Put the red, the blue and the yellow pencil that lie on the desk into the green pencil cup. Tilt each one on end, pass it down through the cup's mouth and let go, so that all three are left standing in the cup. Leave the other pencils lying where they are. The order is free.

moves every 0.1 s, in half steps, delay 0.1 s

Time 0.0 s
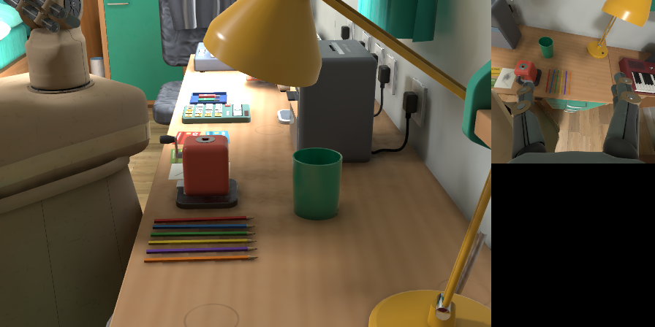C522 R443535460584555498510482402106t500437622i510562623m490562623e411488510

R503500500
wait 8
R504502502501500501500
R508512503506500506500t500506500i500494500m500494500
R513524505511498509500t500512500i500489500m500489500
R518536507517498515500i500489500m500489500
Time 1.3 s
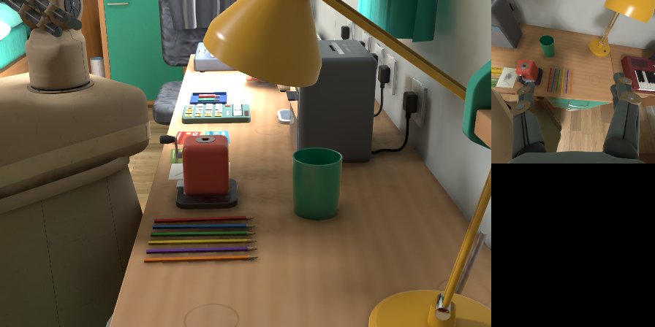C522 R445538460581558501511486402100t500442623i510557624m490557624e411488509

R522548509521498519500t500510499i500490499m500490499
R527556511522496523500t500507500i500490499m500490499
R528560512523496527500t500506500i500489496m500489496
R528562512522498529500t500505500i500488491m500488491
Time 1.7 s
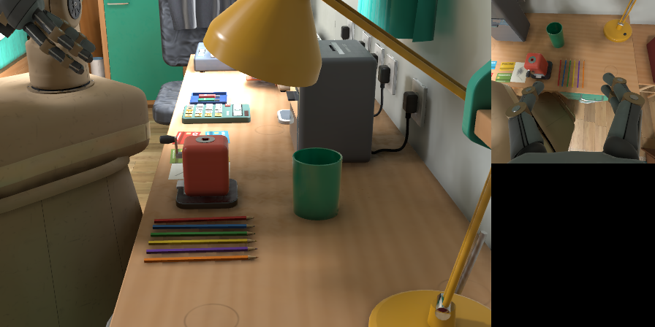C522 R450550463570570514515506401076t500453623i510544622m490544622e415491504

R527562513519500532500t500506498i500487487m500487487
R527562513518500533500t500507494i500489489m500489489
R528562515515500533500t500508491i500490493m500490493
R528562515511500534500t500509489i500490498m500490498
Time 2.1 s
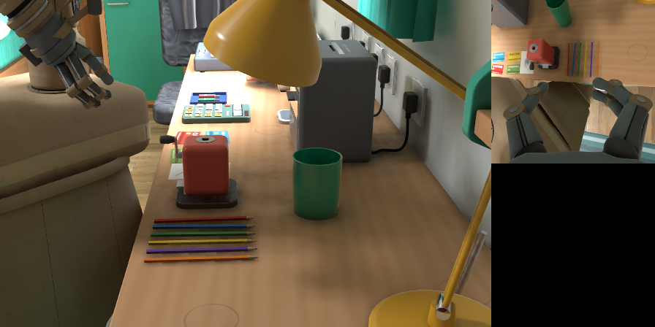C522 R455565466552582525511523403053t500461618i510529610m490529610e421494499

R528564515506500536500t500511490i500489499m500489499
R531564515502500537500t500509494i500488500m500488500
R534566515499500537500t500507497i500489500m500489500
R536566515495500535500t500505499i500495500m500495500
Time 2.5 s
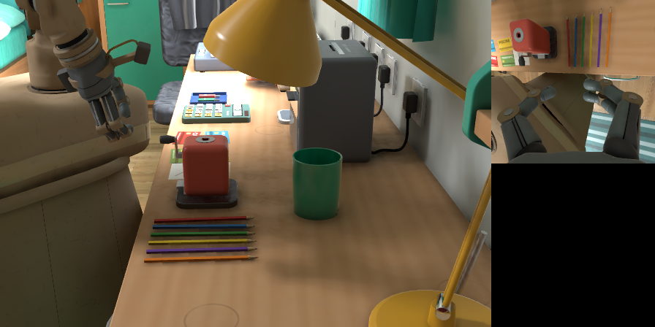C522 R461579469527592528505528404029t500472608i510516609m490516609e431499496

R542568515489500535500t500506500i500495500m500495500
R551570518482500531500t500510500
R557570523478500526500i500499500m500499500
R559562527478498521500t500505498i500495498m500495498
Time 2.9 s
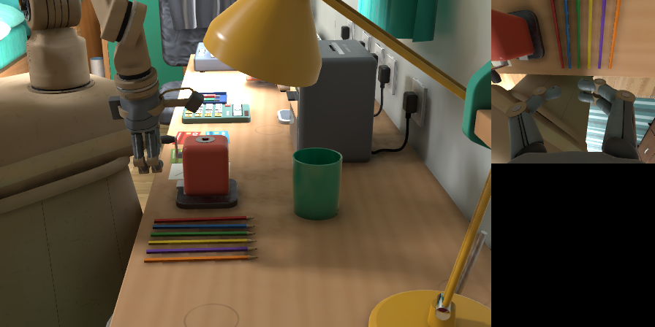C522 R471595473503598517500517401017t500481608i510512609m490512609e445506497

R559556527477498514500t500501500i500499500m500499500
R552546525479498507500t500504500
R547538527483498502500t500503500
R542532526486498500500t500507497i500496498m500496498
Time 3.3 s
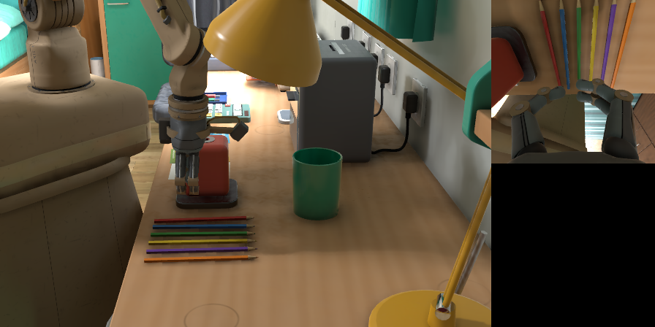C522 R483606478495600502501502400011t500485608i510511609m490511609e456512502

R536528526489496497500t500503500i500501500m500501500
R533524526492496497500
R532522525492498497500
R529522525492498497500
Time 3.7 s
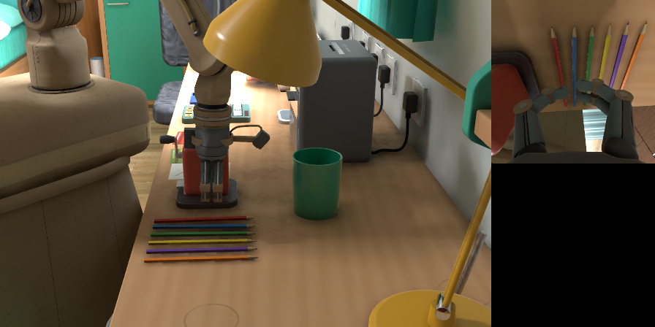C522 R490612483497600494504494400009t500488608i510511609m490511609e462516506

R526518525493496496500
R525516523496496496500
R524514522496498496500
R515510516
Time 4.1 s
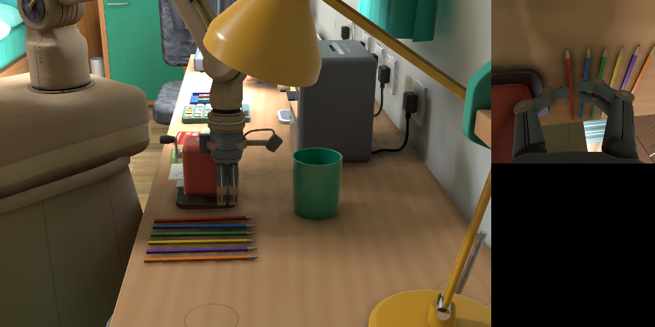C522 R496616488500599489506489401009t500488608i510511609m490511609e466519510

R508506509499500499500
hold
hold
hold
R500502500
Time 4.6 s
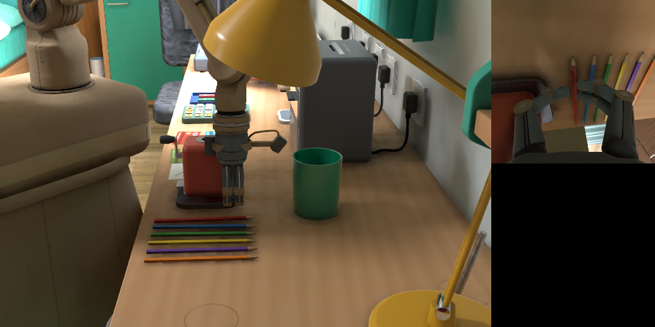C522 R497617489500599489506489401009t500488608i510511609m490511609e466519511

R500506500
R501510499
R501512499
R503510497501502499500
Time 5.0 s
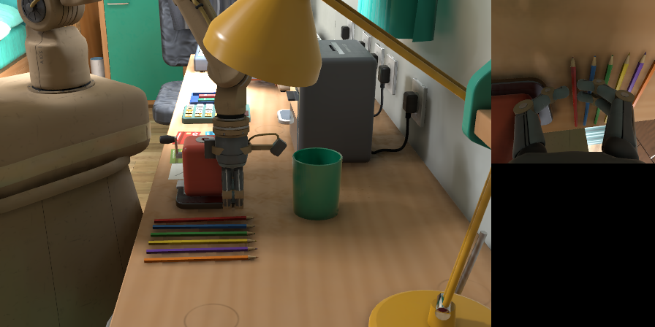C522 R497619489500599489506489401009t500488608i510511609m490511609e467521510

R503510497
R503512500
R503510500
R503510500
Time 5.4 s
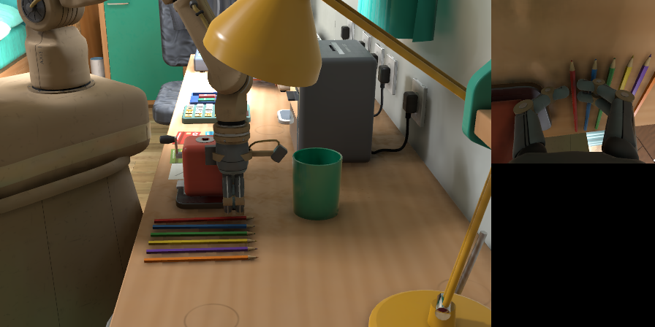C522 R497621488501599490505490401009t500488608i510511609m490511609e467523509

R500510500
R499508501
R501508501
R501508501
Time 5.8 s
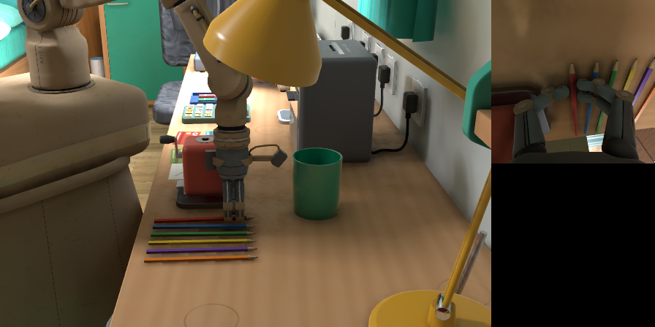C522 R497623488501599490505490401009t500488608i510511609m490511609e467525509

R501508501
R501508501
R501508501
R500508500
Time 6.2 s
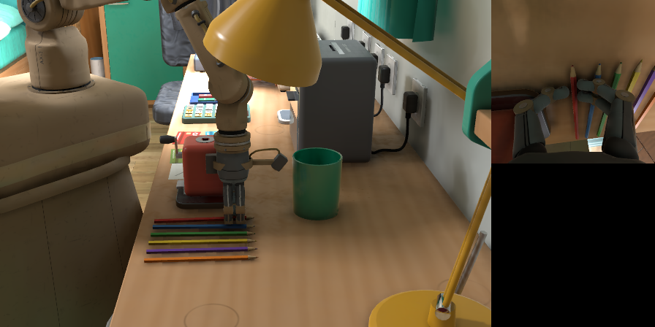C522 R497624488501599490505490401009t500488607i510511609m490511609e468526509

R501500501
Rt500499502
hold
R500500500
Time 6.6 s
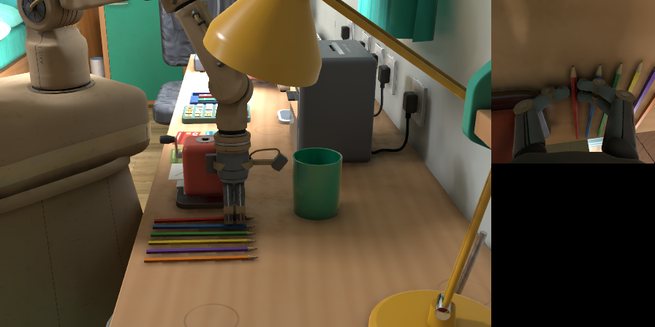C522 R497624488501599490505490401009t500488608i510512609m490512609e468526509

Rt500498502
hold
Rt500502501i500497500m500497500
Rt500504500i500495500m500495500
hold
Rt500504500i500495500m500495500
Rt500499500i500499500m500499500
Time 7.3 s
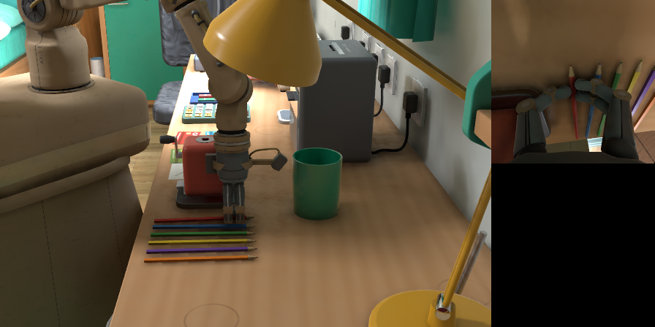C522 R497624488501599490505490401002t500491608i510508610m490508610e468526509

Rt500501499i500499499m500499499
R500500500t500502498i500498498m500498498
R501484501
R501462501t500503499m500497499
R501444501503498489500i500497499
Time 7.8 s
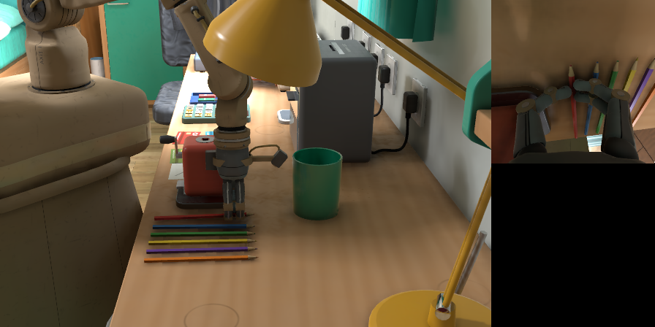C522 R497620488501599490505489401002t500491608i510507609m490507609e467522510

R501432501506496478500t500504498m500497499
R506426503506494472500i500496498m500496498
R508426503509492469500t500505497
R513430505509492469500
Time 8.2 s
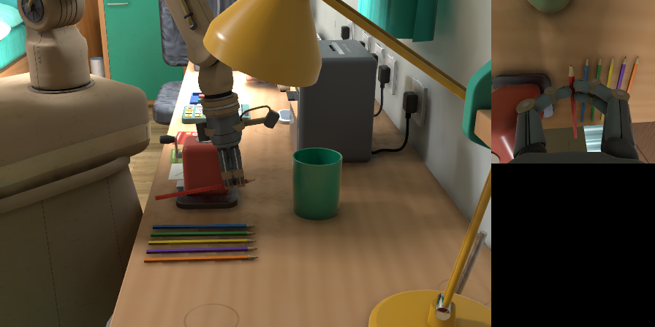C522 R499604489522598496507494400001t500491608i510507609m490507609e458507509

R515434505508492468500i500496498
R520438506508492468500
R525440506508492468500
R530444508509492466500
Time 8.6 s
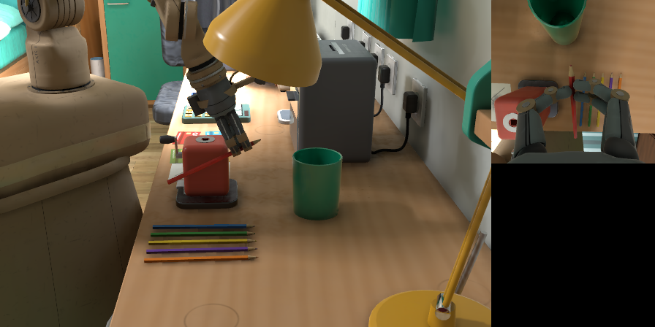C522 R503590490545589503512497401001t500491608i510507609m490507609e450499510

R532446508509492466500
R535446508508492465500
R537450509508492465500
R538452511506492466500
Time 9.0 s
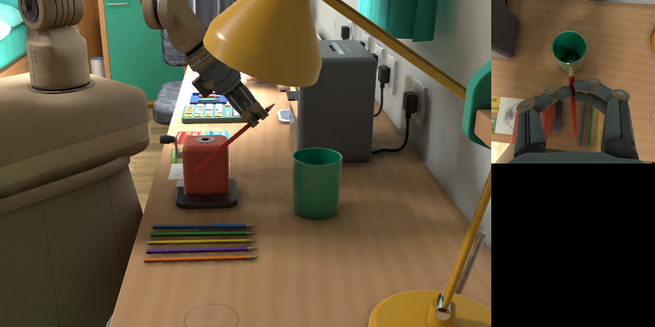C522 R510578492566574511517500401001t500491608i510507609m490507609e446496509

R541452511508494468500
R545454512509492466500
R549458514509492466500
R553460513508492468500
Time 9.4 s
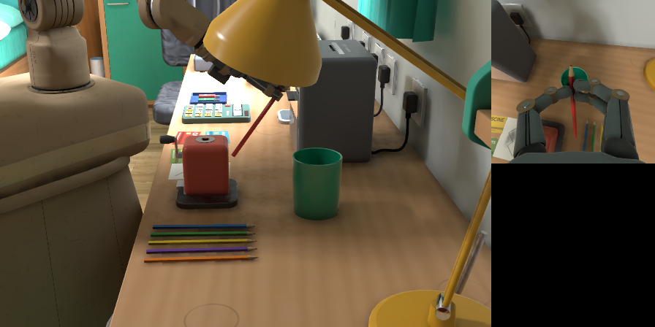C522 R520567494581555520523501403001t500491608i510507609m490507609e447497508

R556464515508494468500
R556474515508494470500
R552486514505494476500
R545498512503496480500
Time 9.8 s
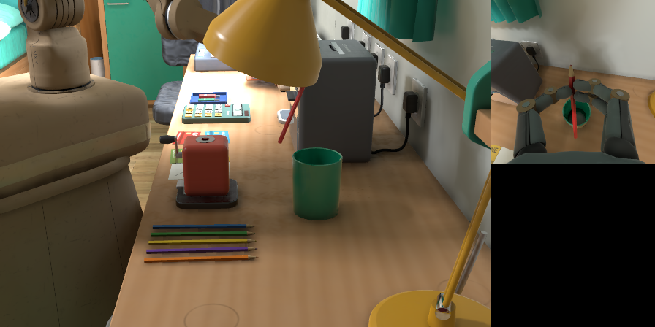C522 R532560497590535526528501404001t500491608i510507609m490507609e452503506

R535506511503498486500
R521508508502498490500
R510506504
hold
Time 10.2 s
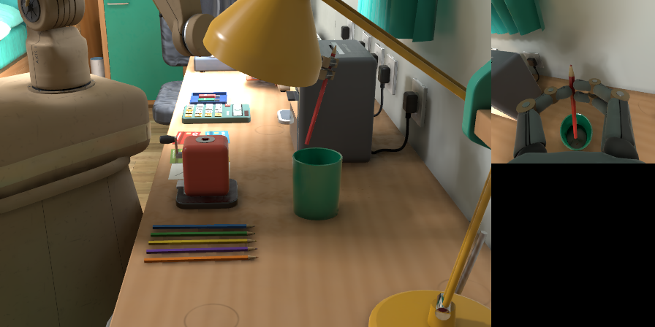C522 R538562499592528528529500404001t500491608i510507609m490507609e456508505

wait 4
R503500503
hold
hold
hold
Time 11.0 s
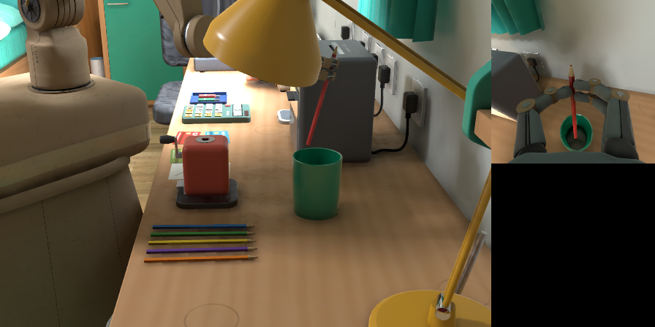C522 R538562499592528528529500404001t500491608i510507609m490507609e456508506

R503520503
R504540502
R504560502
R501574501
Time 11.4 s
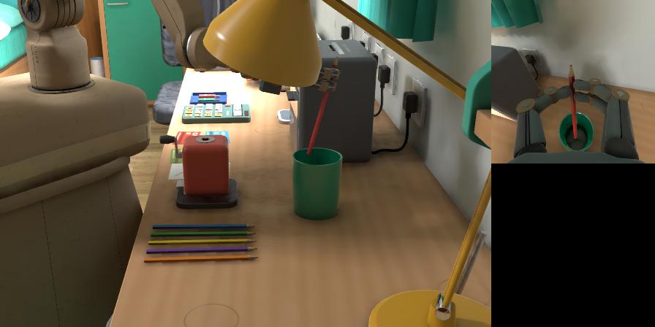C522 R538570499592528528529500404001t500491608i510507609m490507609e459513504

R501578501
R499572501500500500500
R499560501
R497548500
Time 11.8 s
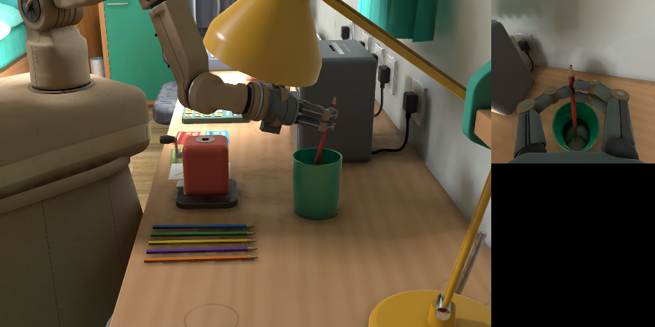C522 R538585499592527528530500404001t500491608i510507609m490507609e462525501

R499536501
R499526501
R499514501
R501504501
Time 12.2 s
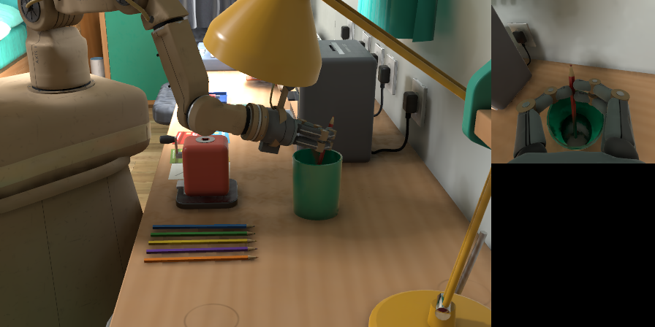C522 R538591499592527528529500404001t500491608i510507609m490507609e463530500

R501502501
hold
Ri500497499m500497499
Rt500501499i500499499m500499499
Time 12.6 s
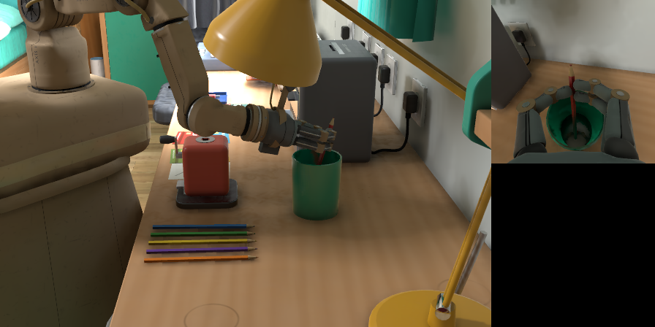C522 R538591499592527528529500404001t500491608i510507609m490507609e463530500

Rt500499500i500501500m500501500
Rt500498500i500502500
Rt500498500i500502500m500502500
Rt500497500i500504500m500504500
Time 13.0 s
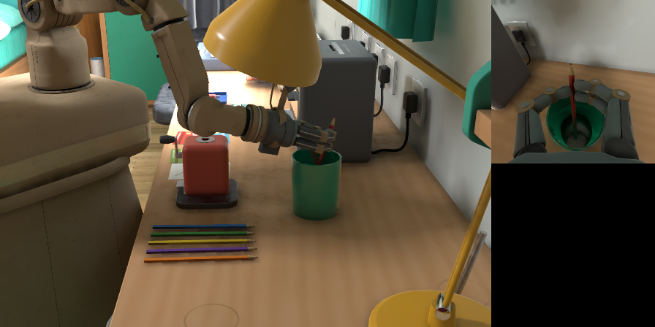C522 R538591499592528528529500404004t500490608i510508609m490508609e463530500

hold
hold
hold
hold
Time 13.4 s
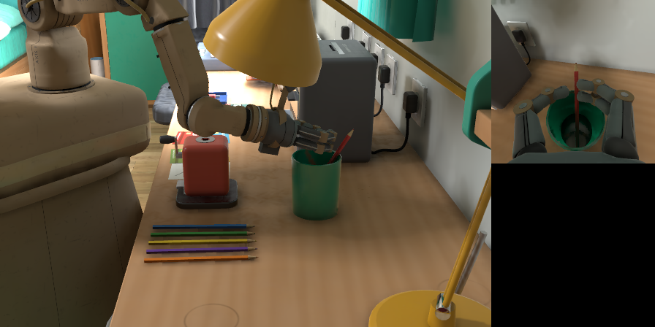C522 R538591499592528528529500404009t500487608i510511609m490511609e463530500

R497498500
R485490495
R470482492500500503500
R461472488497504514500
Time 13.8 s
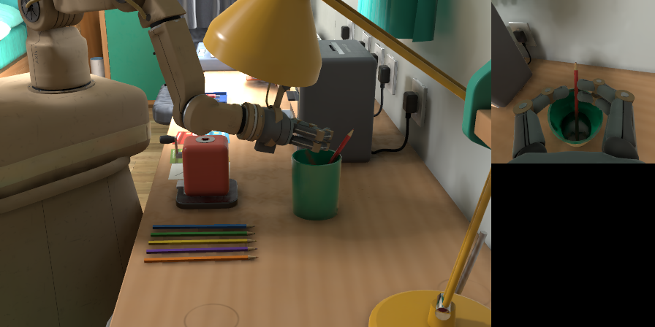C522 R534589498592528528529500404010t500487608i510512609m490511609e461527499

R454464483494506525500
R449462482494508531500
R449464482492510532500
R451470481491508534500
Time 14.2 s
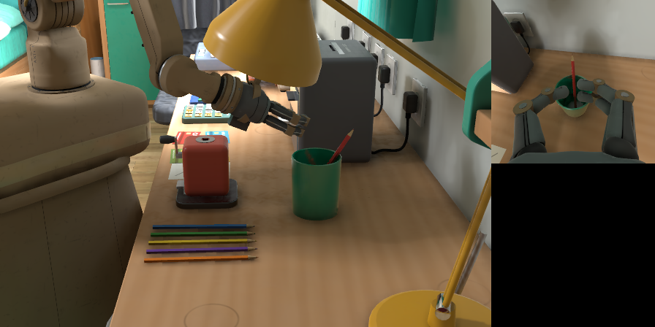C522 R523582493585548520523501403010t500487608i510512609m490511609e454509501

R451476478492508535500
R454490475492510535500
R454504475492510535500
R458516476492510535500
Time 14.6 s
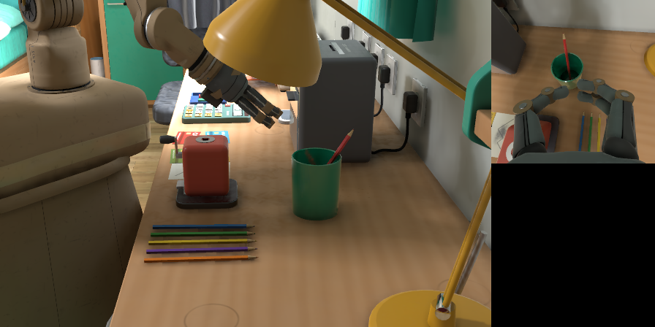C522 R512580488571570512516500401010t500487608i510512609m490511609e447499505

R464528479492510535500
R468538484492510535500
R473544487492510535500
R479548490491510534500
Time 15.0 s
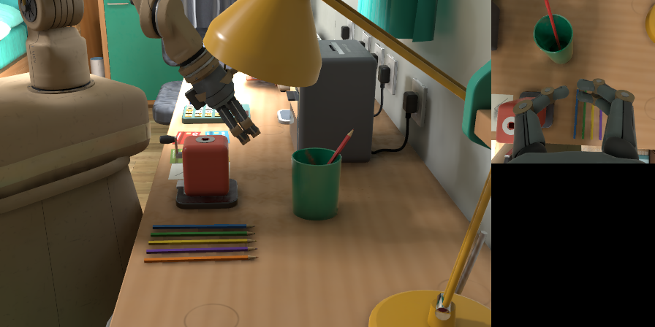C522 R504588484551586503509498400010t500487608i510512609m490511609e448500506

R482550493491510534500
R485554493492510535500
R486558494492510535500
R490560496491510534500
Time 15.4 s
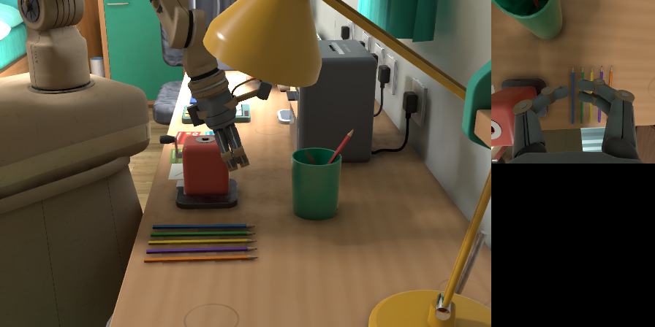C522 R499600481527596495503493400010t500487608i510512609m490511609e455506506

R492560497491510534500
R494558497491508531500
R499554499494508525500
R499546501494506517500
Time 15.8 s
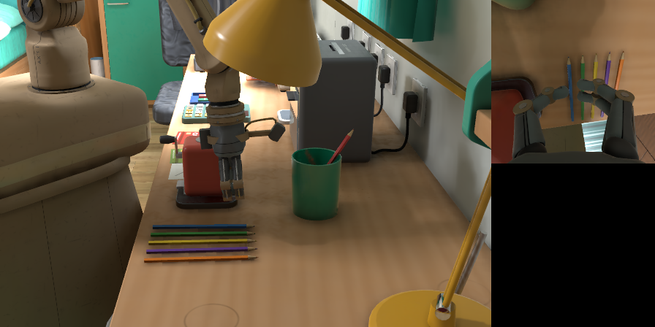C522 R498613481504599488499488401010t500487608i510512609m490511609e464518507

R499538501496502510500
R500524500
R500510500
hold
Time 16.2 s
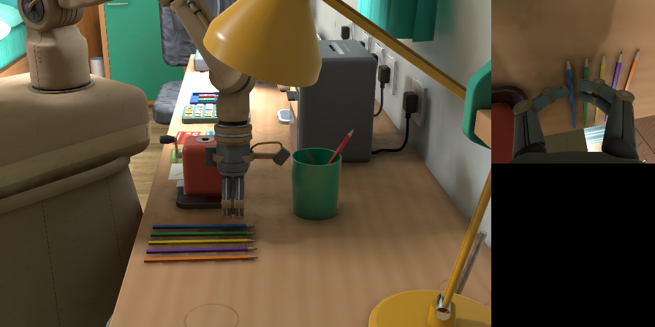C522 R498619480500599486499486401010t500487608i510512609m490511609e466524507

hold
R501500501
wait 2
R498504504
R497510506503500500500
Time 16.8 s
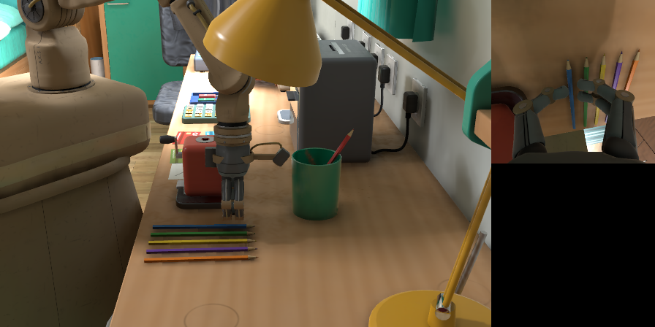C522 R497619481500599486499486401010t500487608i510512609m490511609e466524507

R498514504
R500516500
R501516501
R501514501
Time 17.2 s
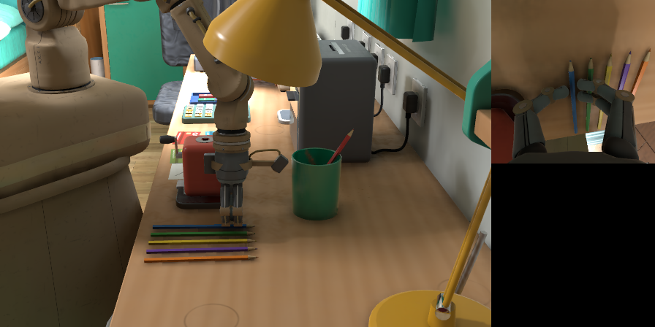C522 R497622481500599487499487401010t500487608i510512609m490511609e466527506

R501510501
R501506501
R500504503
hold
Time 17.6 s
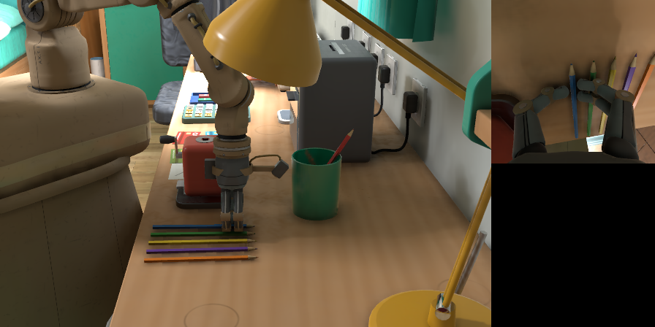C522 R497624481500599487499487401009t500488608i510512609m490511609e467528506

hold
R500500500
Rt500503501i500497500m500497500
Rt500505501i500495500m500495500
Ri500495500
Rt500504500i500495500m500495500
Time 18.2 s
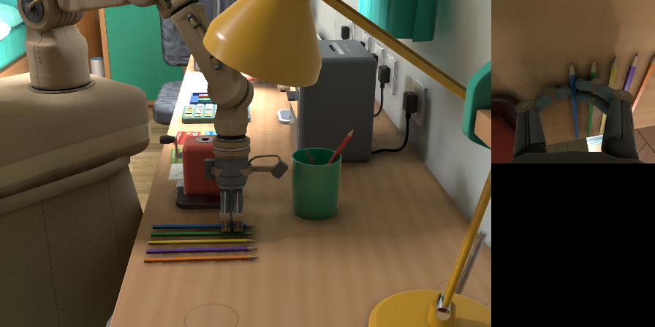C522 R497624481500599487499487401003t500491608i510508609m490508609e466528506

Rt500499500i500499500m500499500
Rt500501498i500498498m500498498
R501500501t500503497i500498498m500498498
R501482501
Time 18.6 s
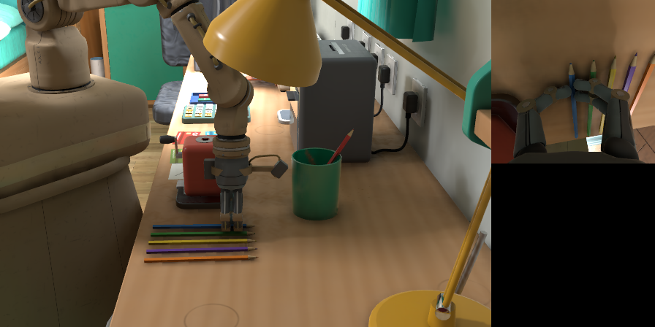C522 R497624481500599487499487401002t500491608i510507609m490507609e466528506

R501462501499498499500i500498499m500497499
R501442501502496490500t500504498i500497499
R503428503506494478500i500496498m500496498
R506424503508492470500t500505497
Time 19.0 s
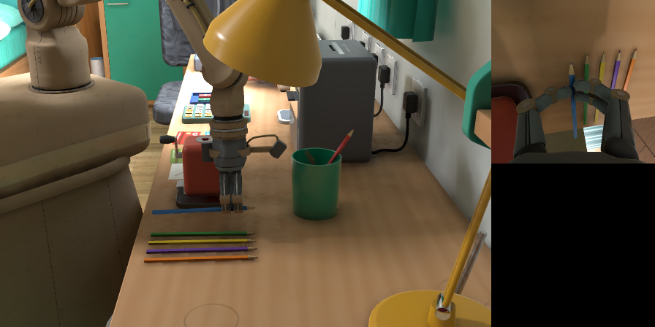C522 R497612481509599489500489401001t500491608i510507609m490507609e462516506

R510424504508492468500
R514428506508492468500
R518432507508490468500
R525436509508490468500
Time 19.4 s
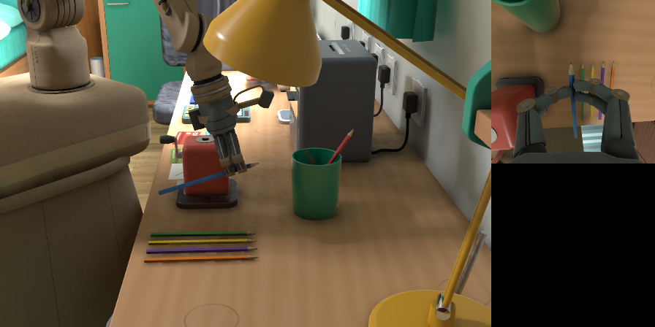C522 R500595482534594496505494400001t500491608i510507609m490507609e453503507

R529440511508490468500
R531444512508490468500
R534446512509490466500
R538448514509490466500
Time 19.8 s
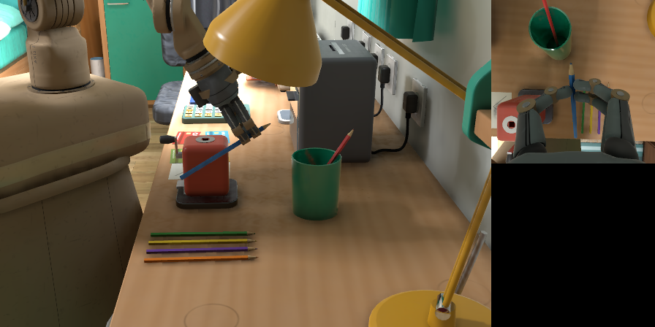C522 R507582485556583505511499401001t500491608i510507609m490507609e447498508

R541450514506492466500
R544452514508492465500
R545454515508490465500
R546456517506490466500
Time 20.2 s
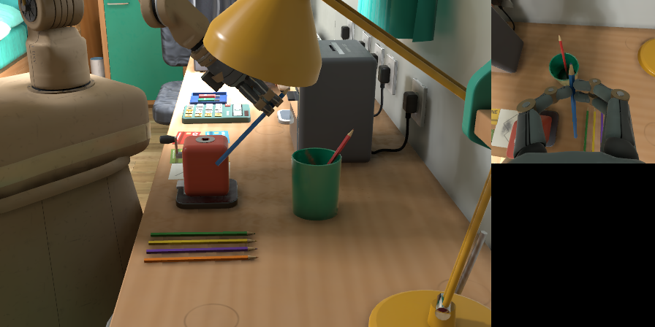C522 R517571488574565514518501402001t500491608i510507609m490507609e446498507

R551458518506490466500
R555462520509490466500
R559466521508492468500
R557476523506492472500
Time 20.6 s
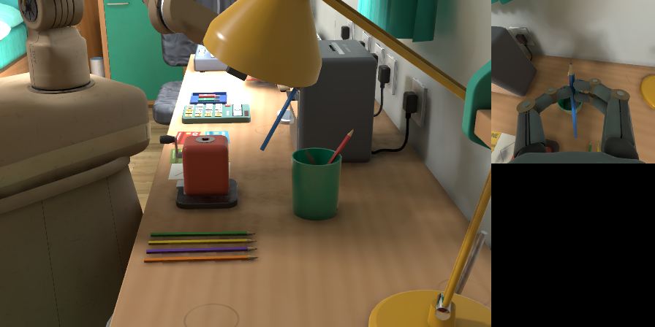C522 R529562492587544523525501403001t500491608i510507609m490507609e450501506

R553488521506492475500
R545500518505494479500
R535506514503498486500
R522508509503498492500
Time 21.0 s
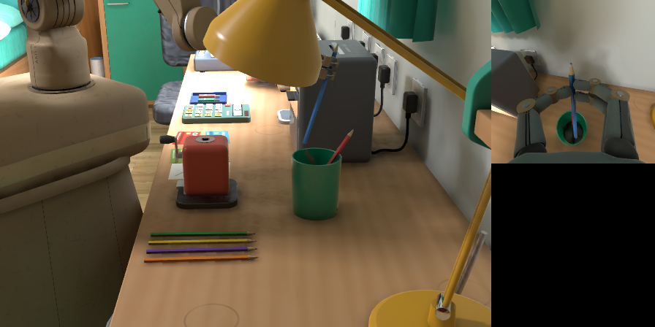C522 R539561496591530528529500404001t500491608i510507609m490507609e456508505

hold
hold
R501500501
hold
hold
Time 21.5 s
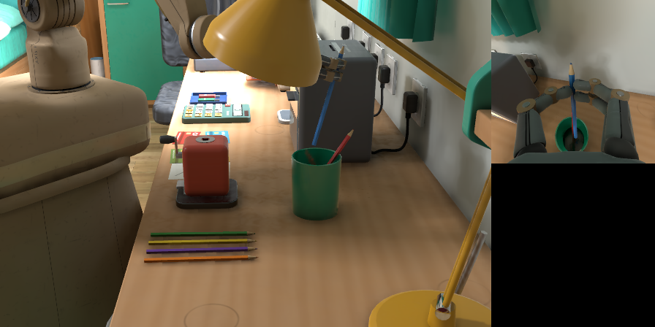C522 R540561496592528529530500405001t500491608i510507609m490507609e457510504

R500520500
R499542499
R499562499500502500500
R497576500
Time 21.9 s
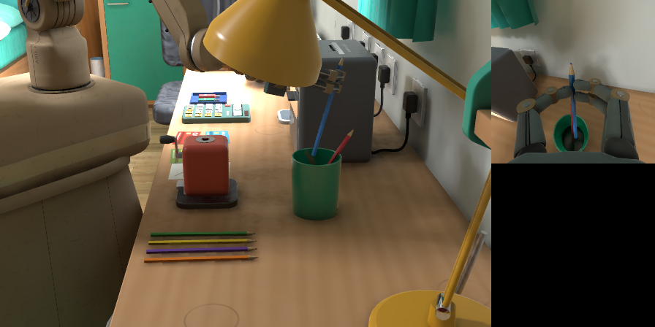C522 R540570496592528528529501404001t500491608i510507609m490507609e459515502

R499578499
R499574499
R500564500
R500550500
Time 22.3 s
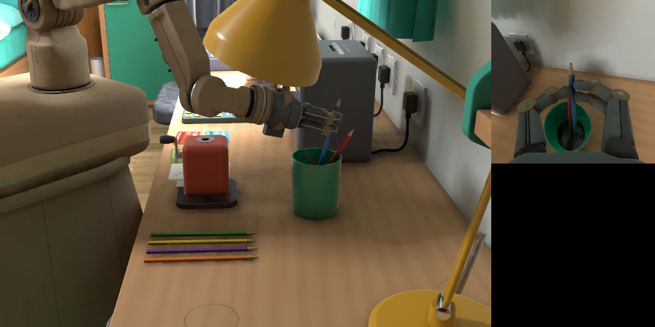C522 R539586495592527528529500404001t500491608i510507609m490507609e462527499

R500536500
R500526500
R500514503
R500506503
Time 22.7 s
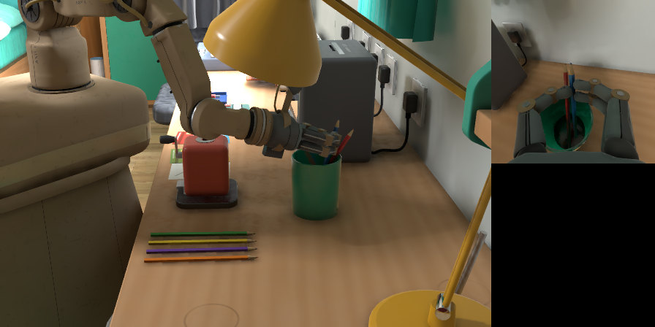C522 R539592495592527528529500404001t500491608i510507609m490507609e463533499

R501502501
hold
Rt500504498i500497498
Rt500501499i500499499m500499499
Rt500499500i500501500m500501500
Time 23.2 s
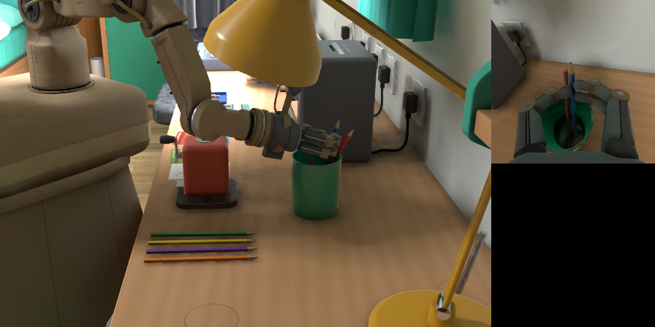C522 R539592495592528528529500404001t500491608i510507609m490507609e463533499

Rt500498500i500502500m500502500
Rt500498500i500502500m500502500
Rt500497500i500504500m500504500
hold
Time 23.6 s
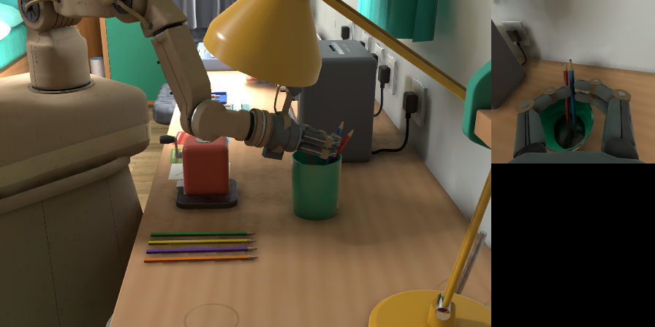C522 R539592495592528528529500404005t500489608i510509609m490509609e463533499

hold
hold
hold
R497498500
R485490495
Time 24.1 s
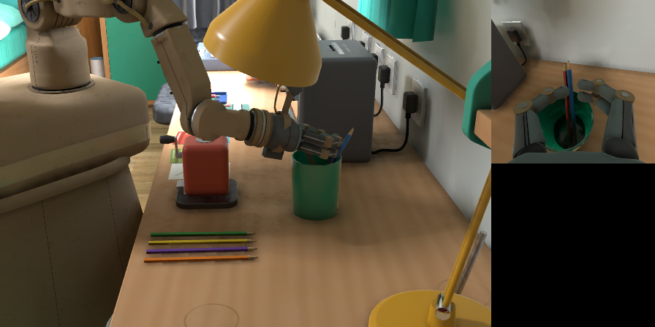C522 R539592495592528528529500404010t500487608i510512609m490512609e462532499

R470482492499500501500
R459472486498502513500
R451464481498504524500
R448462478496504531500
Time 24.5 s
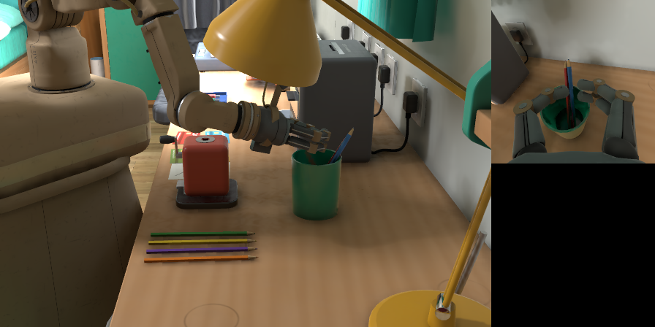C522 R531587492590534527528501404010t500487608i510512609m490512609e458521497

R450464476496504534500
R451468472495504535500
R453476468496504537500
R454486466496504537500
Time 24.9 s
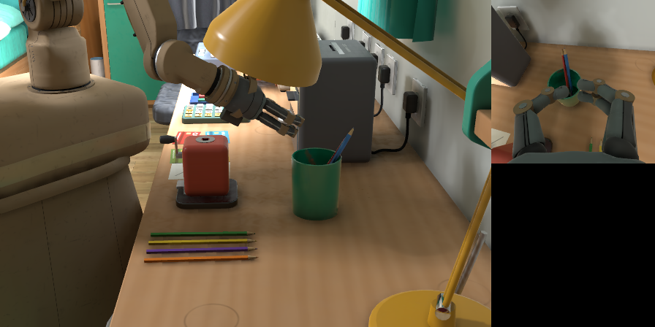C522 R520580486580556522524505403010t500487608i510512609m490512609e450507499

R456498465495506535500
R457510466495506535500
R460522469496504537500
R465532472495504535500
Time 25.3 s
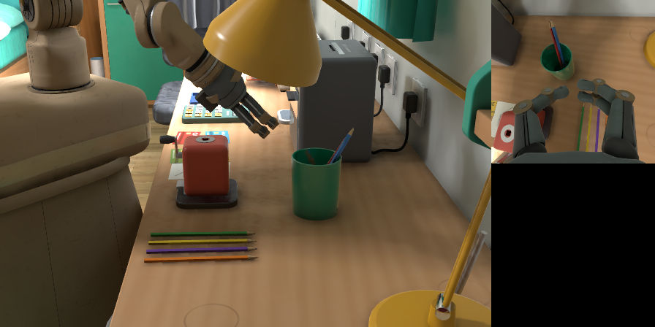C522 R509581478563576518518508402010t500487608i510512609m490512609e447504500

R469540477495506535500
R474546481495506535500
R478550483495506535500
R482554487495506535500
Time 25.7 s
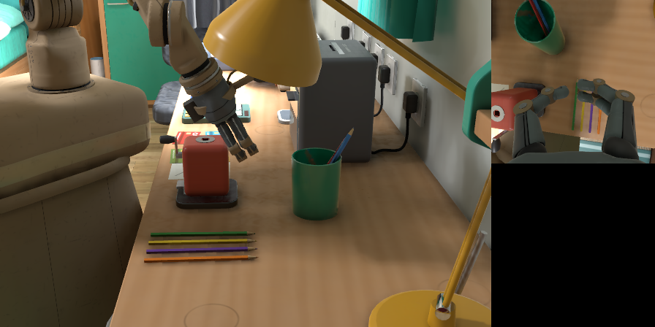C522 R502590473541590513512509401010t500487608i510512609m490512609e451509498

R485558490495506535500
R487562493495504535500
R492564494496504534500
R496560496496504531500
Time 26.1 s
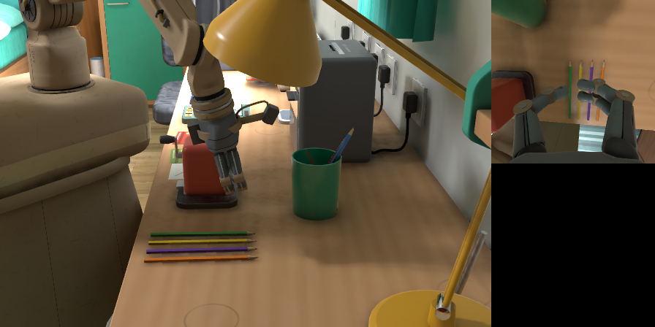C522 R498604470517598509506508401010t500487608i510512609m490512609e458522496

R497556497497504525500
R497548500497504517500
R499538501
R501522501499500501500
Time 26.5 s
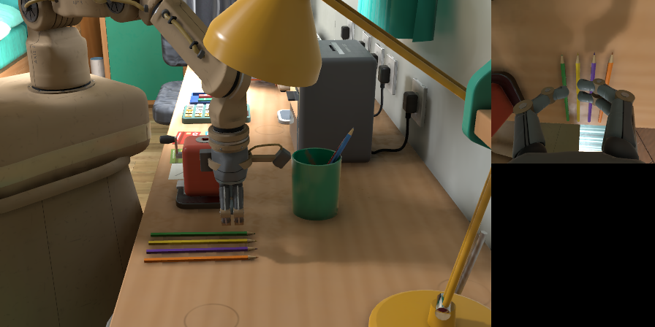C522 R497616470500600507502507400010t500487608i510512609m490512609e461535497

R503510500
hold
R501500501
hold
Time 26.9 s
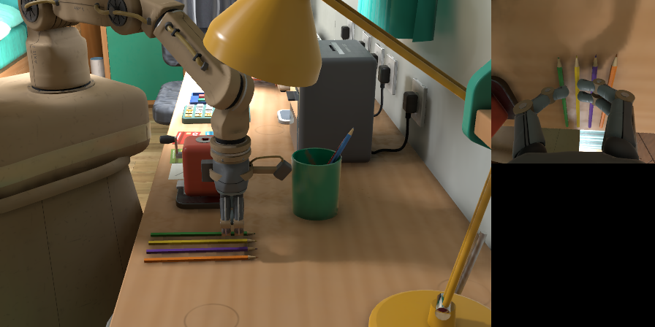C522 R497618470500600507502507400010t500487608i510512609m490512609e461537497

hold
R500504497487502501500
R502508493476502501500
R502510496483500500500
R500514500494500500500
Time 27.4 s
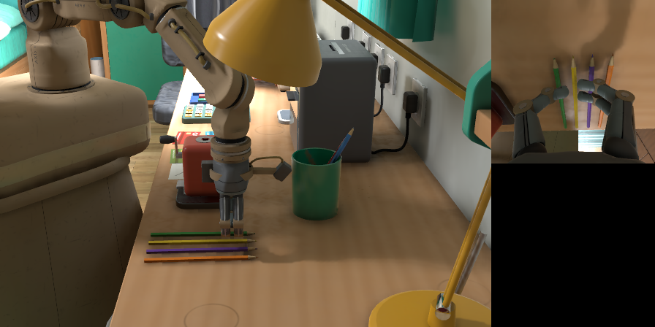C522 R497619468500600497501497400010t500487608i510512609m490512609e462534498

R501516501
R501514501
R501512501
R501508501
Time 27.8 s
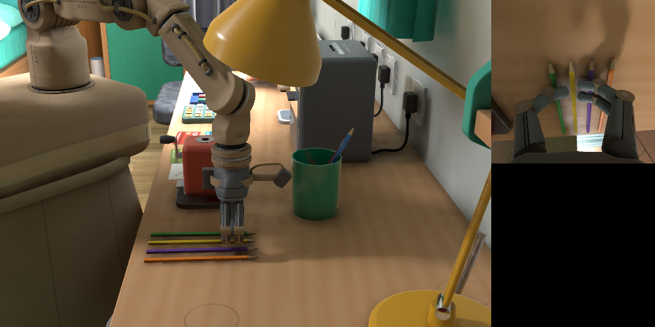C522 R497622468500600496501496400010t500487608i510512609m490512609e463536498

R501504501
hold
hold
hold
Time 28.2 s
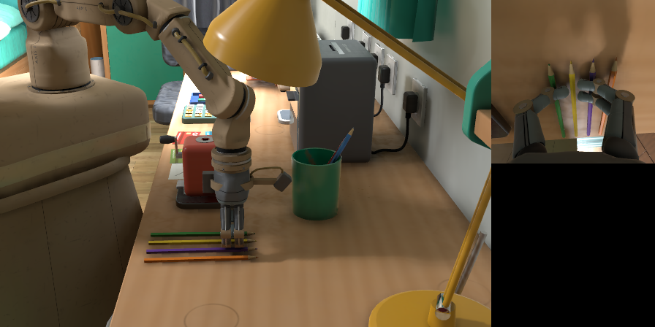C522 R497623468500600496501496400010t500488608i510512609m490512609e463537498

R501500504t500494501i500505500m500505500
R500500506t500487501i500510500m500510500
R500500508t500485501
Rt500487501
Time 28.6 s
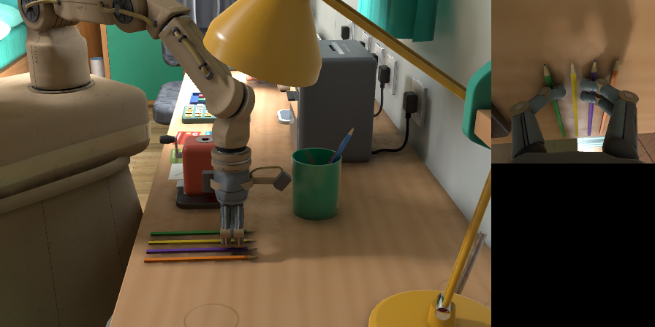C522 R497623469500600496501496400026t500478609i510519609m490519609e463536499

R501500507t500493500
R501500507t500502499
R501498504t500505499
R500494503
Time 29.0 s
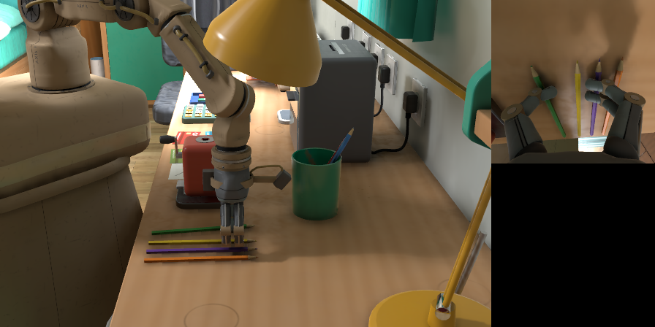C522 R497623470500600496501496400032t500475608i510522609m490522609e463535499

Rt500503500
hold
hold
R501500499t500505500i500494500m500494500
R502500496t500510500i500490500m500490500
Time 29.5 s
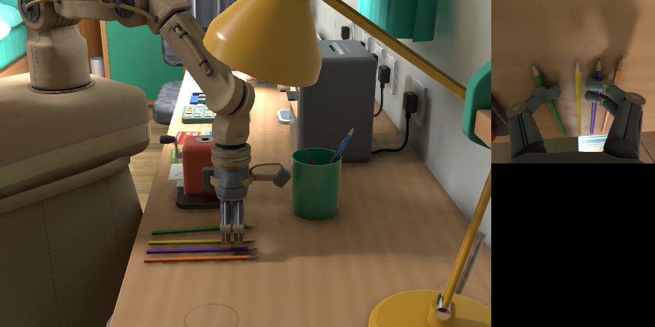C522 R497622470500600496501496400030t500477608i510522609m490522609e463535499

R499500496t500501500i500499500m500499500
R499500496t500502499i500498499m500498499
R500500494497500500500t500501500i500496500m500496500
Ri500495500m500495500
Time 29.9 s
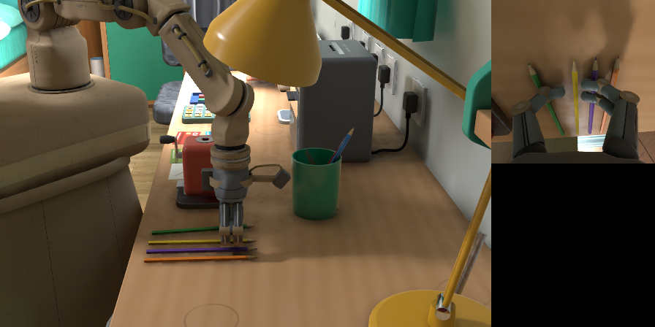C522 R497622469500600496501496400020t500482608i510517609m490517609e463535498

R500502500494500500500t500503500i500495500m500495500
R500504500493500501500t500504500
R501506501492502500500t500501499
R501508501489502500500t500501500
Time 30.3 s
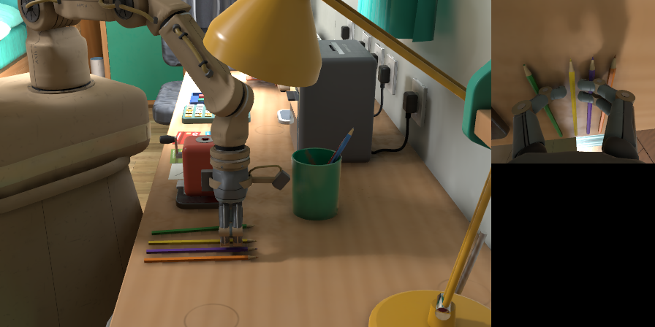C522 R497623468500600491501491400011t500486608i510511609m490511609e463535499

R500504503492500500500
Rt500502499i500498499m500498499
Rt500504498i500496498m500496498
Rt500505497i500496498
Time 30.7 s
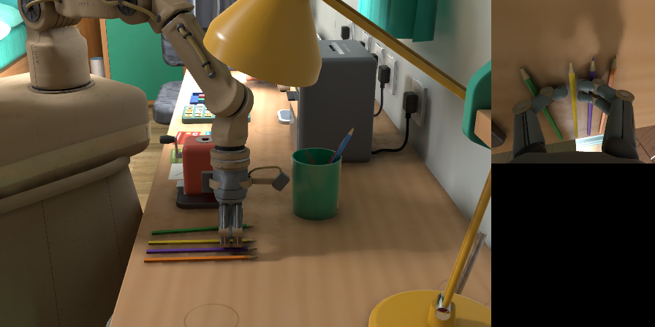C522 R497624468500599487501487401009t500487607i510510609m490510609e464534500

Rt500502501i500499501m500499501
Rt500503502i500497502m500497502
Rt500500503i500497502
Rt500498501i500496500m500496500
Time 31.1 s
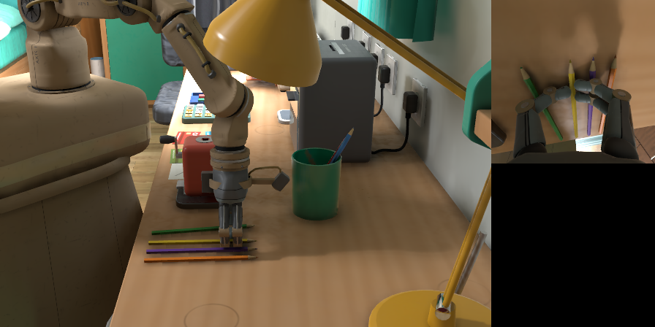C522 R497624468500599487501487401002t500491608i510507609m490507609e464534500

Rt500500499i500500499m500499499
R501502501t500503498i500499498m500499498
Rt500506497i500498498m500498498
hold
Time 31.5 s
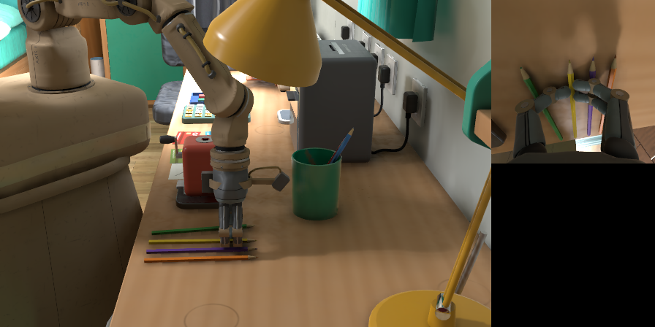C522 R497624468500599487501487401002t500490607i510507609m490507609e464534500

R501498501m500496498
R501482501i500496498
R501460501
R503438503503498489500
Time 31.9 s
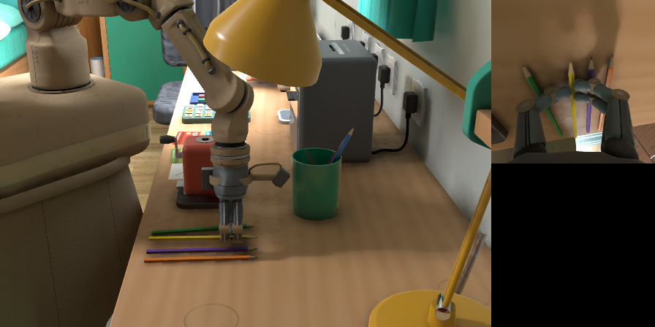C522 R497620468500599487501487401002t500491608i510507609m490507609e463530500

R503424506506494478500
R505418509506492472500
R510420510506492469500
R515424513508492468500
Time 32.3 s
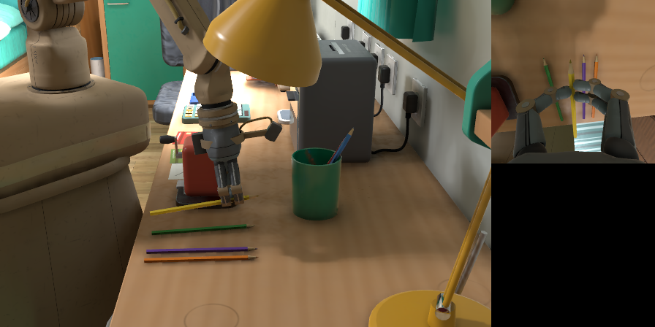C522 R499602470521597492504491400002t500491608i510507609m490507609e456512501

R519428517508490468500
R524434522509490466500
R529440525511490468500
R533444526509490466500
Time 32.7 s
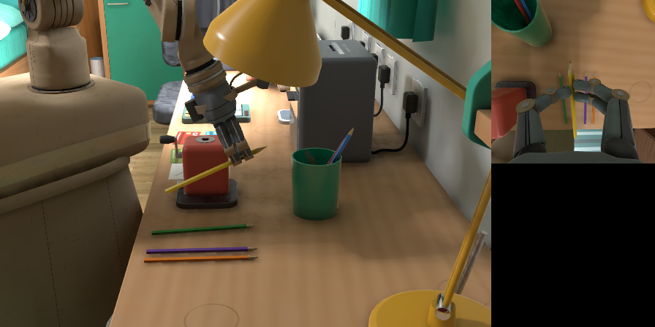C522 R504587474545589500509496400002t500491608i510507609m490507609e449503503

R533446529509492466500
R536448529509492466500
R539452532509490466500
R540454533506490466500
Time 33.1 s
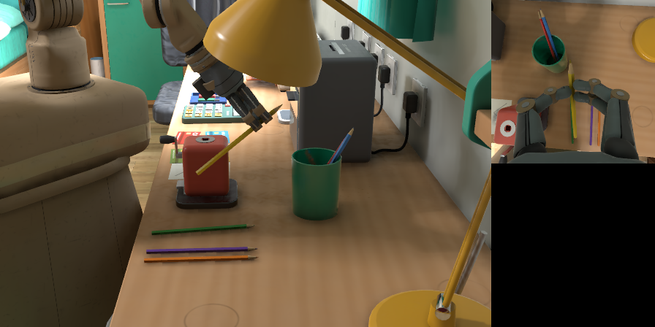C522 R512575481566575510515499401001t500491608i510507609m490507609e446499505

R543454534506492466500
R544458535509490466500
R547460538509490466500
R551466542509492466500
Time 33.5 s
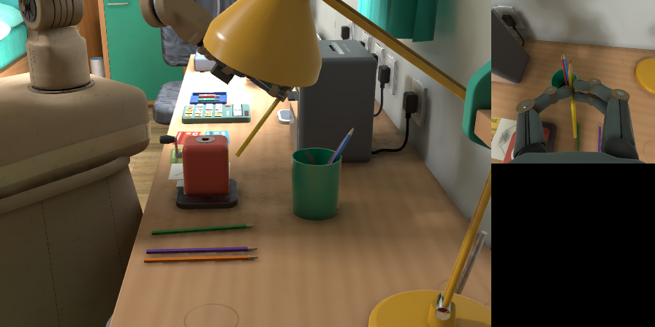C522 R522565489581555518522501402001t500491608i510507609m490507609e447499506

R553472544508492468500
R551480542505492470500
R547490541506492475500
R540500533506494480500
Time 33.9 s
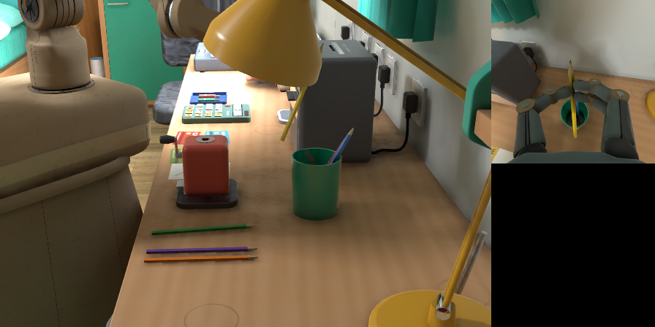C522 R533560498590535526527500404001t500491608i510507609m490507609e452503507

R532508528505496485500
R519508517502498490500
R507504507
R503502503
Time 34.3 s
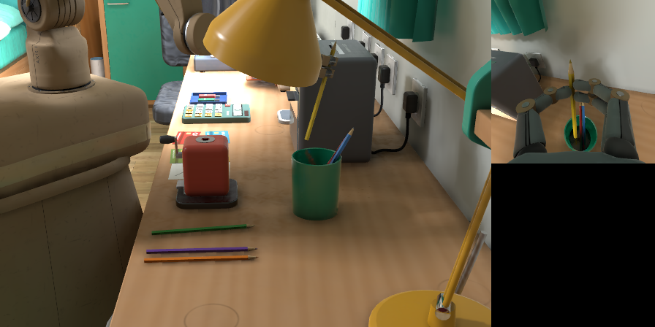C522 R538561502592528528529500404001t500491608i510507609m490507609e456506507

hold
R501500501
hold
R501504501
R500520503
R499540501
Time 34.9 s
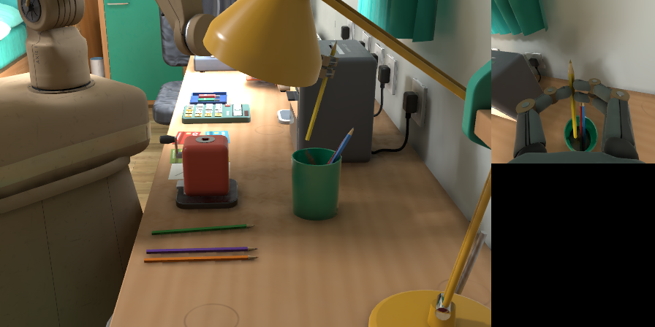C522 R538562502592528528529500404001t500491608i510507609m490507609e457507507

R499560501
R500576503
R500580503
R497576503
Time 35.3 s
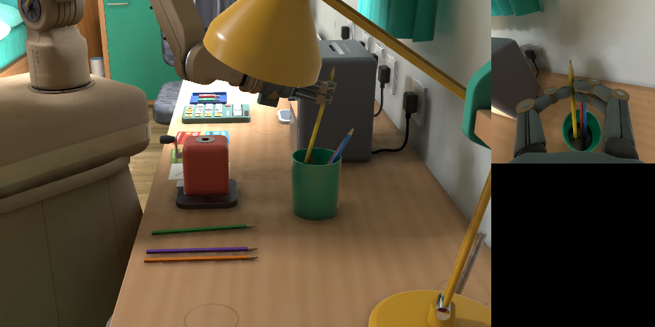C522 R537576502592528528529500404001t500491608i510507609m490507609e461518503

R497564503
R500550503
R500538503
R500528503
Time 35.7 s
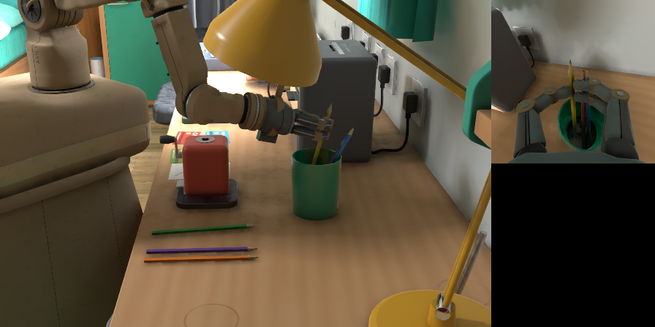C522 R537589502592528528529500404001t500491608i510507609m490507609e464528501

R499514501
hold
R501502501
hold
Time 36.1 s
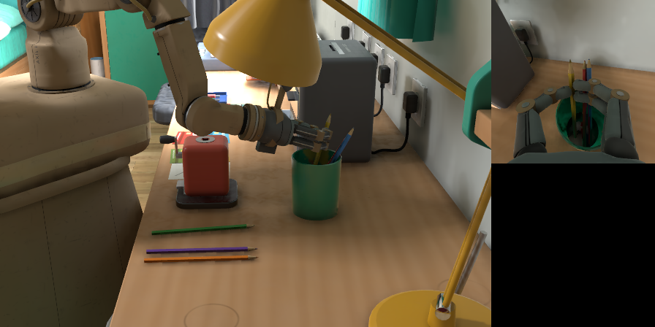C522 R537592502592528528529500404001t500491608i510507609m490507609e464529501

Ri500498499m500498499
Rt500501499i500499500m500499500
Rt500499500i500501500m500501500
Rt500498500
Rt500498500i500502500m500502500
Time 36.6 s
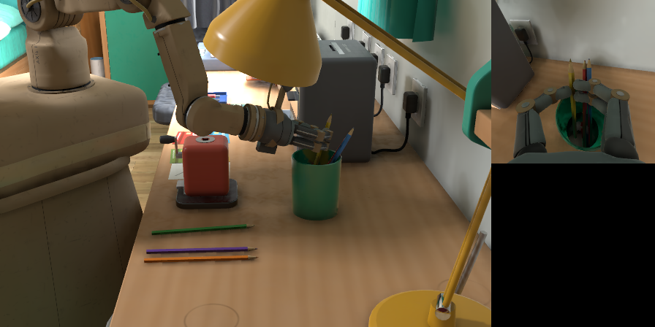C522 R537592502592528528529500404003t500490608i510507609m490507609e464530501

Rt500496500i500504500m500505500
Rt500491500i500510500m500510500
Rt500487501i500515500m500515500
Rt500486500i500516500m500515500
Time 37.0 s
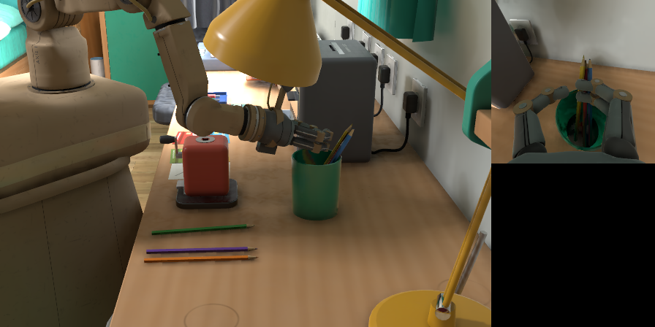C522 R537592502592528528529500404014t500484608i510513609m490513609e464530501

Rt500490500m500511500
hold
hold
hold
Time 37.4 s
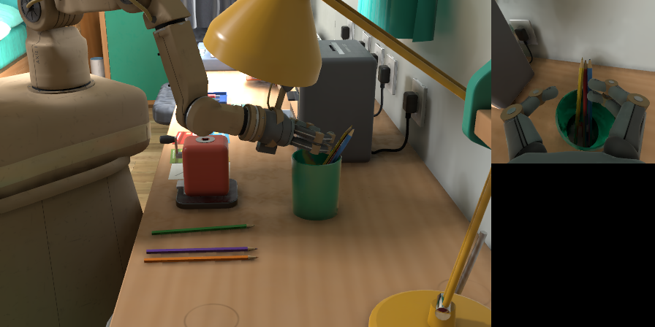C522 R537592502592528528529500404039t500473608i510526609m490526609e464529501

hold
hold
R500500500
R497498500
R486494497
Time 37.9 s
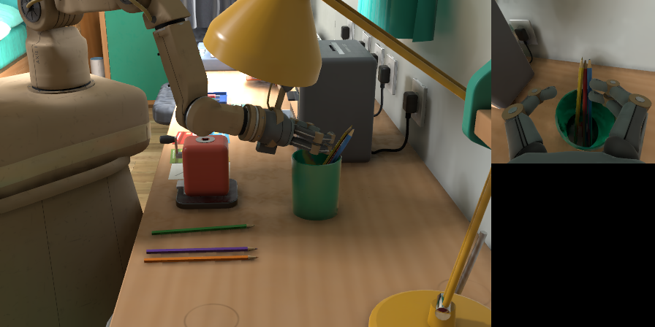C522 R536592502592528528529500404040t500472608i510527609m490526609e464529501

R470490492
R451484486498500507500
R438478482497500511500
R431476480495500515500
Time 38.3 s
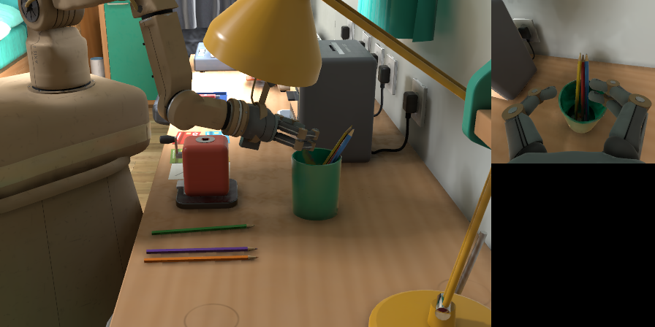C522 R526589499591532527529500404040t500472608i510527609m490526609e459522498

R428474480494498520500
R437476483495498518500
R448480486497500514500
R462484489497500511500
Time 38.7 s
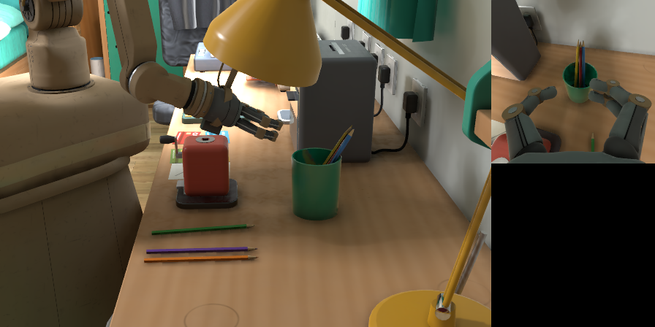C522 R512584495586544526529500404040t500472608i510527609m490526609e449510496

R475488494
R487494498498498504500
R497498500
R501500499500500500500
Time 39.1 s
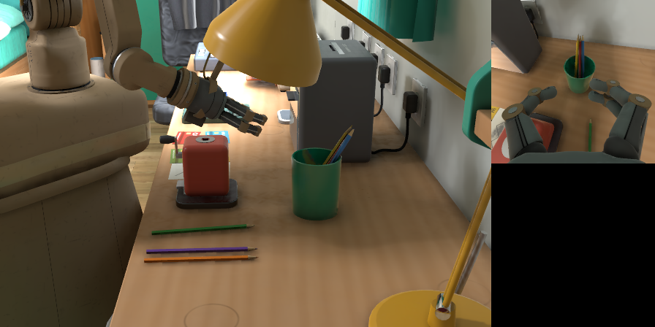C522 R508582494584547526530500404040t500472608i510527609m490526609e447507497

hold
hold
hold
hold
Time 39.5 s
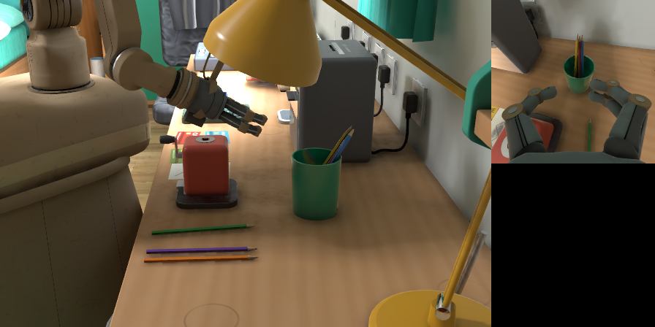C522 R508582493584547526529500404040t500472608i510527609m490526609e447507497

hold
hold
hold
hold
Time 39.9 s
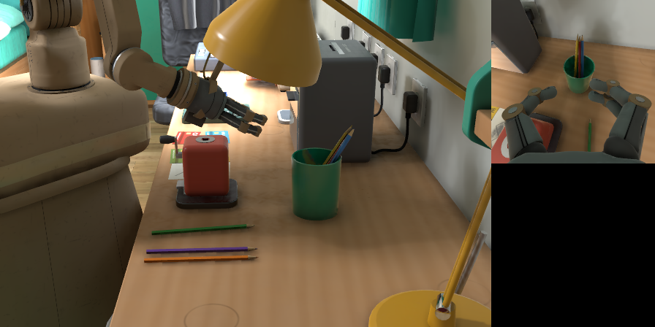C522 R508582493584547526529500404040t500472608i510527609m490526609e447507497

hold
hold
hold
hold
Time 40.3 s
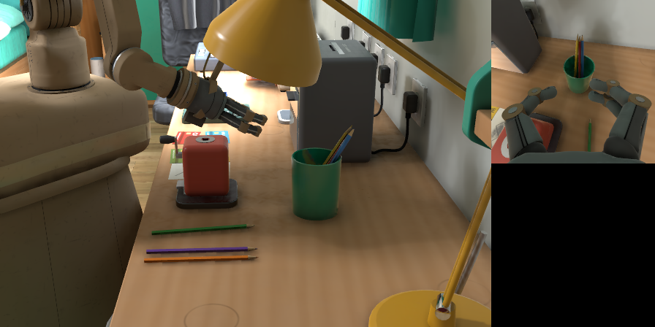C522 R508582493584547526529500404040t500472608i510527609m490526609e447507497

done
